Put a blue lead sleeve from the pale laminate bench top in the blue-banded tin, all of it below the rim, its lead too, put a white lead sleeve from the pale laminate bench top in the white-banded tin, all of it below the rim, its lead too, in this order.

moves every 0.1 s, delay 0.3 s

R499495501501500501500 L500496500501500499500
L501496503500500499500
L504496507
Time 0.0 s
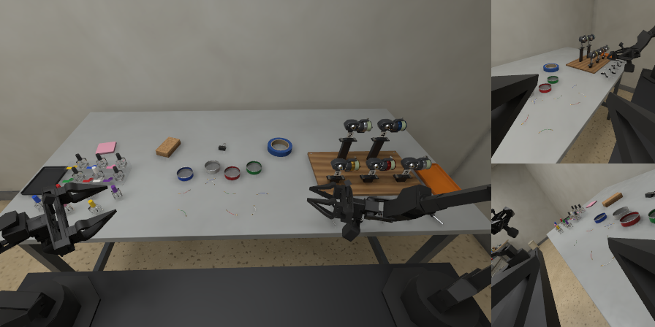C543 R538633357405508530531523592066 L419604338582508556554520418066

L510499512498501500500
L516502516496503502500
L526506522494505504500
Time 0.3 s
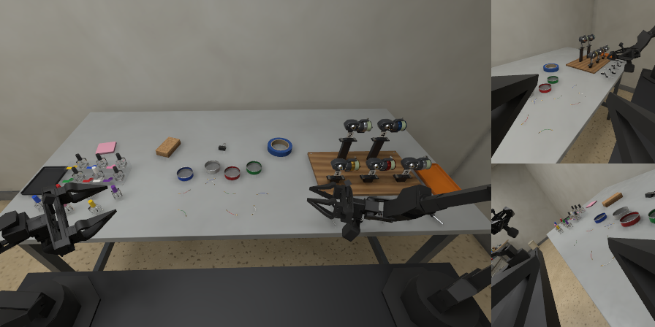C543 R538633357405508530531523592066 L419604338582508556554520418066

L536510529493506506496
L545515534492507508500
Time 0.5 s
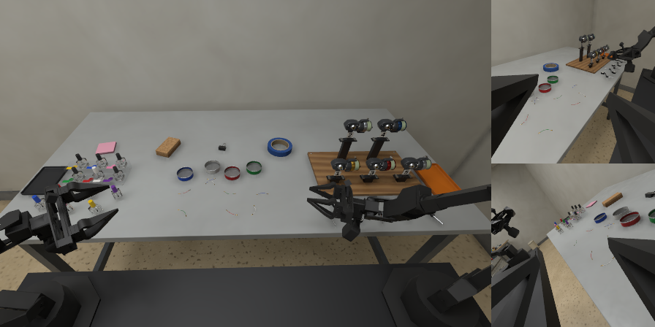C543 R538633357405508530531524592066 L420604339582509556554519418066

L548518537491508508496
L548519539491509508500
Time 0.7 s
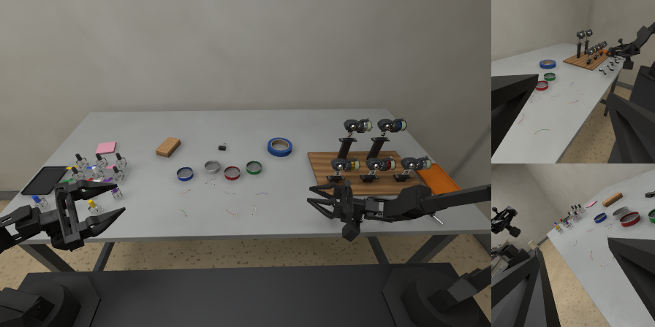C543 R538633357405508530531524592066 L423606341584513553551517416066

L548519541492509508496
L548519541493509508500
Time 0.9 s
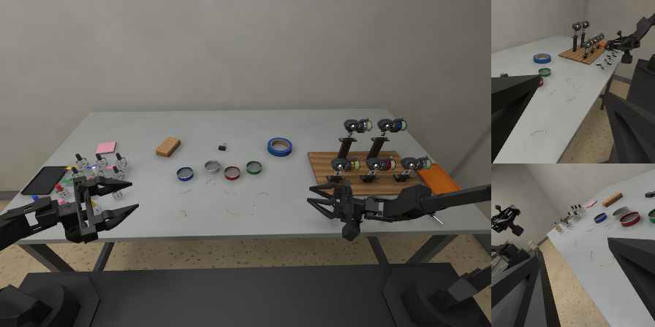C543 R538633357405508530531524592066 L430610346585520549546516413062

L549520539494509507497
L550520537495509507500
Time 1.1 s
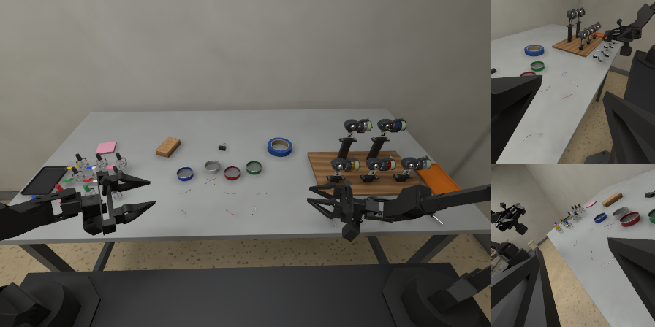C543 R538633357405508530531524592066 L438614351586527543541513410059

L552518536495509507496
L553517535496510507500
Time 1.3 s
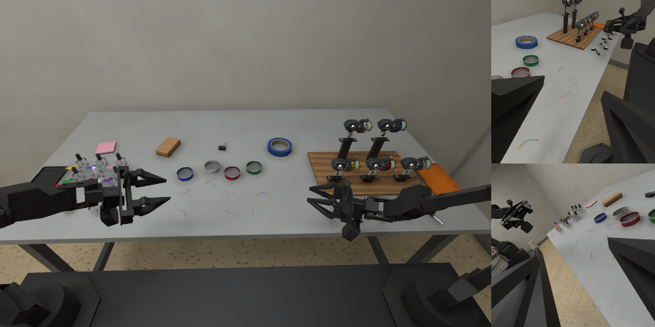C543 R538633357405508530531524592066 L445618357586534537536511407055

L553517534496510506496
L553518534497510506500
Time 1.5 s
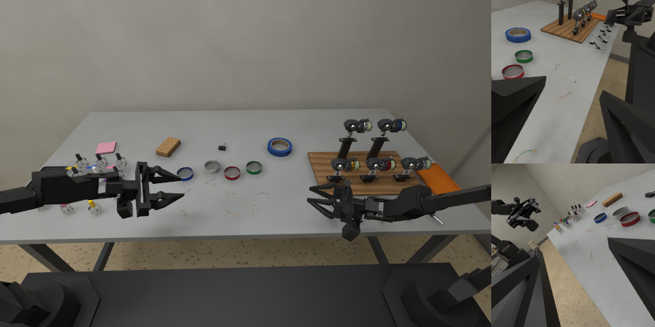C543 R538633357405508530531524592066 L453623363586539532531509405052

L552520534497509506497
L551521534498509506500
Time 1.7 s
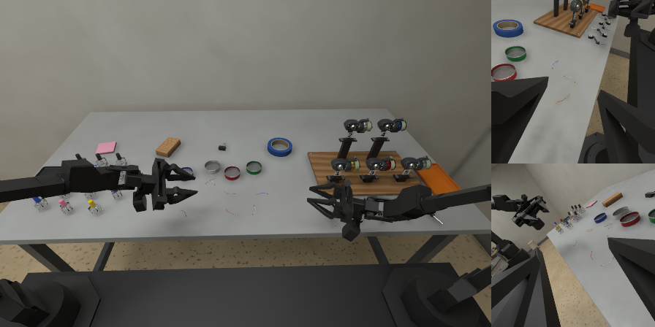C543 R538633357405508530531524592066 L461627368586544526526506404048

L550522534499509506496
L551522534499509506500
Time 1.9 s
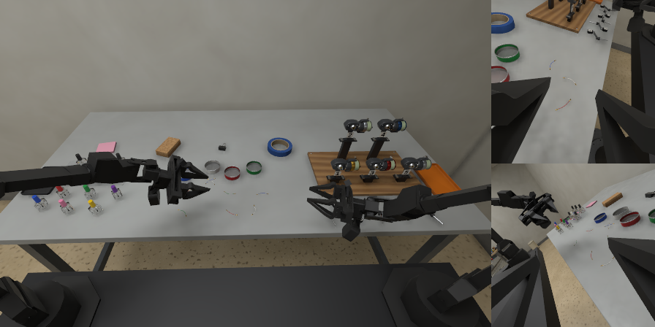C543 R538633357405508530531523592066 L469631373585548520521504402044

L551522534499509506497
L551522532499510506500
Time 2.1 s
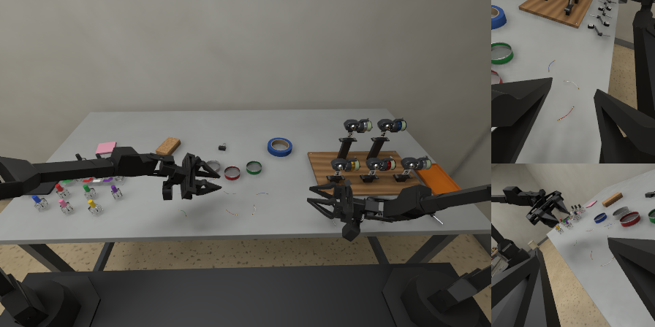C543 R538633357405508530531523592066 L477635378584552515517502401041

L549522531500510506500
L545521527500509506500
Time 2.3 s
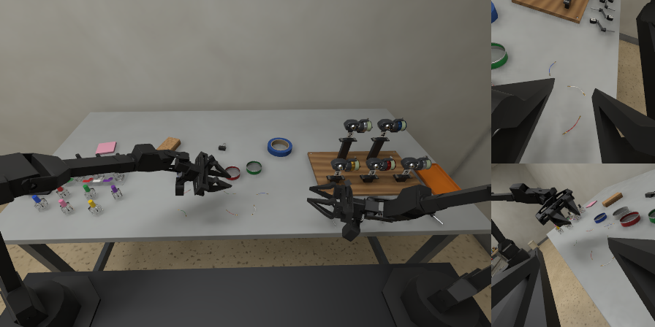C543 R538633357405508530531523592066 L485640384582556511513501401037

L539519523501508506500
L532515516501506505500
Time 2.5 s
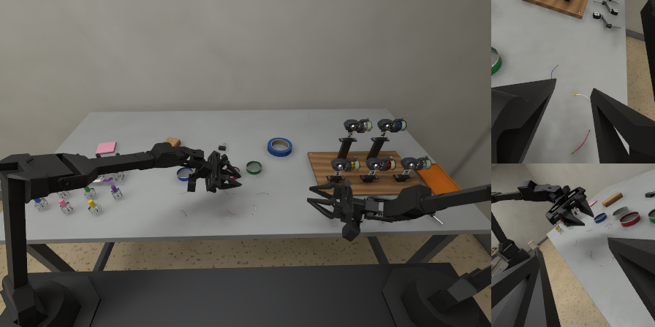C543 R538633357405508530531523592066 L493645388580559506508499400034

L525511511502505503500
L519506507502504502500
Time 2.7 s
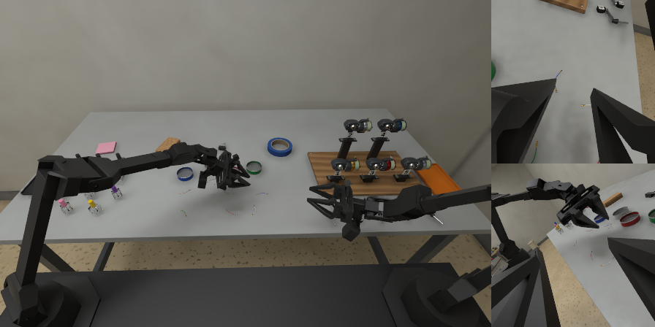C543 R538633357405508530531523592066 L500650393578562501504497400034

L514501505
L510496503
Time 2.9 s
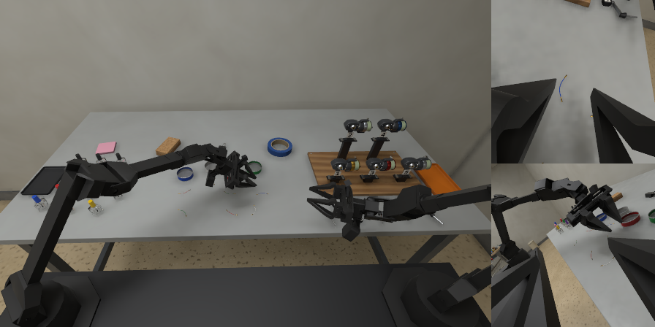C543 R538633357405508530531523592066 L505655396576566498500497400034

hold
L505490502
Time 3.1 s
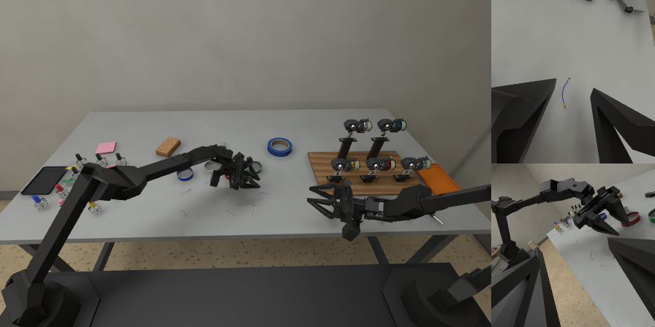C543 R538633357405508530531523592066 L508658397574567497498497400034

hold
L504488502501501498497
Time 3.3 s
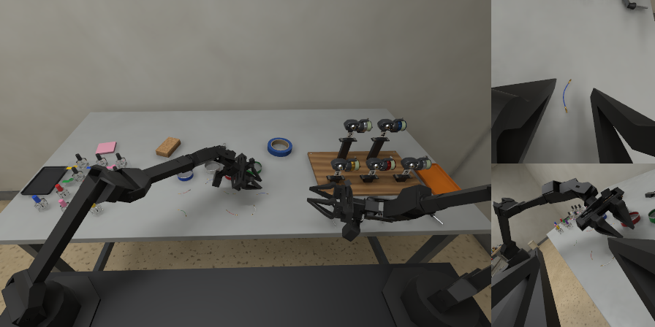C543 R538633357405508530531523592066 L509660397573568496497497400034

L506490501
L509494501502501499496
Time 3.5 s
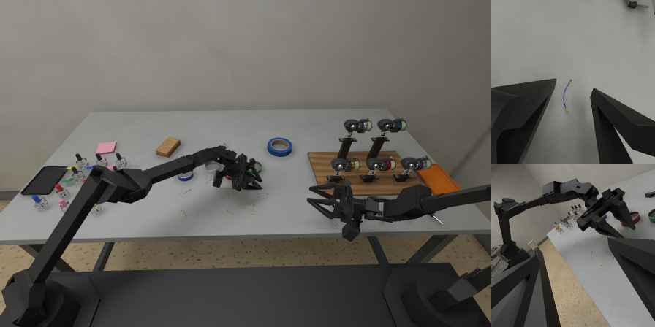C543 R538633357405508530531523592066 L510660397573568496497497400034

L513499502
L516504501
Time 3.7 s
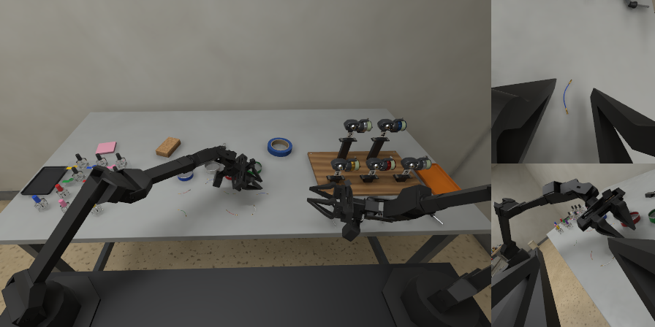C543 R538633357405508530531523592066 L510660397573568496497497400032

L518507500
L518508500502501499496
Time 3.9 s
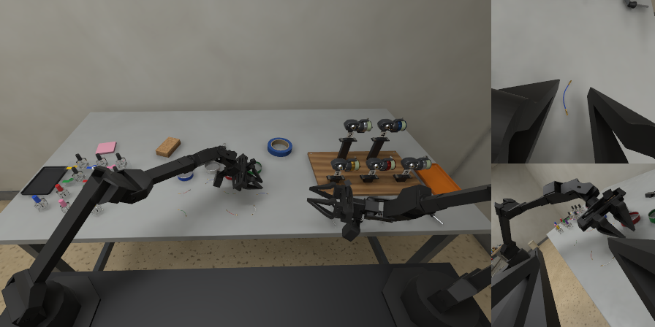C543 R538633357405508530531523592066 L510661397573568495497497400028

L515507502
L512506504502500499496
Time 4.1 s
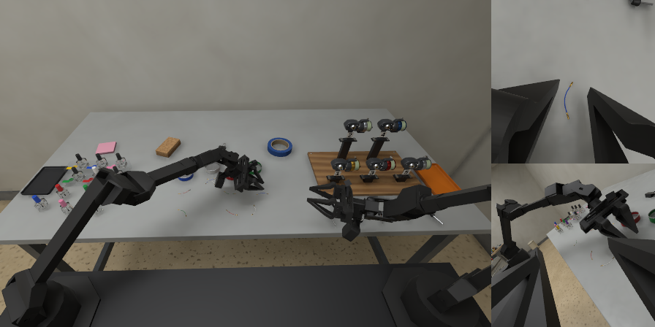C543 R538633357405508530531523592066 L512663397573568495496497400028

L509503504
L507500504502500498496
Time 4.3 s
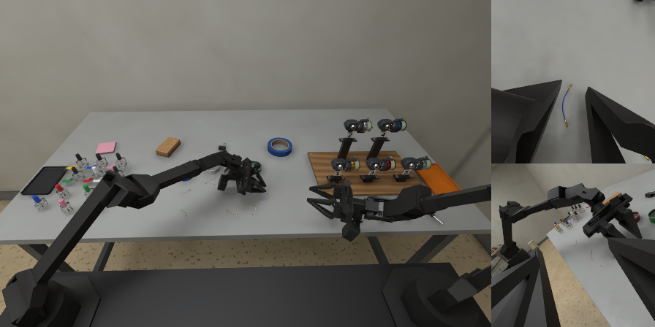C543 R538633357405508530531523592066 L514666397572569495496497400024

L506495503
L506492503503500498496
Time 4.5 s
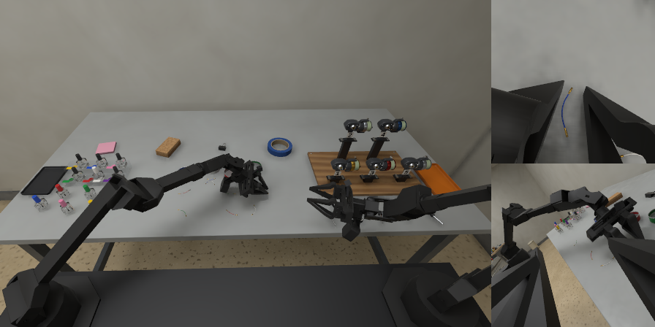C543 R538633357405508530531523592066 L516669397572569495496497400020

hold
L505492502502500498497
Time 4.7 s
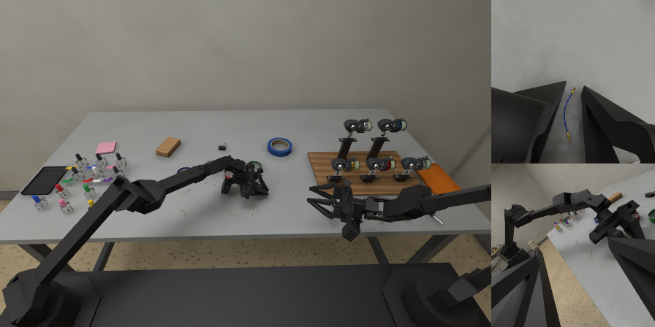C543 R538633357405508530531523592066 L516672397572569495496497400016

hold
L504492501502500498497
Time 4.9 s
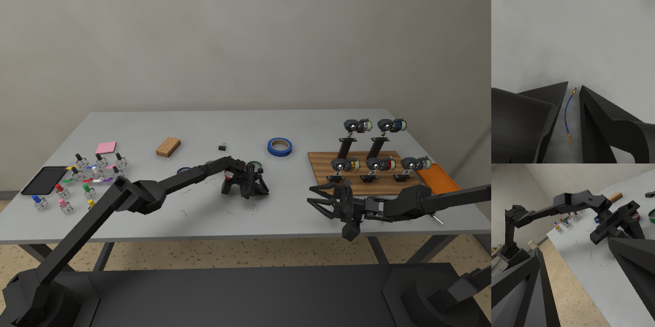C543 R538633357405508530531523592066 L517672397572569495496497400012

L504492501
L504492502502500498497
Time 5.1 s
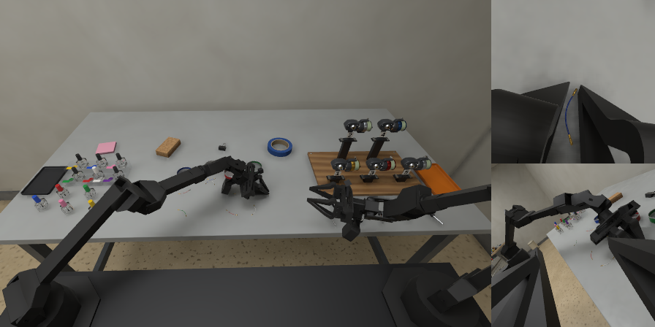C543 R538633357405508530531523592066 L517672397572569495496498400009

hold
hold
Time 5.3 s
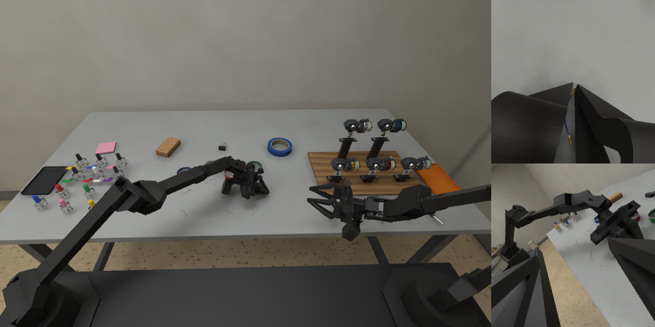C543 R538633357405508530531523592066 L517672397572569495496498400003

L503485500501500498500
L502473500501500497500
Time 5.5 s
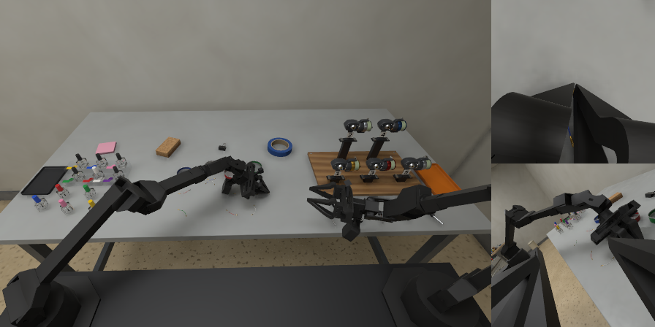C543 R538633357405508530531523592066 L517672398572569496496498400001

L501462500501500496506
L499451501501500495500
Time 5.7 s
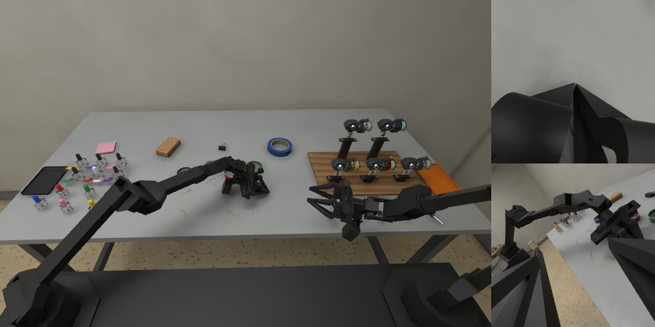C543 R538633357405508530531523592066 L517672398573569496496498400001

L498442503502500494500
L497438505503500493500
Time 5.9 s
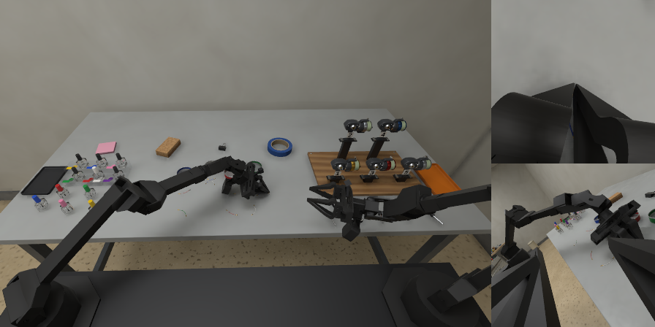C543 R538633357405508530531523592066 L517671398573569496496498400001

L496444506
L497452505
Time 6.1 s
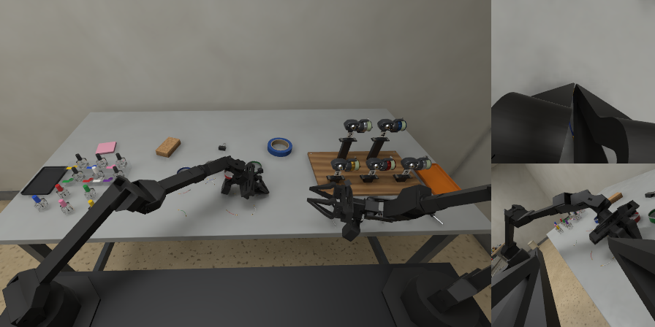C543 R538633357405508530531523592066 L516670397572569494495497400001

L499460504
L500465502
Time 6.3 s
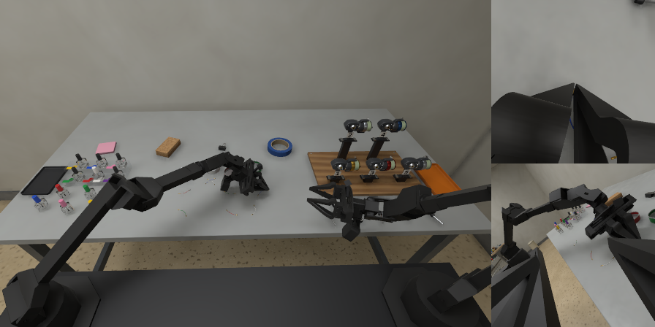C543 R538633357405508530531523592066 L516665397574567494495497400001

hold
hold
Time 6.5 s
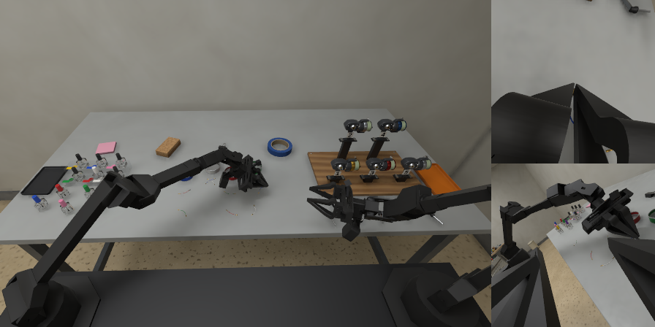C543 R538633357405508530531523592066 L515661397574567494495497400001

hold
hold
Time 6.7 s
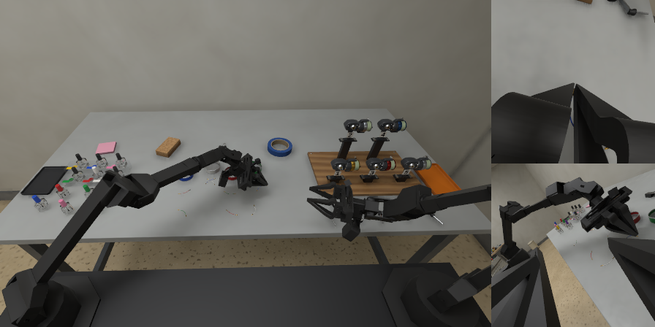C543 R538633357405508530531523592066 L515660397574567494495497400001

hold
hold
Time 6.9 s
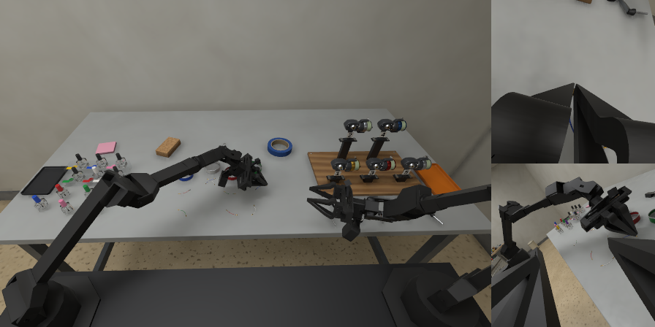C543 R538633357405508530531523592066 L514660397574567494495496400001

hold
hold
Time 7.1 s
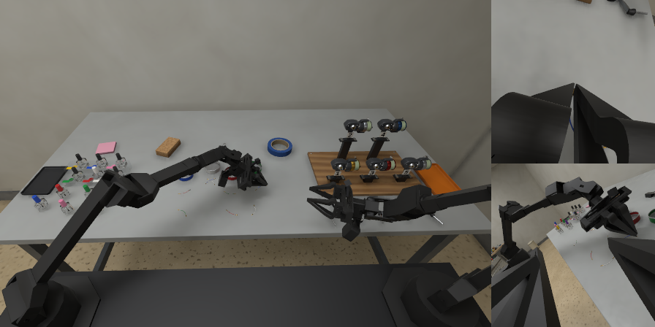C543 R538633357405508530531523592066 L514660397574567494495496400001

hold
hold
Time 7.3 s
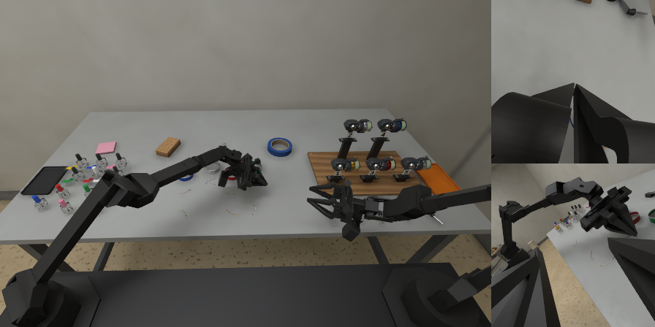C543 R538633357405508530531523592066 L514660397574567494495496400001

hold
hold
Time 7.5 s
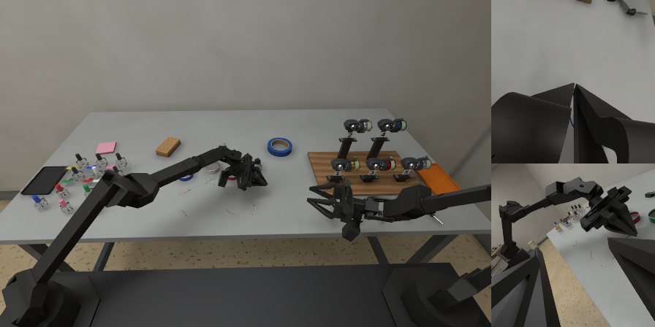C543 R538633357405508530531523592066 L514660397574567494495496400001

hold
L499468505503498495500
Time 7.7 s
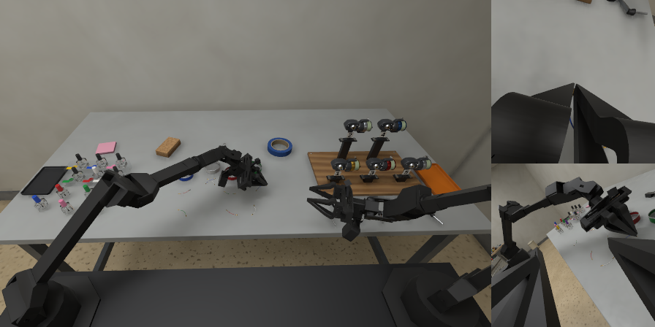C543 R538633357405508530531523592066 L514660397574567494495496400001

L495466507504495495500
L486464510504492494500
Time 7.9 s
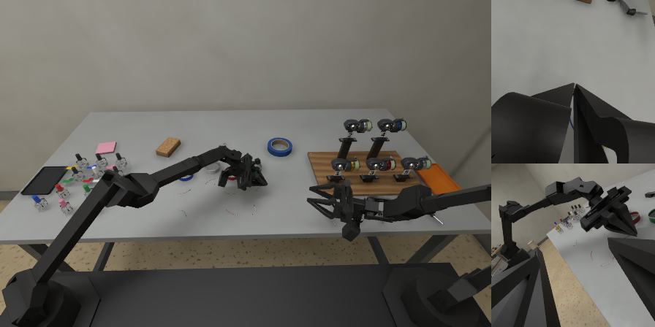C543 R538633357405508530531523592066 L514660397574567494495496400001

L477462512504489494500
L464462514504485494500
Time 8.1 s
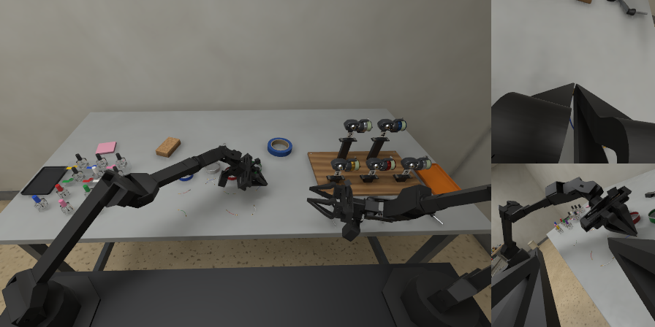C543 R538633357405508530531523592066 L514660397574567494495496400001

L453464516504481494500
L445467517504479495500
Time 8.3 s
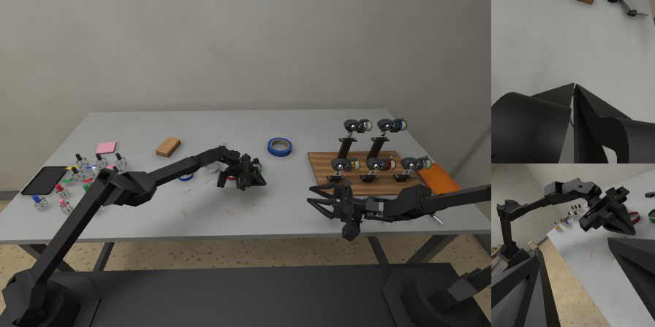C543 R538633357405508530531523592066 L513660397575566496498496400001

L441469517503477496500
L440471516502477497500
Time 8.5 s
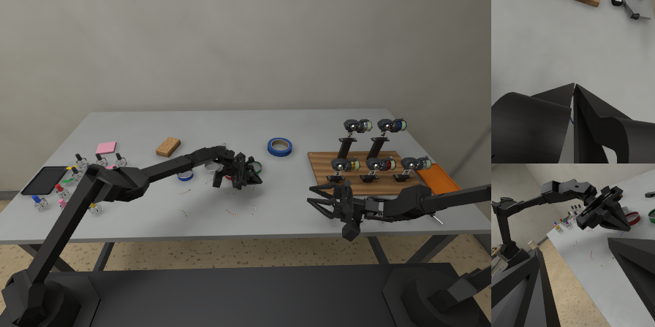C543 R538633357405508530531523592066 L508658399576565501505497400001

L441472515502477498500
L442474515503478500500
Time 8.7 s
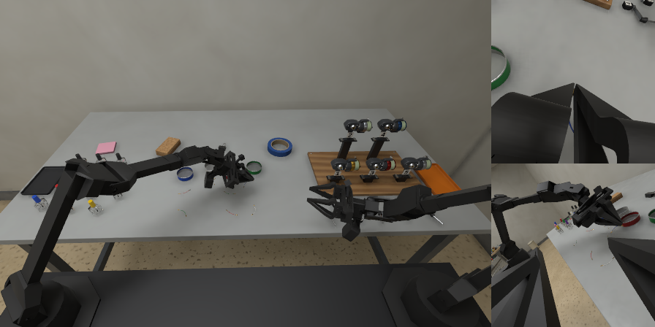C543 R538633357405508530531523592066 L500656401576564510515497401001

L443477514503478502500
L444479514503478503500
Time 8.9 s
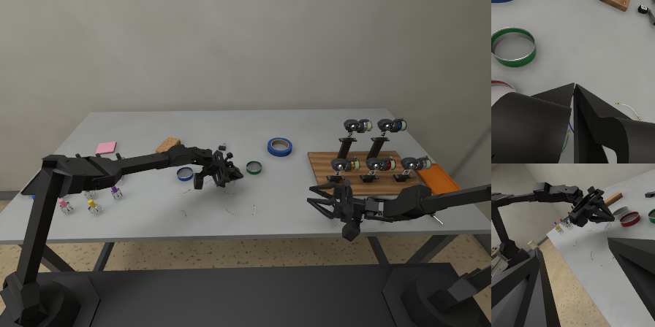C543 R538633357405508530531523592066 L490655404574564519528497404001

L444480513503478503500
L443481514503479502500
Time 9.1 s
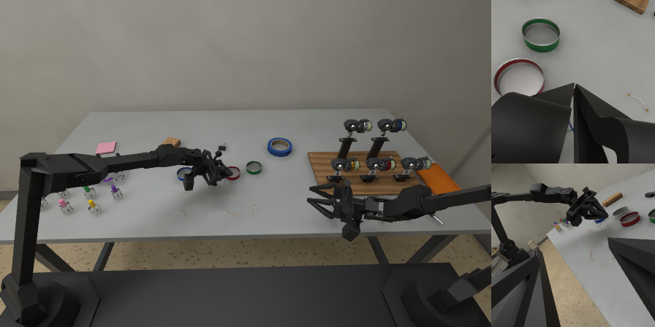C543 R538633357405508530531523592066 L481654406571565528539497408001

L440481515503479501500
L438483516503479500500
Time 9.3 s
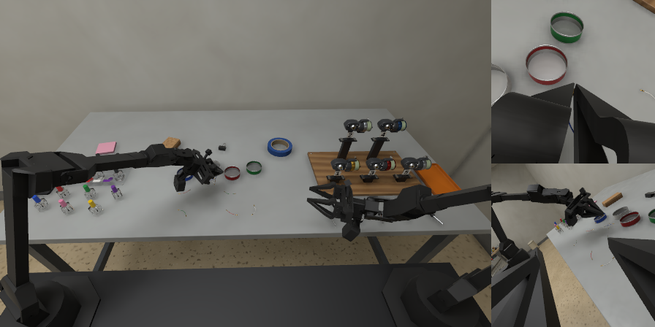C543 R538633357405508530531523592066 L472654408565567536550497414001

L437484517503479499500
L442486516503481499500
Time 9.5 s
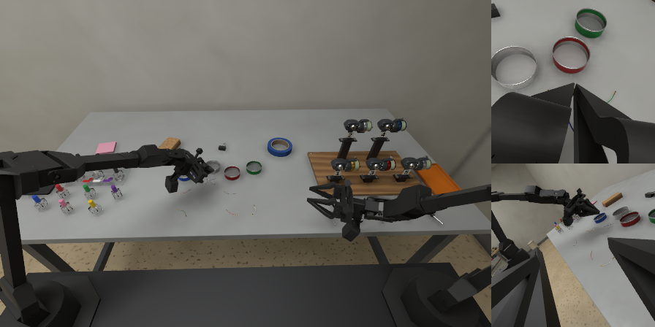C543 R538633357405508530531523592066 L463654410559569543560498420001

L449489515503483499500
L459497512501486499500
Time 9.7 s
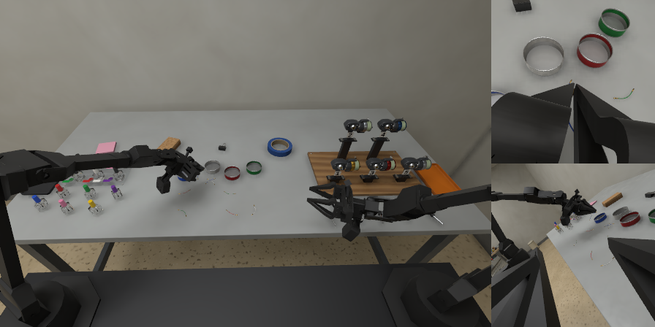C543 R538633357405508530531523592066 L453654412553569549569498428001

L468505510500489500500
L480503510501492499500
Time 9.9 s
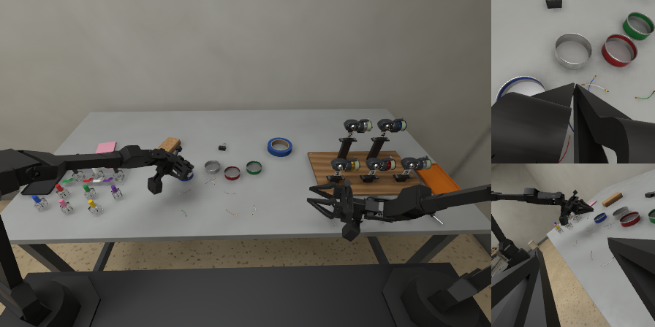C543 R538633357405508530531523592066 L444654415547570554577498436001

L490500510
L496499508
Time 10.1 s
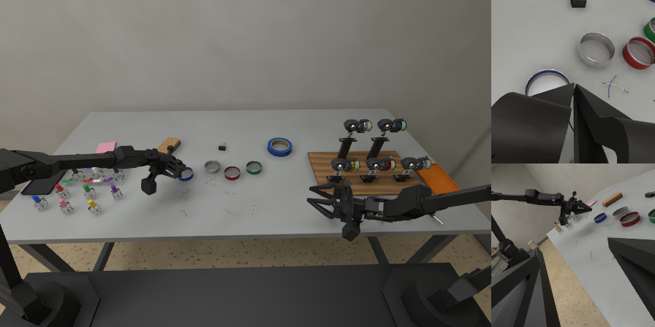C543 R538633357405508530531523592066 L436655417542570558582498443001

hold
hold
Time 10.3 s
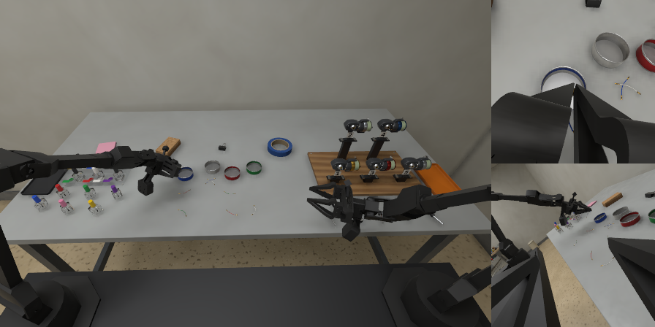C543 R538633357405508530531523592066 L432656418539570560585498447001

hold
hold
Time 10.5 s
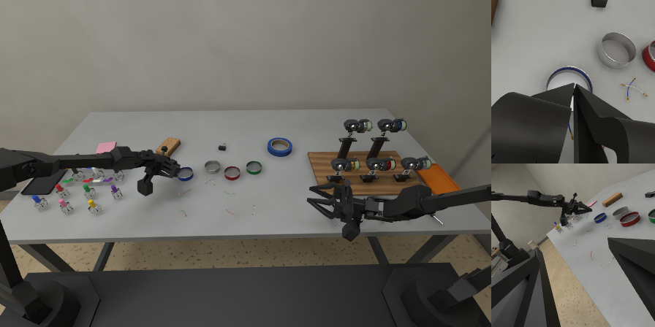C543 R538633357405508530531523592066 L431657419538570560585497448001

hold
hold
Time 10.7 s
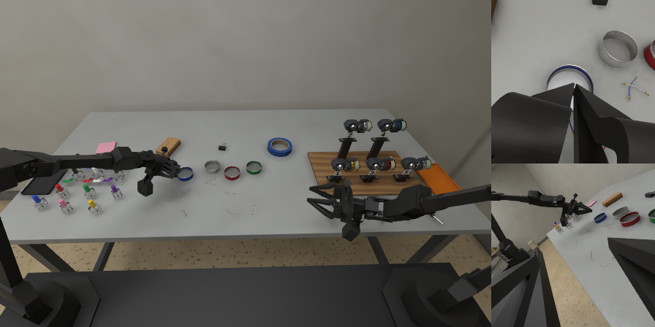C543 R538633357405508530531523592066 L431658419538571559585497448001

hold
hold
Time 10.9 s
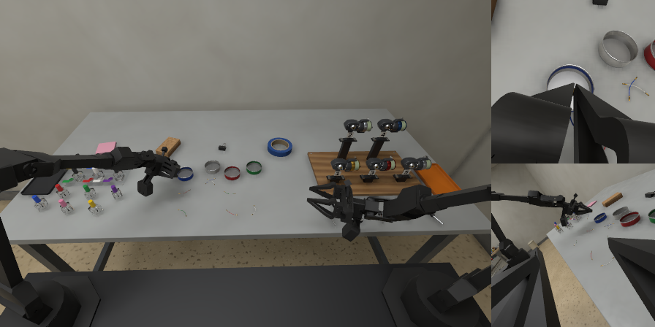C543 R538633357405508530531523592066 L431658419538571559585497448001

hold
hold
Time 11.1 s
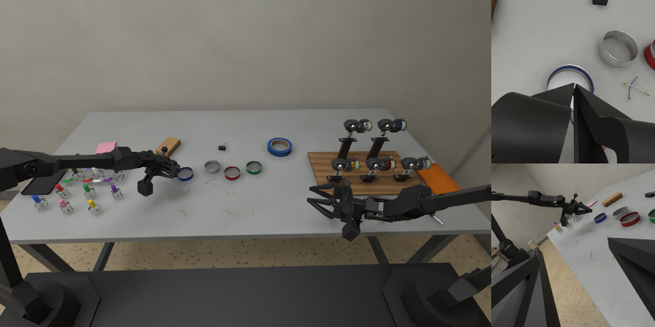C543 R538633357405508530531523592066 L431658419538571559585497448001

hold
hold
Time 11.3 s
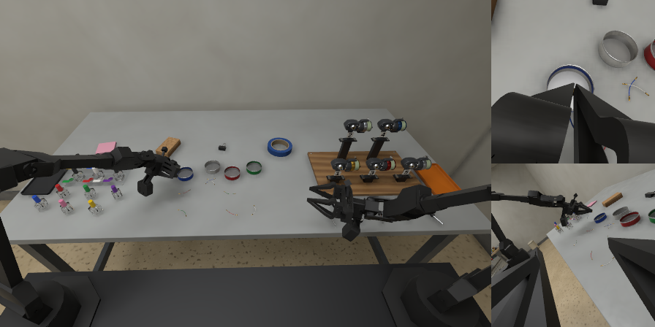C543 R538633357405508530531523592066 L431658419538571559585497448001

hold
hold
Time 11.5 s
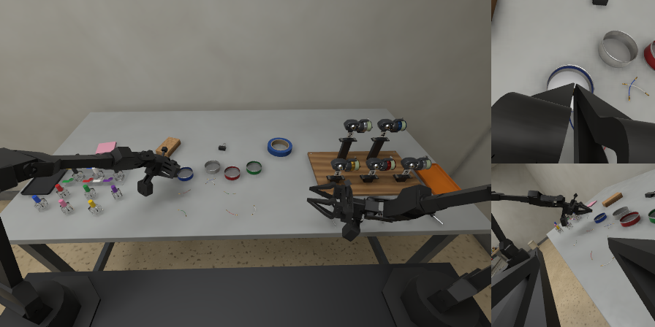C543 R538633357405508530531523592066 L431658419538571559585497448001

hold
hold
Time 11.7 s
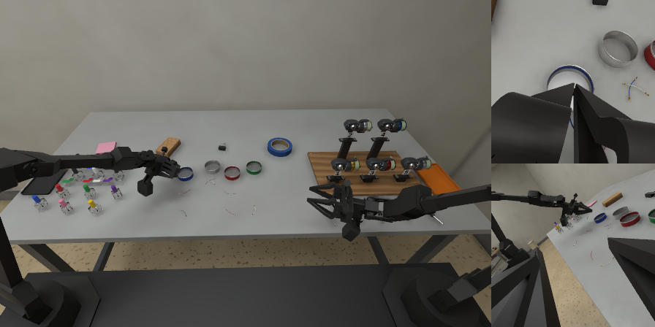C543 R538633357405508530531523592066 L431658419538571560585497448001

L504492510
L507493515501500498500
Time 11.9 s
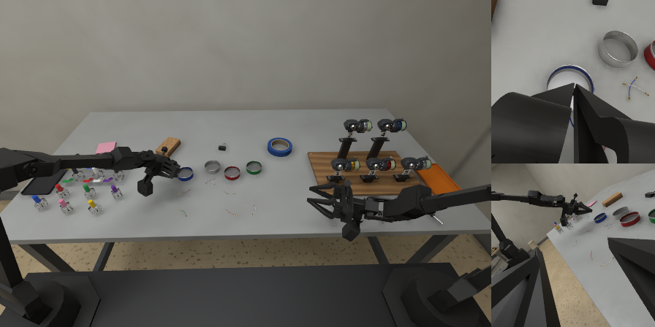C543 R538633357405508530531523592066 L431658419538571560585497448001

L512495521501502498500
L514498524501503498500
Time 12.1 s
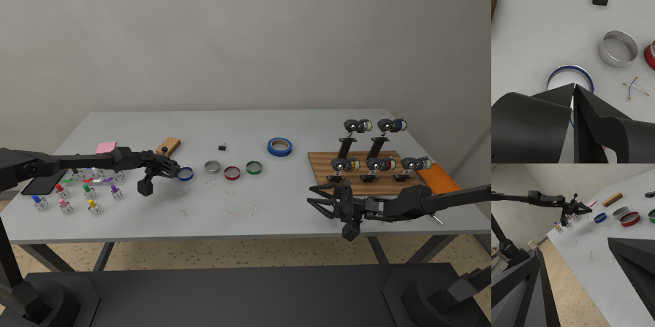C543 R538633357405508530531523592066 L431658419538571560585497448001

L513503524500503499500
L512508521
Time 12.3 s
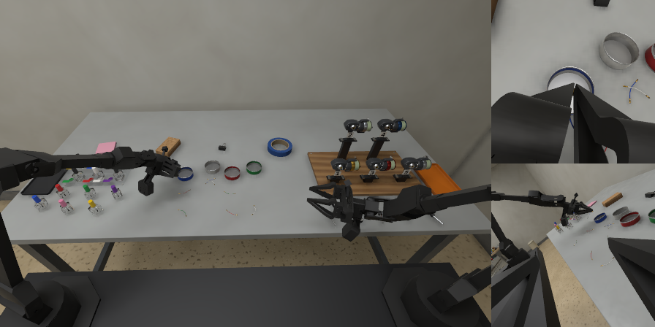C543 R538633357405508530531523592066 L432658420538571560586497449001

L509513516499501500500
L506516512499501501500
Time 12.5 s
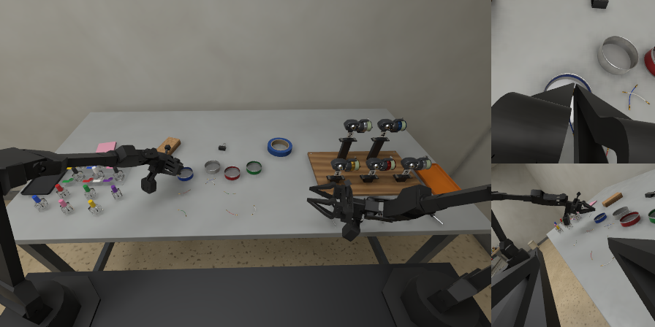C543 R538633357405508530531523592066 L434659423540571558585496447001

L505515508499501502500
L504511506
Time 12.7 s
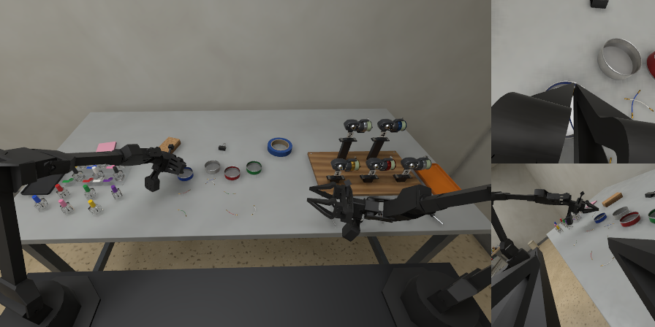C543 R538633357405508530531523592066 L436661426540571557584495446001

L504505505501500501500
L504500505502500500510
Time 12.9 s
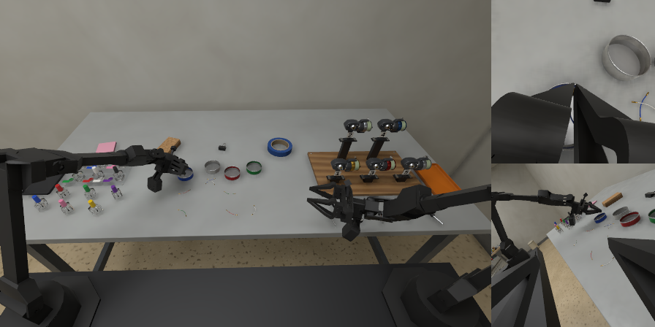C543 R538633357405508530531523592066 L436665427540573556584495446001

L503496506502500500508
hold
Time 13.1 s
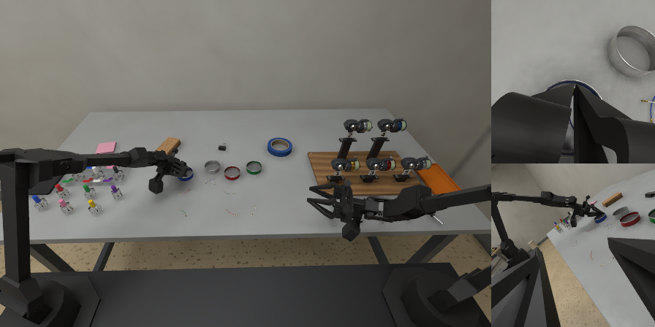C543 R538633357405508530531523592066 L436669427539574554584495446001

hold
hold
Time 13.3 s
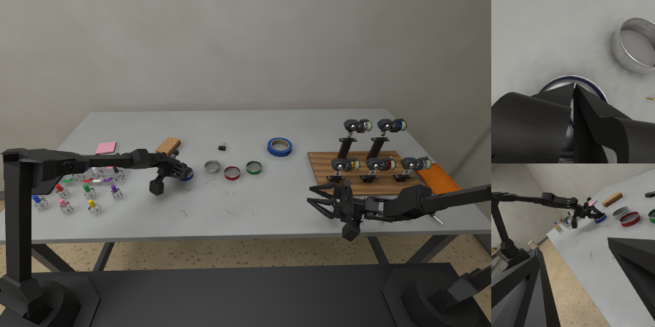C543 R538633357405508530531523592066 L437671427539575554584495446009

hold
hold
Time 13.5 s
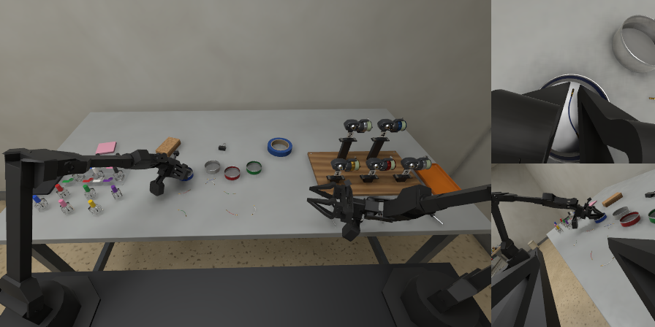C543 R538633357405508530531523592066 L437671427538575554584496446009

hold
hold
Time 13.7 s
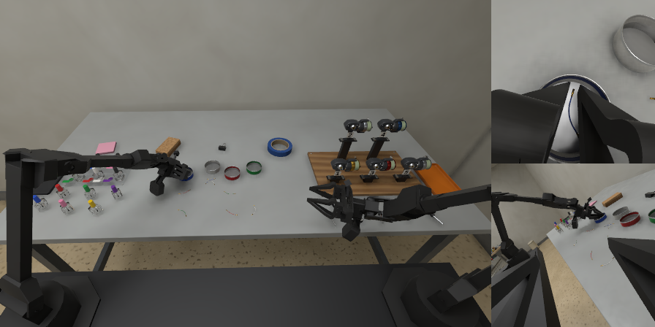C543 R538633357405508530531523592066 L436671427538575554584496446009

hold
hold
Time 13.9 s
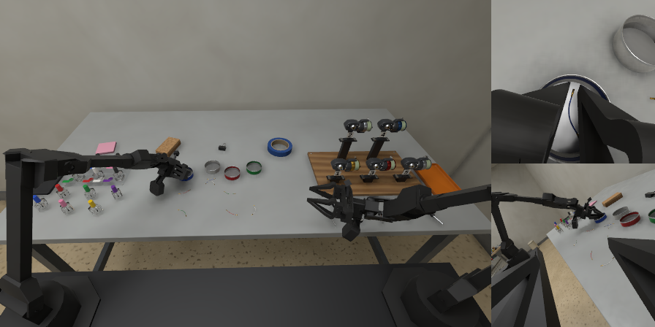C543 R538633357405508530531523592066 L436671427538575554584496446009

hold
L503479504504499497500
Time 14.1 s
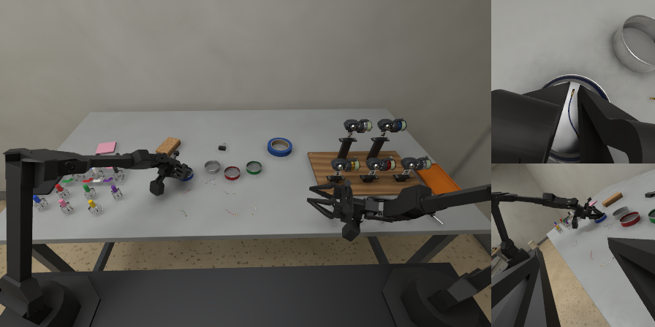C543 R538633357405508530531523592066 L436671427538575554584496446009

L503468502506498496500
L505456499509496494500
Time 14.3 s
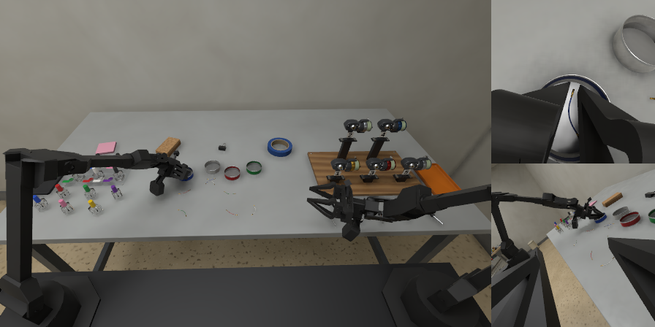C543 R538633357405508530531523592066 L437671427538575554584496446009

L509446495511494492500
L521444487513492491500
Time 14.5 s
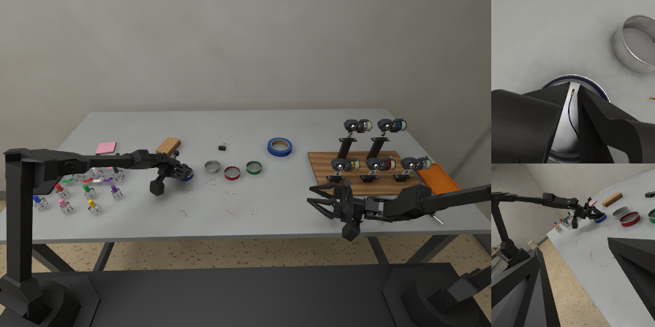C543 R538633357405508530531523592066 L437671427538575554584496446009

L533449478513490491500
L543457470512489492500
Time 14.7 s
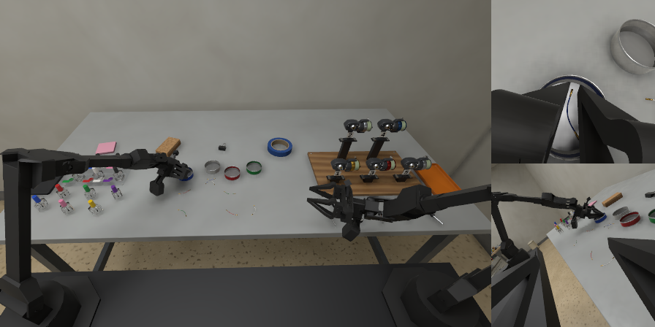C543 R538633357405508530531523592066 L436669427539574556585495447009

L547467464510489493500
L546480462507488495500
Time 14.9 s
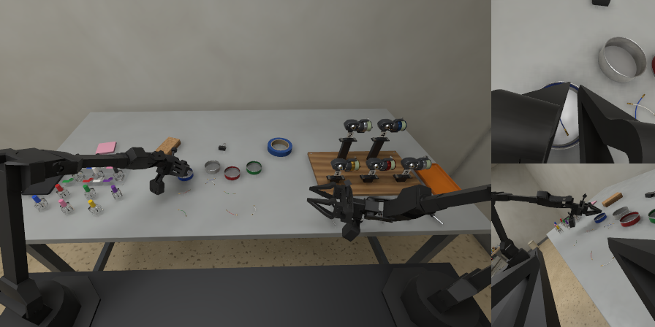C543 R538633357405508530531523592066 L438663426540569561587494450009

L543490463505487497503
L543491467503486498500
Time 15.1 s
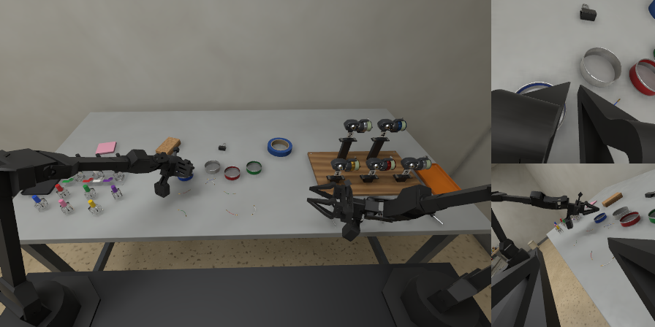C543 R538633357405508530531523592066 L444658421538564567589493455009

L543488470502486499508
L543490473500487500500
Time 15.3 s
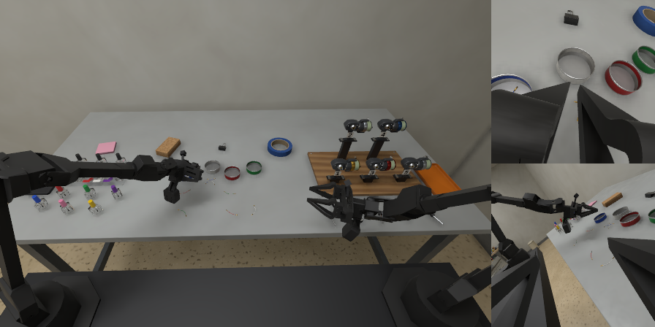C543 R538633357405508530531523592066 L452656414536561571591493459009

L542491474498486500505
L543495471496486500500
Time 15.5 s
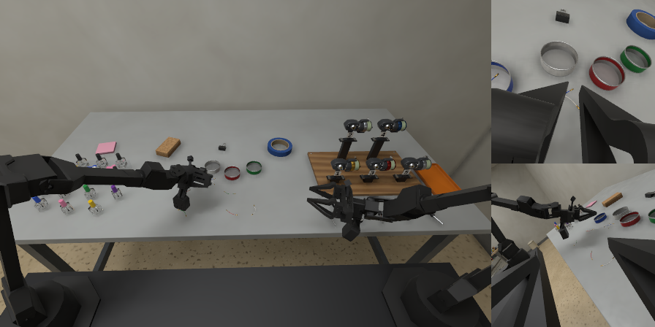C543 R538633357405508530531523592066 L459656408532559574594493466012

L546497467495486500505
L550499464495487500500
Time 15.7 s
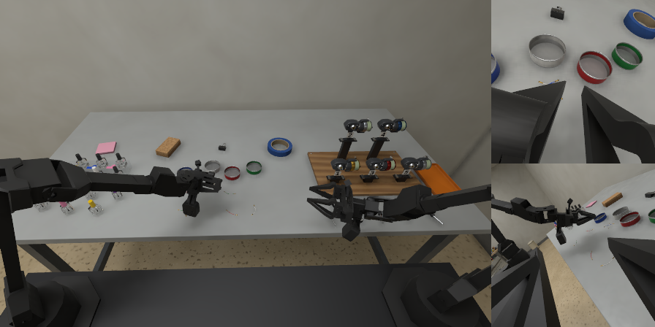C543 R538633357405508530531523592066 L465655403526559576596495472017

L552500463495488499505
L553503463495488499500
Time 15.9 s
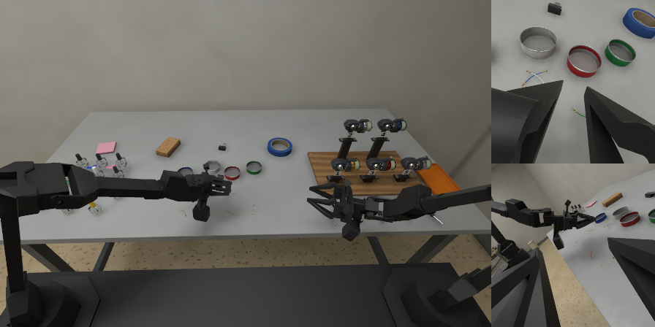C543 R538633357405508530531523592066 L471655398519561577598496479022

L551505465495488499500
L547507469495489499500
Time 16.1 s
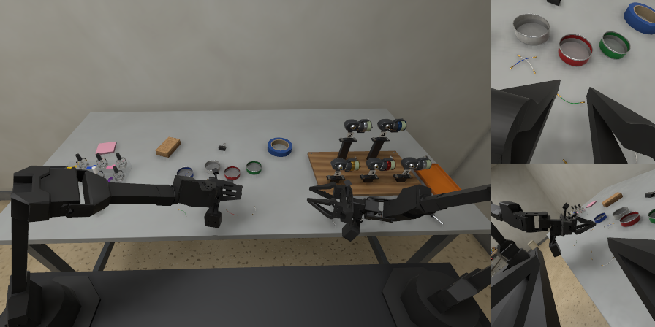C543 R538633357405508530531523592066 L478656392513564576599496486027

L542508473495490499500
L533508482496492499500
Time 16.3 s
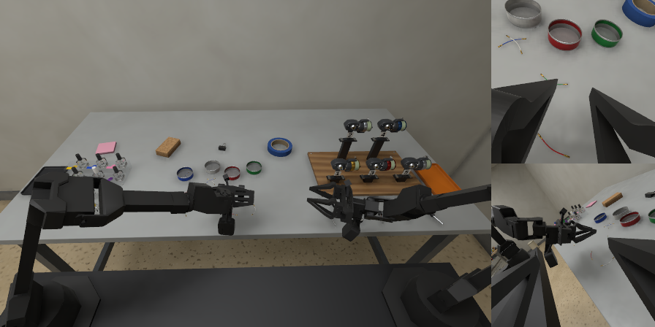C543 R538633357405508530531523592066 L486658386508566574600496493032

L525507490497493499503
L516504498498495498500
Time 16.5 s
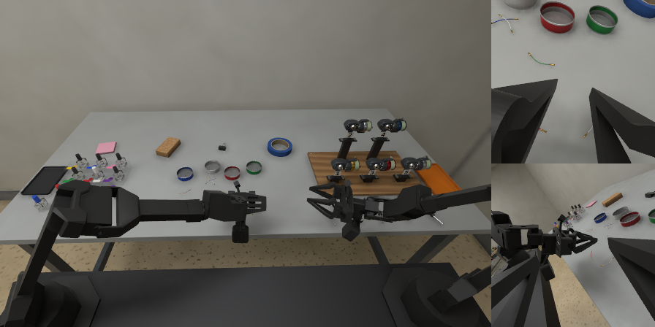C543 R538633357405508530531523592066 L493660380503569573600497499032

L510501504499496498500
L506497505
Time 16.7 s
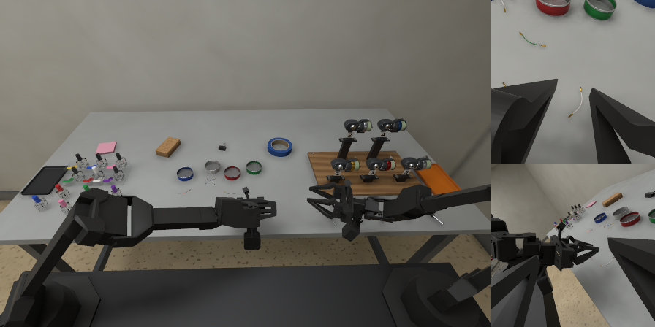C543 R538633357405508530531523592066 L499663376499571571600497504032

hold
hold
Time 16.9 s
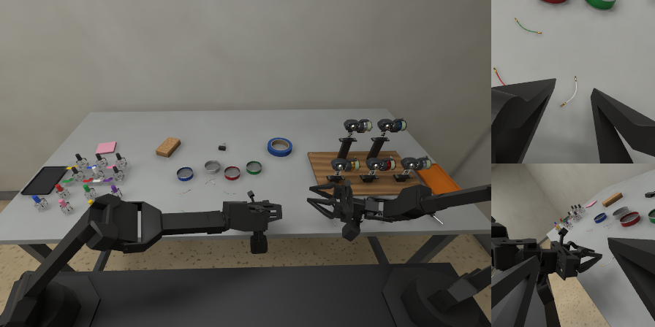C543 R538633357405508530531523592066 L501666375496572569600498507035

hold
hold
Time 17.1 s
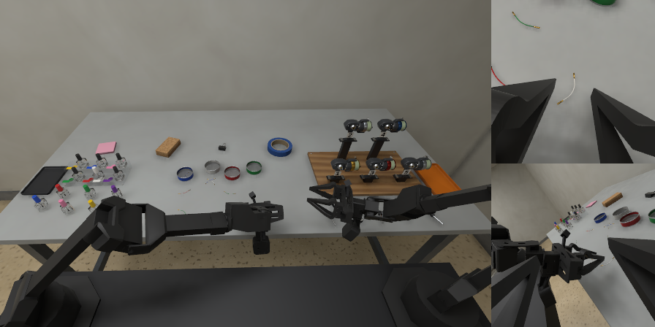C543 R538633357405508530531523592066 L502667375496573569600498509035

hold
L504492508501500497496
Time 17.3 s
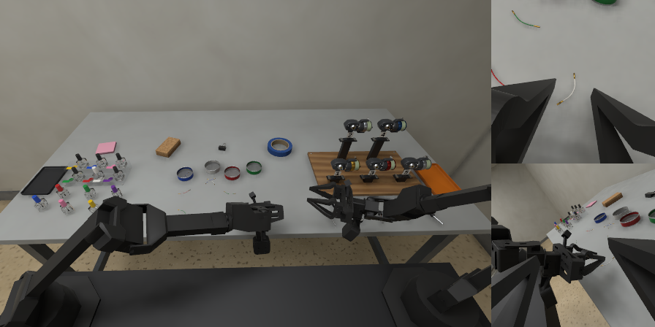C543 R538633357405508530531523592066 L502667375495573568600498509035

L505493512
L505496517500501496500
L505498520500501497496
L504502521500501497500
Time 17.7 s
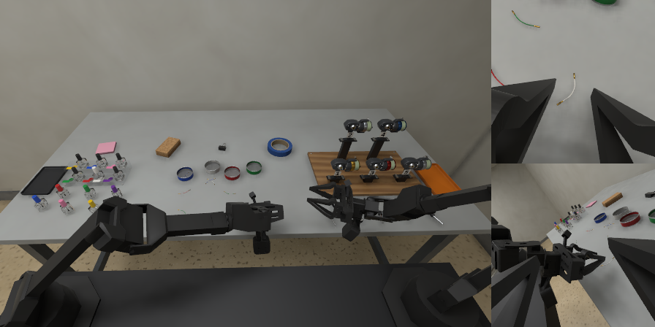C543 R538633357405508530531523592066 L502667375495573568600498509031

L504504519500500497496
L504505514
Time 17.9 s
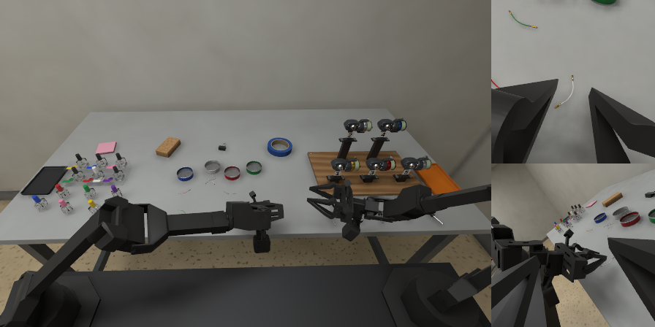C543 R538633357405508530531523592066 L503668377496573568600497509031

L504504510500500496497
L504502506
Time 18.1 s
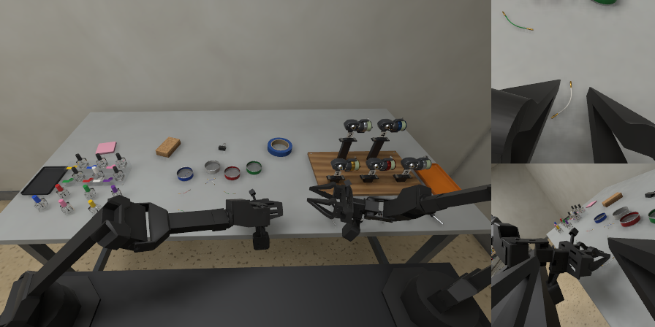C543 R538633357405508530531523592066 L503670380496574568600497508027

L504500504500500497496
L503499503
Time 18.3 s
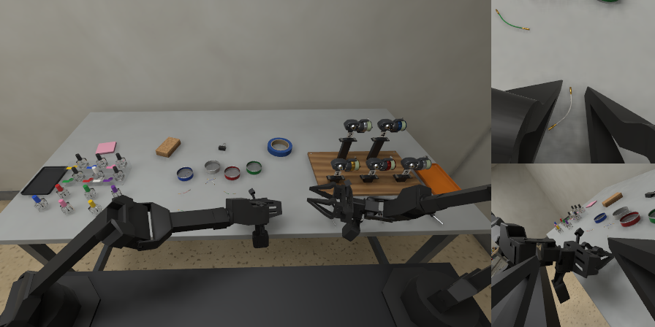C543 R538633357405508530531523592066 L502672382496574567600497509023

hold
L502497503501500499496
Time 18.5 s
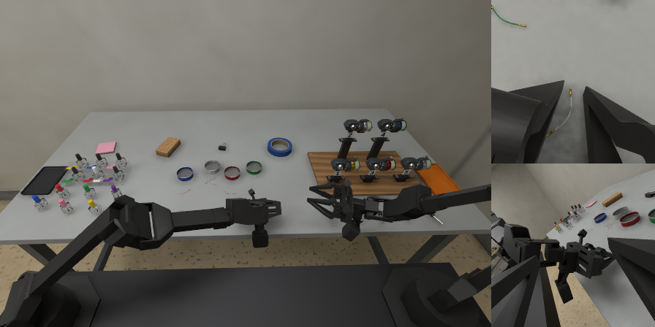C543 R538633357405508530531523592066 L503674383497574567600496508020

hold
L503497503501500498497
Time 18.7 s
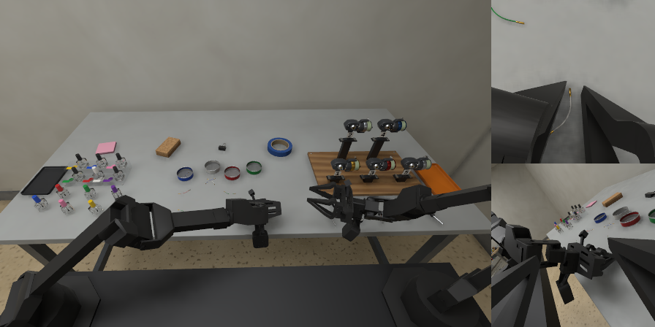C543 R538633357405508530531523592066 L503674383498574567600496508016

hold
L503497503500500498497
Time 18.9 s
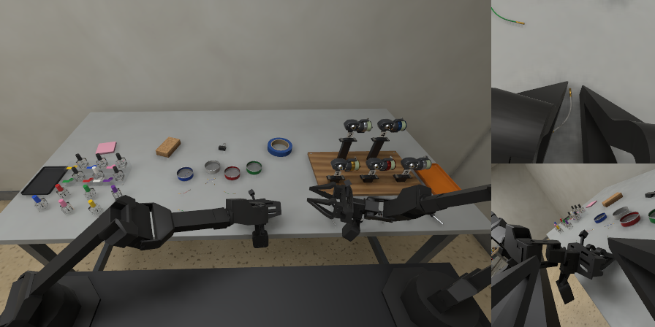C543 R538633357405508530531523592066 L503674383498574567600496508013

hold
L502497502500500498497
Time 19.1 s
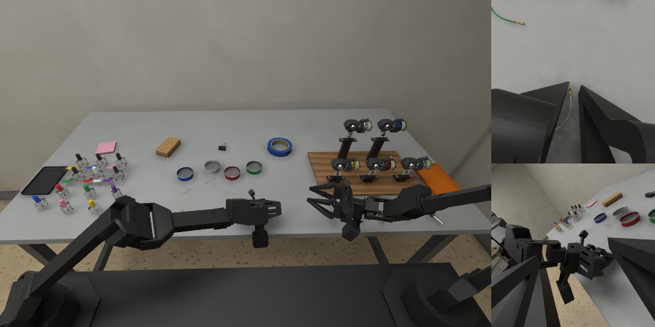C543 R538633357405508530531523592066 L503674383497574567600496508011

hold
L502495502
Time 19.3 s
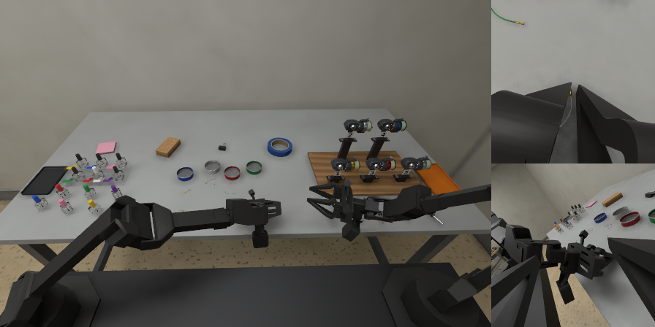C543 R538633357405508530531523592066 L503674383498574567600496508006

L501484502502500498500
L501471502503500498500
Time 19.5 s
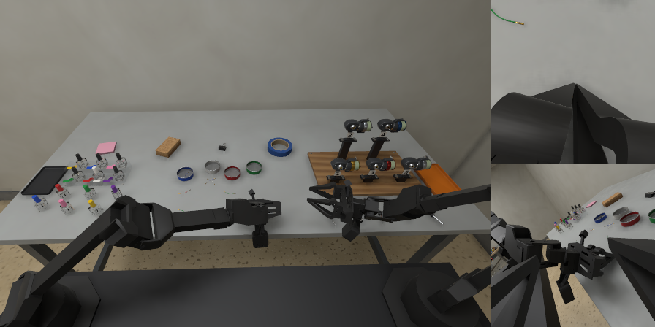C543 R538633357405508530531523592066 L503674383498574567600496508001

L500460502504500499500
L499450503505500498500
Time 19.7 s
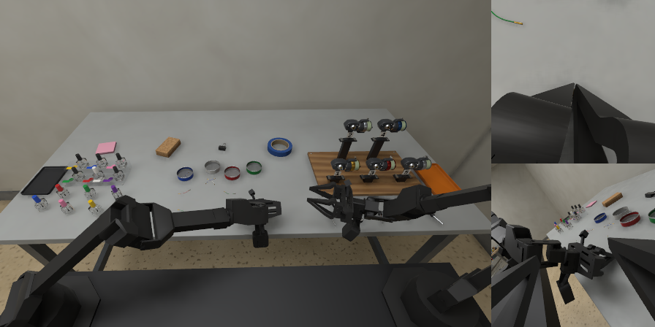C543 R538633357405508530531523592066 L503674383498574567600495508001

L499444505
L499446506505500496500
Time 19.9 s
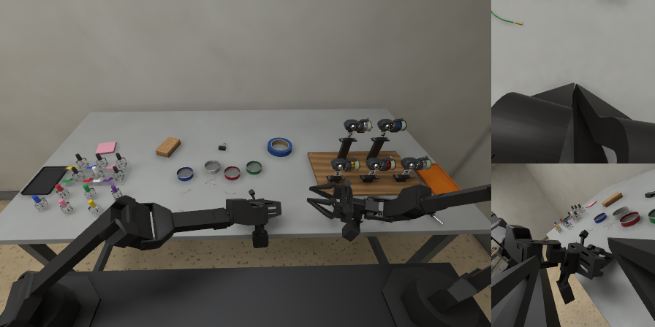C543 R538633357405508530531523592066 L503674383498574567600496508001

L499454506
L499461507504499497500
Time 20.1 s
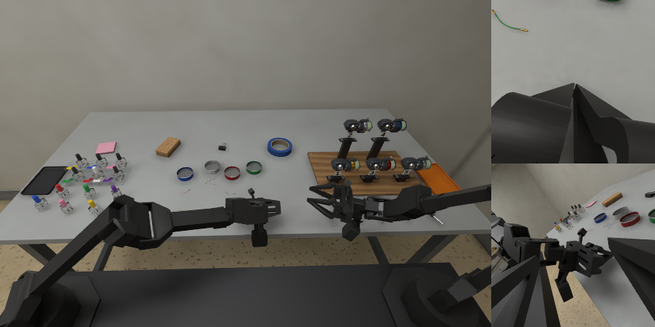C543 R538633357405508530531523592066 L502671383496573568600498508001

hold
hold
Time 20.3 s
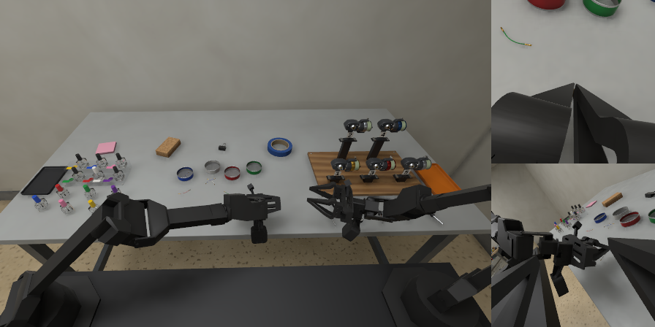C543 R538633357405508530531523592066 L502666384497572570600496509001

L502471505
hold
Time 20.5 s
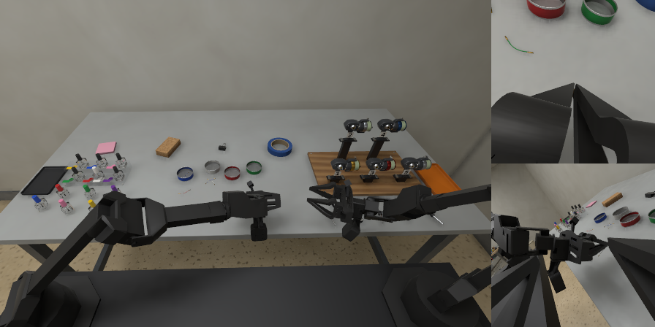C543 R538633357405508530531523592066 L501664384497572569600497508001

hold
hold
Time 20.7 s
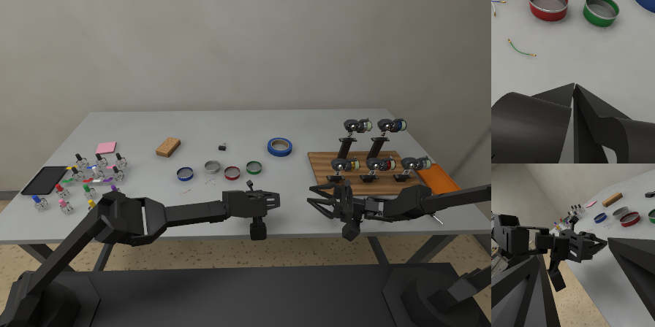C543 R538633357405508530531523592066 L500664384496572570600498508001

hold
hold
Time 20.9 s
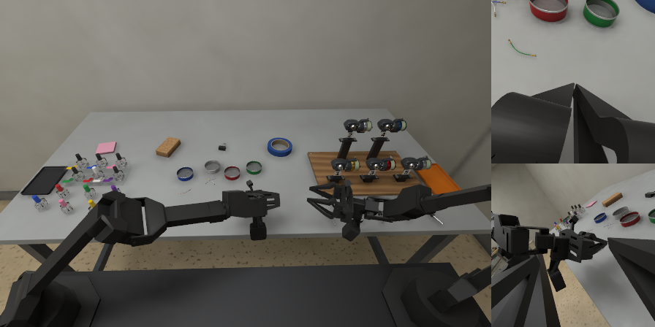C543 R538633357405508530531523592066 L500664384496572570600498508001

hold
hold
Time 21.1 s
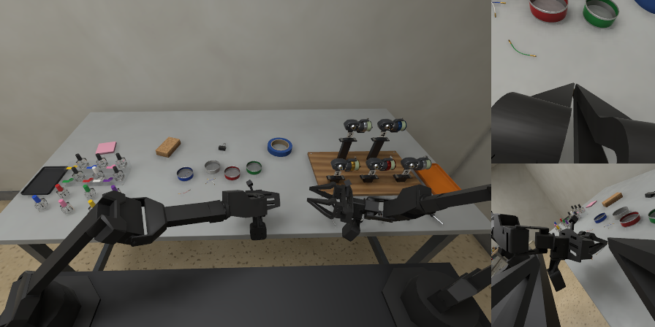C543 R538633357405508530531523592066 L500663384496572570600498508001

hold
hold
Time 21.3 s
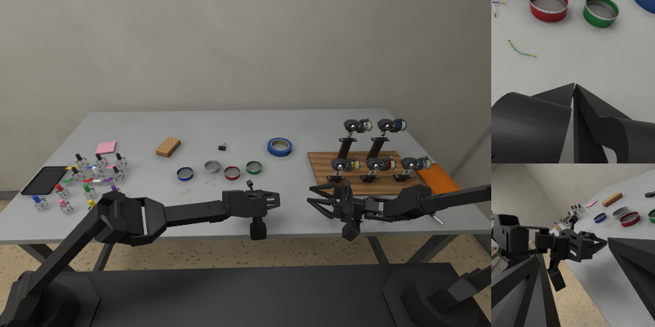C543 R538633357405508530531523592066 L500663384496572570600498508001

hold
hold
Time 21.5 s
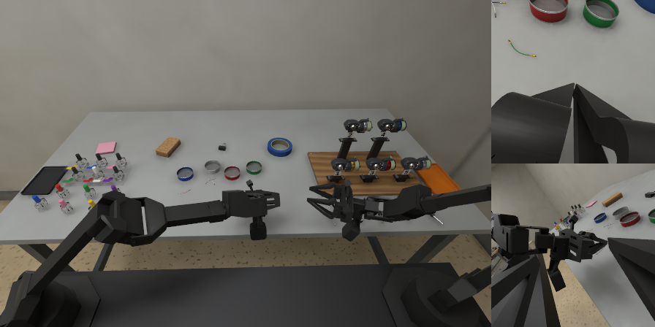C543 R538633357405508530531523592066 L500663384496572570600498508001

L500470508504501495500
L495467513505502495500
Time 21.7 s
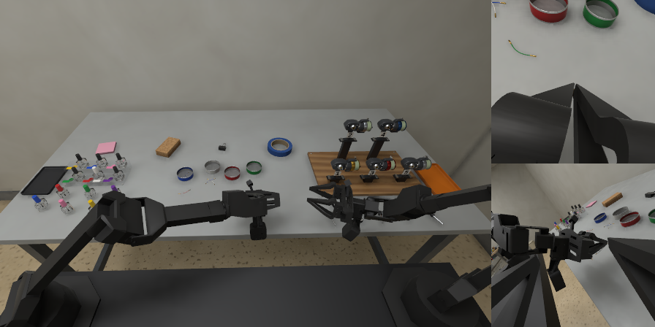C543 R538633357405508530531523592066 L500663384496572570600498508001

L487463521506503495500
L478461529506504495500
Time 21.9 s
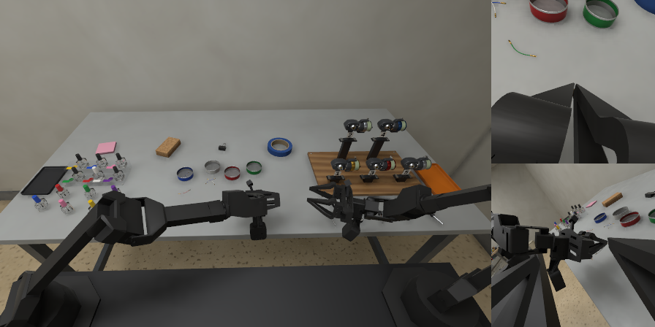C543 R538633357405508530531523592066 L500663384496572570600498508001

L468461537507504496500
L462462541507505496500
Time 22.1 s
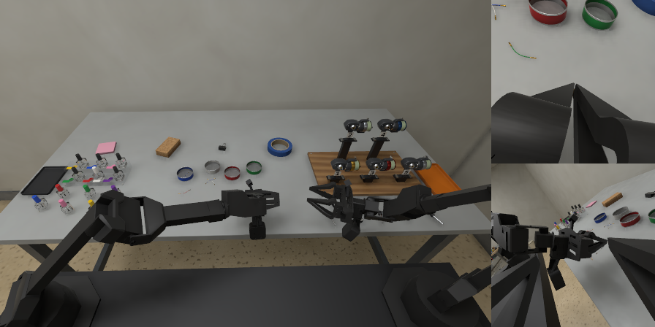C543 R538633357405508530531523592066 L500662385497571570600497507001

L459464543506506496500
L459467543505506496500
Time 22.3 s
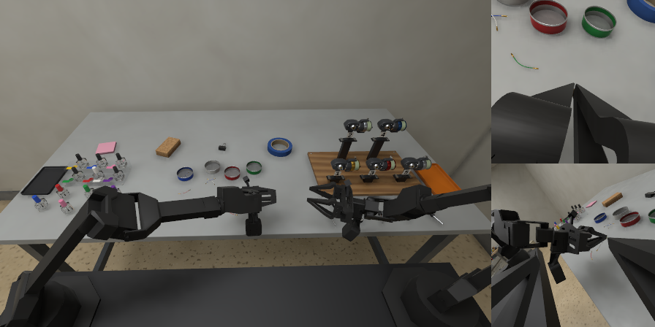C543 R538633357405508530531523592066 L497660388499570572600497505001

L460470542504506496500
L460474541503506496500
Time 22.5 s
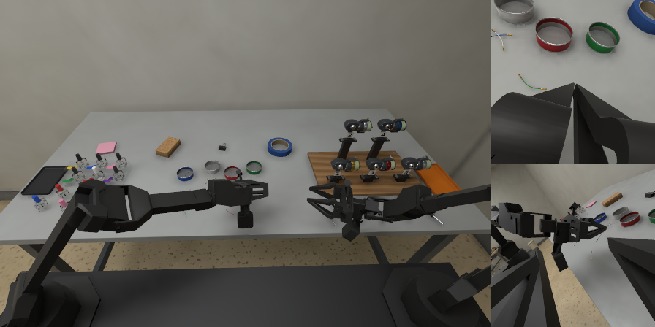C543 R538633357405508530531523592066 L491658394500568573600496503001

L460475542501507496500
L460477543501507496500
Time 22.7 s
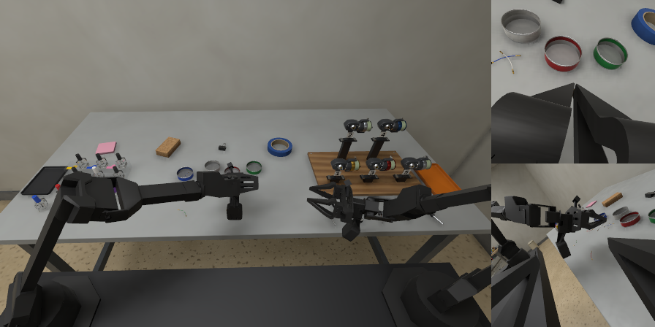C543 R538633357405508530531523592066 L485656401503567574600496500001

L463483543500506496500
L468490540499504496500
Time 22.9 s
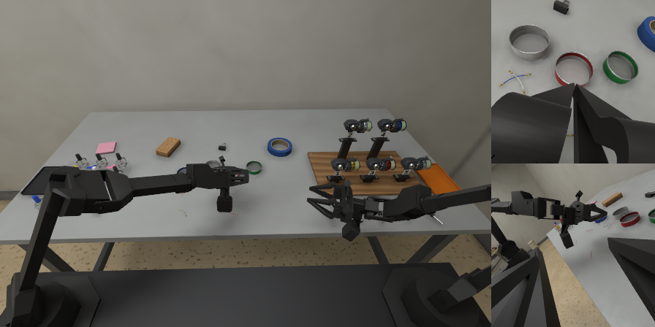C543 R538633357405508530531523592066 L478655408506567574600495497001

L477493533499504497500
L485494526500503497500
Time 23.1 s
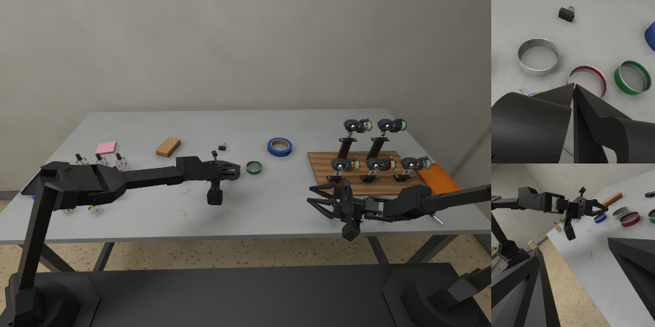C543 R538633357405508530531523592066 L472655414509568573600496492001

L494495519
L499496513501502497500
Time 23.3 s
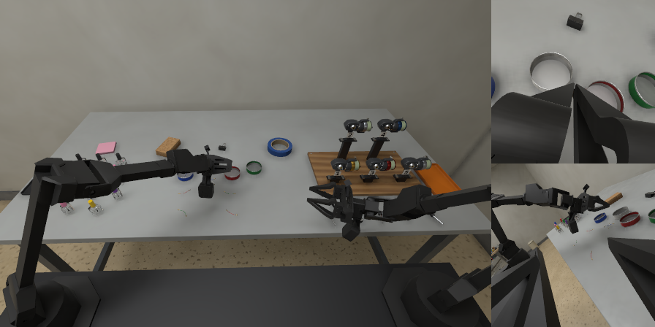C543 R538633357405508530531523592066 L465656421511569571599495490001

L502494509
hold
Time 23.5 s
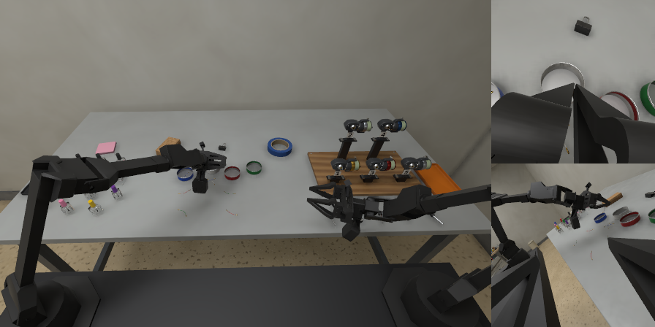C543 R538633357405508530531523592066 L462656425512570570599495488001

L503490505502500498500
hold
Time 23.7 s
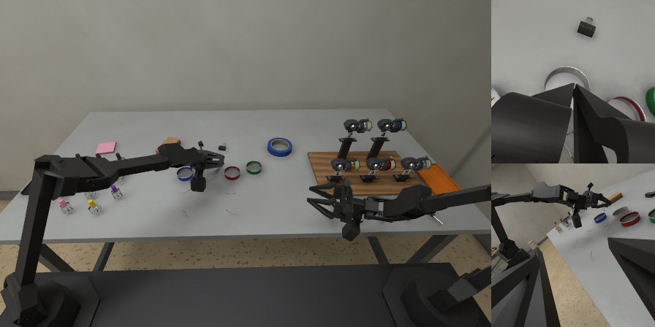C543 R538633357405508530531523592066 L460657427513571570599494487001

hold
hold
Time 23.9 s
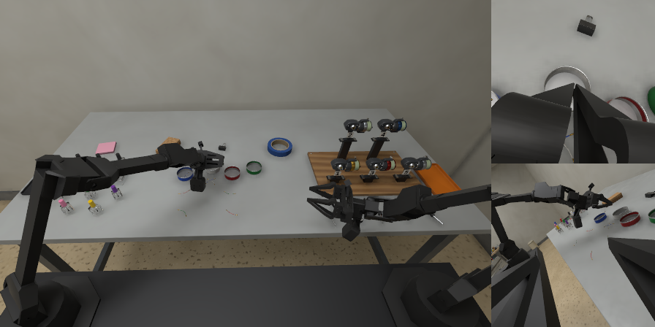C543 R538633357405508530531523592066 L460658428514571569599494486001

hold
hold
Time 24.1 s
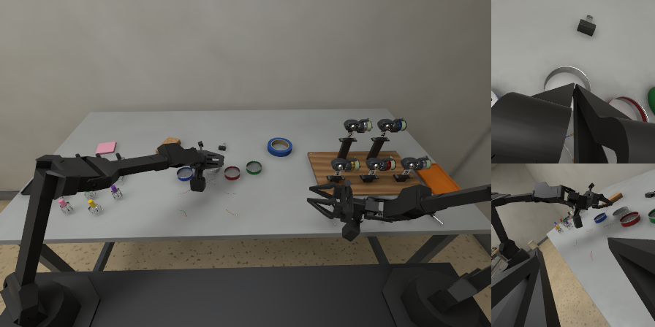C543 R538633357405508530531523592066 L460658428514571569599494487001

hold
hold
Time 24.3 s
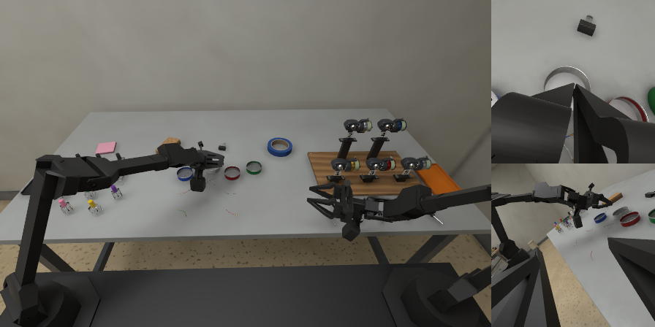C543 R538633357405508530531523592066 L460658428514571569599494487001

hold
hold
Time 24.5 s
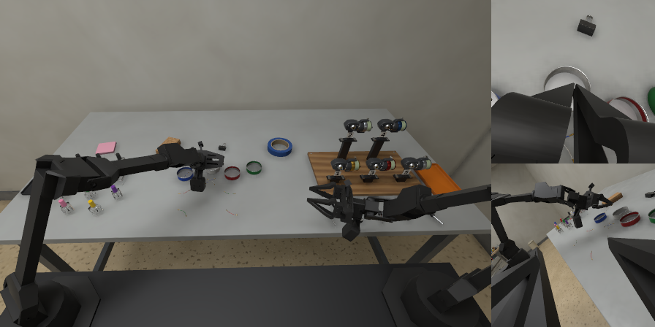C543 R538633357405508530531523592066 L460658428514571569599494487001

hold
hold
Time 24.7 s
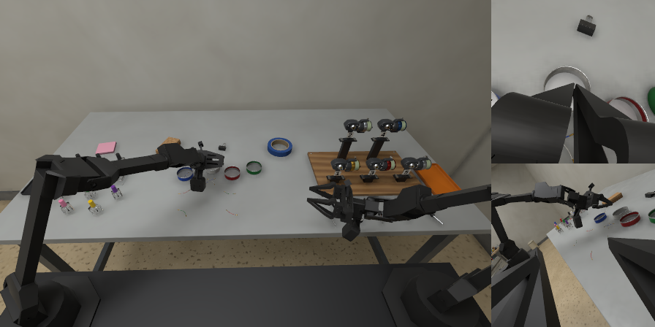C543 R538633357405508530531523592066 L460658428514571569599494487001

hold
hold
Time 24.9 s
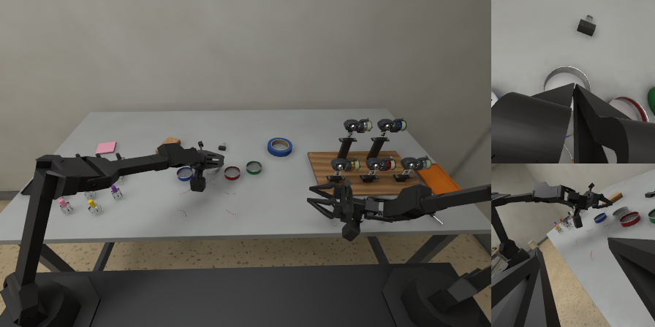C543 R538633357405508530531523592066 L460658428514571569599494487001

L503491510502499499500
L504493515501499500500
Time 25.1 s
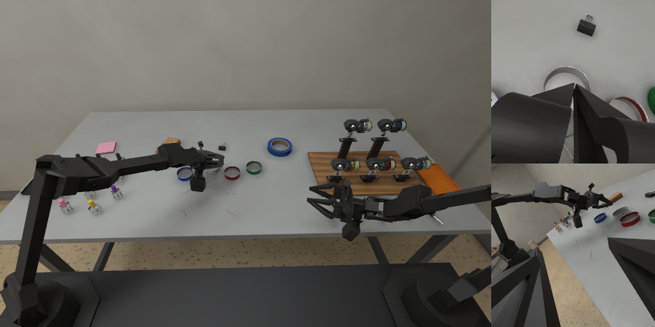C543 R538633357405508530531523592066 L460658428514571569599494487001

L505496522
L504498526500499500500
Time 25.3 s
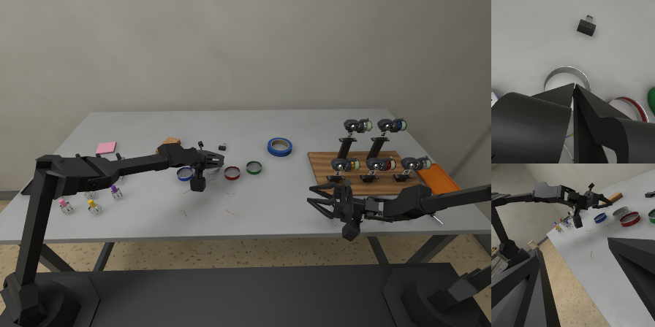C543 R538633357405508530531523592066 L460658428514571569599494487001

L504503526499498499500
L503508523499498499500
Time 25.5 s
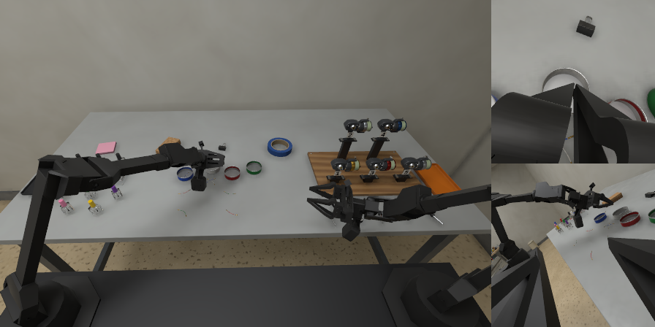C543 R538633357405508530531523592066 L461658429514571569599494487001

L504514517499498499500
L504516511499499500500
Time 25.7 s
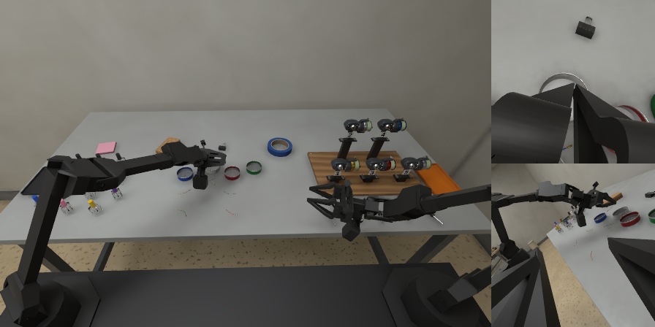C543 R538633357405508530531523592066 L462659432513572569599495487001

L504514508499500499500
L504510506500500499500
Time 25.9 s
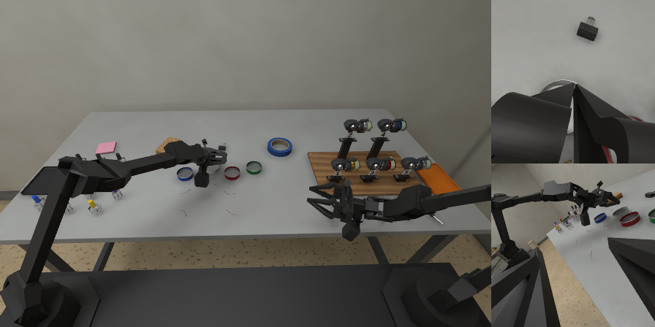C543 R538633357405508530531523592066 L462662435512573567599495488001

L503503506
L503498506501500498508
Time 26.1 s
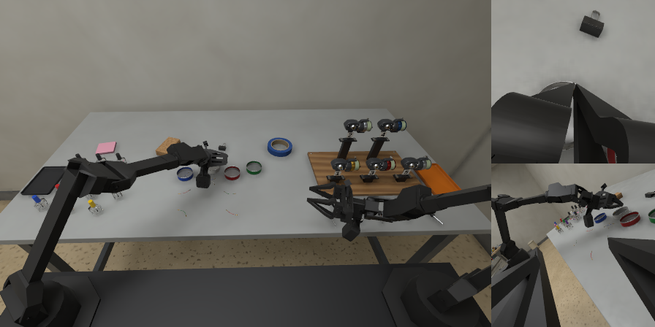C543 R538633357405508530531523592066 L463667437511574566599495489001

L503493506502500498500
L503490506
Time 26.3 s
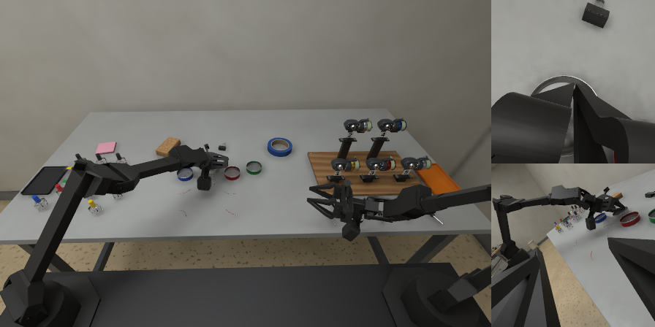C543 R538633357405508530531523592066 L463670437511575565599496488001

hold
L503488506
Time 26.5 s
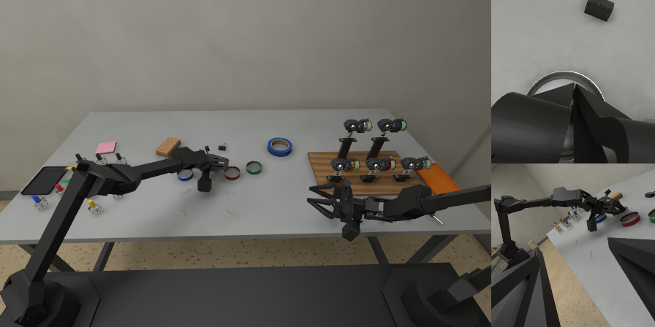C543 R538633357405508530531523592066 L463673437510576564599496489005

hold
hold
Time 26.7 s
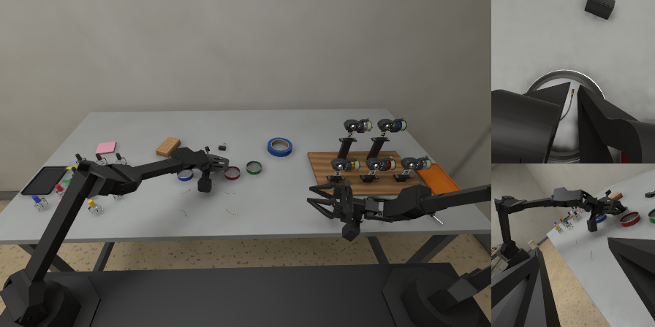C543 R538633357405508530531523592066 L463673437510576564599496489008

hold
hold
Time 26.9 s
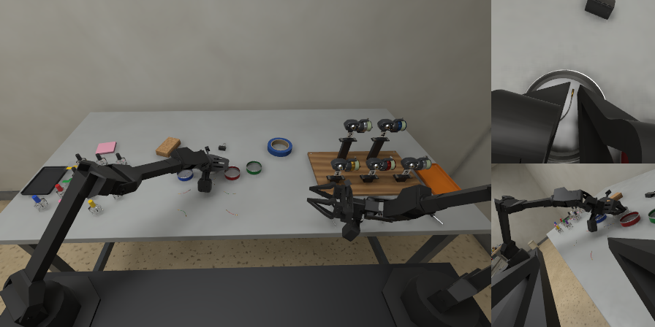C543 R538633357405508530531523592066 L463673437510576564599496489008

L502476504503500498500
L502464503504500498500
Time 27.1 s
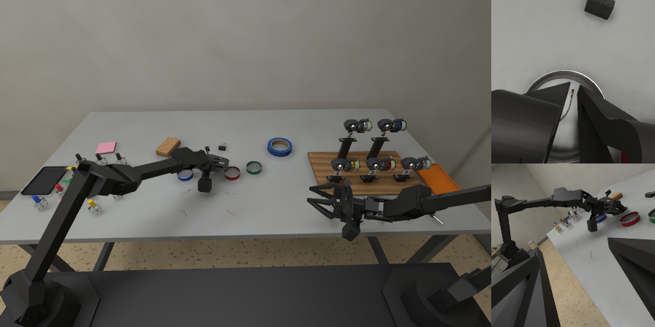C543 R538633357405508530531523592066 L463673437510576564599496489008

L502452501505500498500
L503439498506501497506
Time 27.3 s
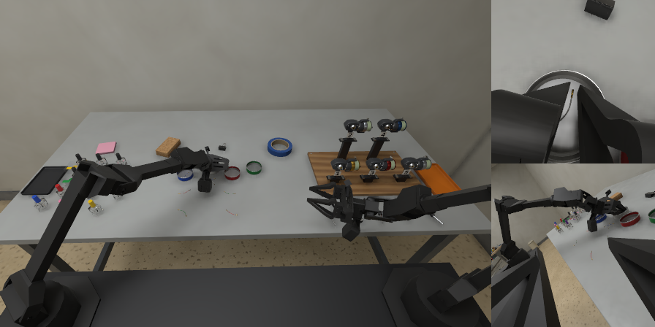C543 R538633357405508530531523592066 L463673437510576564599496489008

L501429492507501497500
L497427485508502497513
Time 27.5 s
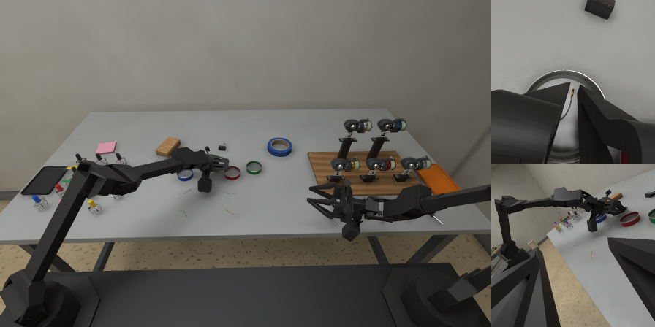C543 R538633357405508530531523592066 L463673437510576564599496489008

L490429477508502497500
L484434470507502497513
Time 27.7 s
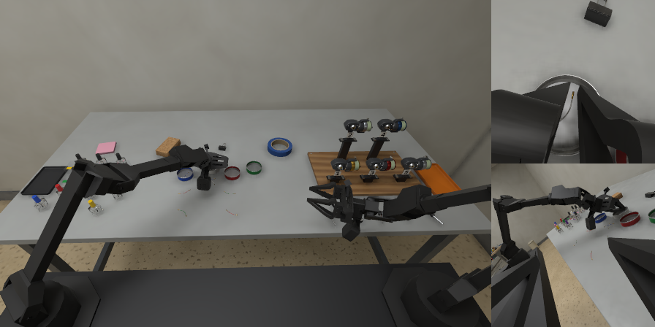C543 R538633357405508530531523592066 L462668437510575565599496489014

L479441465507501497500
L477447461506501497513
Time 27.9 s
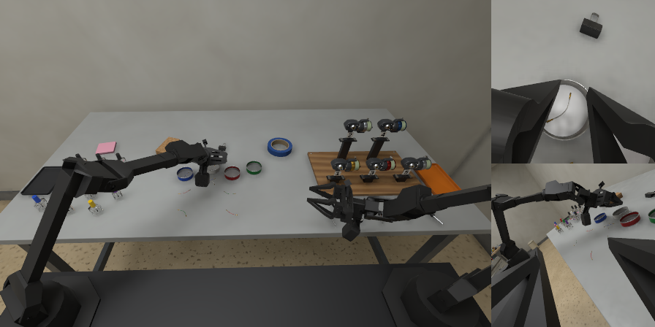C543 R538633357405508530531523592066 L462661434511574566599496488027

L479455463506501497500
L482462468506502497513
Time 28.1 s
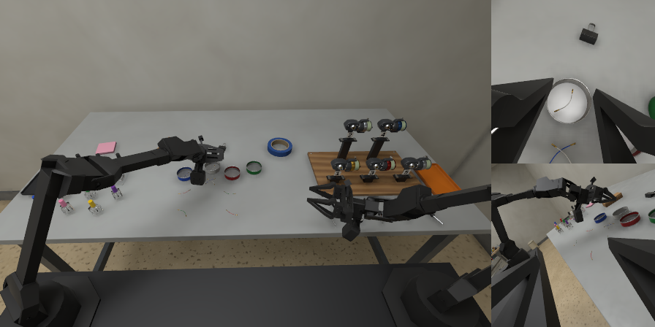C543 R538633357405508530531523592066 L459653430512573568599496487040

L486469475
L490474482
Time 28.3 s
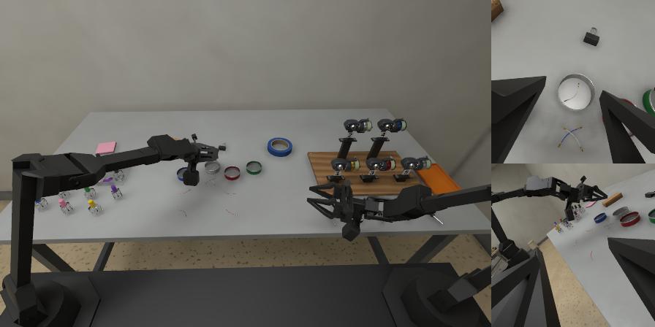C543 R538633357405508530531523592066 L455647424512572569599495488053

L495478489
hold
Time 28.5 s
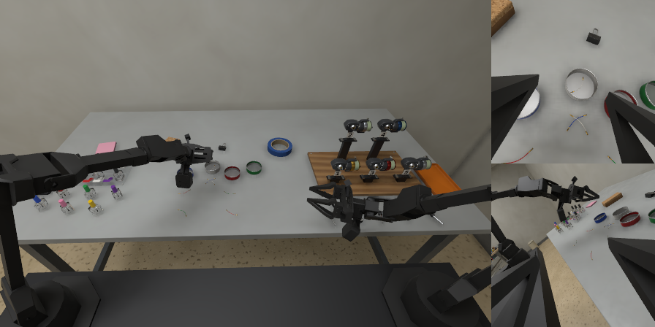C543 R538633357405508530531523592066 L451644418513571570599495487066

L501481498
hold
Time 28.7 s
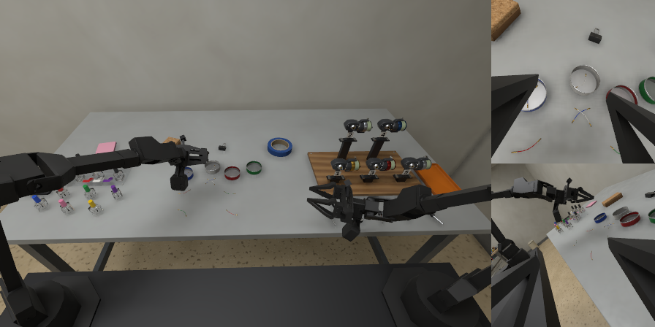C543 R538633357405508530531523592066 L449642415513570570599495487066

hold
hold
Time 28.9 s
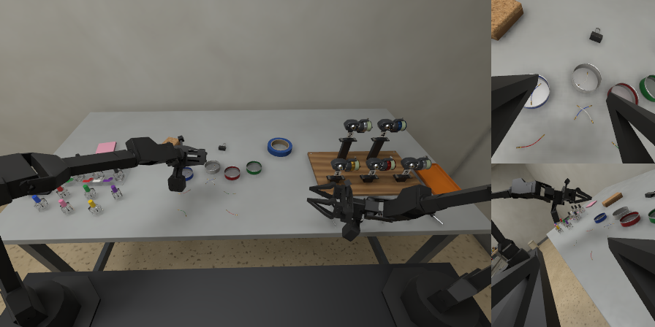C543 R538633357405508530531523592066 L448642414513570570599495487066

hold
hold
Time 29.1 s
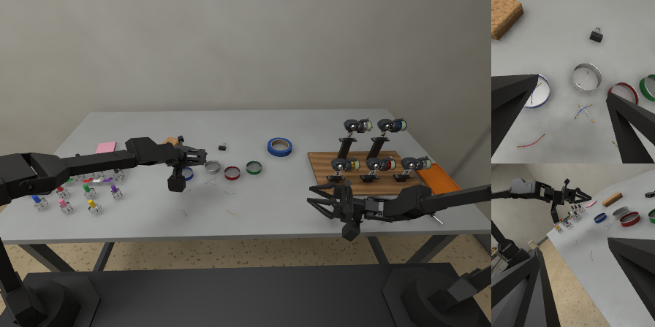C543 R538633357405508530531523592066 L448641414513570570599495487066

hold
hold
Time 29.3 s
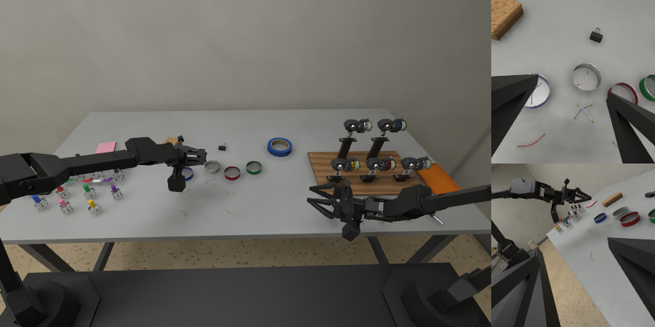C543 R538633357405508530531523592066 L448641414513570570599495487066

hold
hold
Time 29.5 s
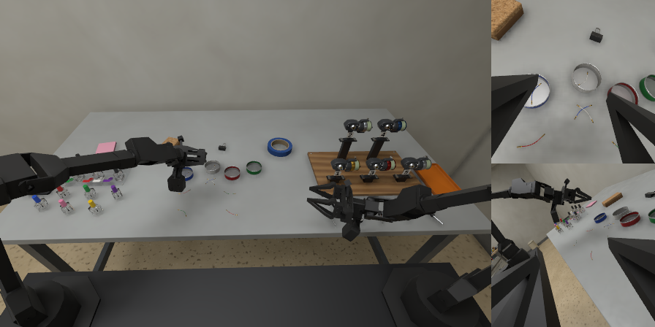C543 R538633357405508530531523592066 L448641414513570570599495487066

hold
hold
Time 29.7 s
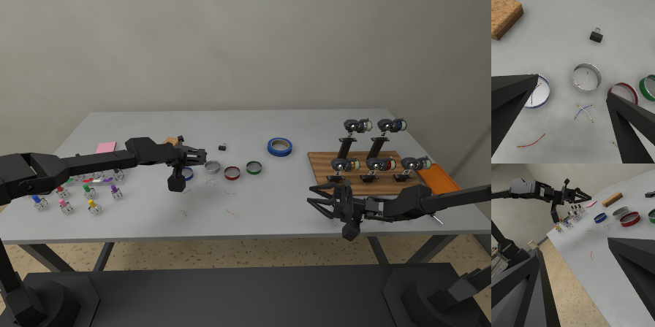C543 R538633357405508530531523592066 L448641414513570570599495487066

done
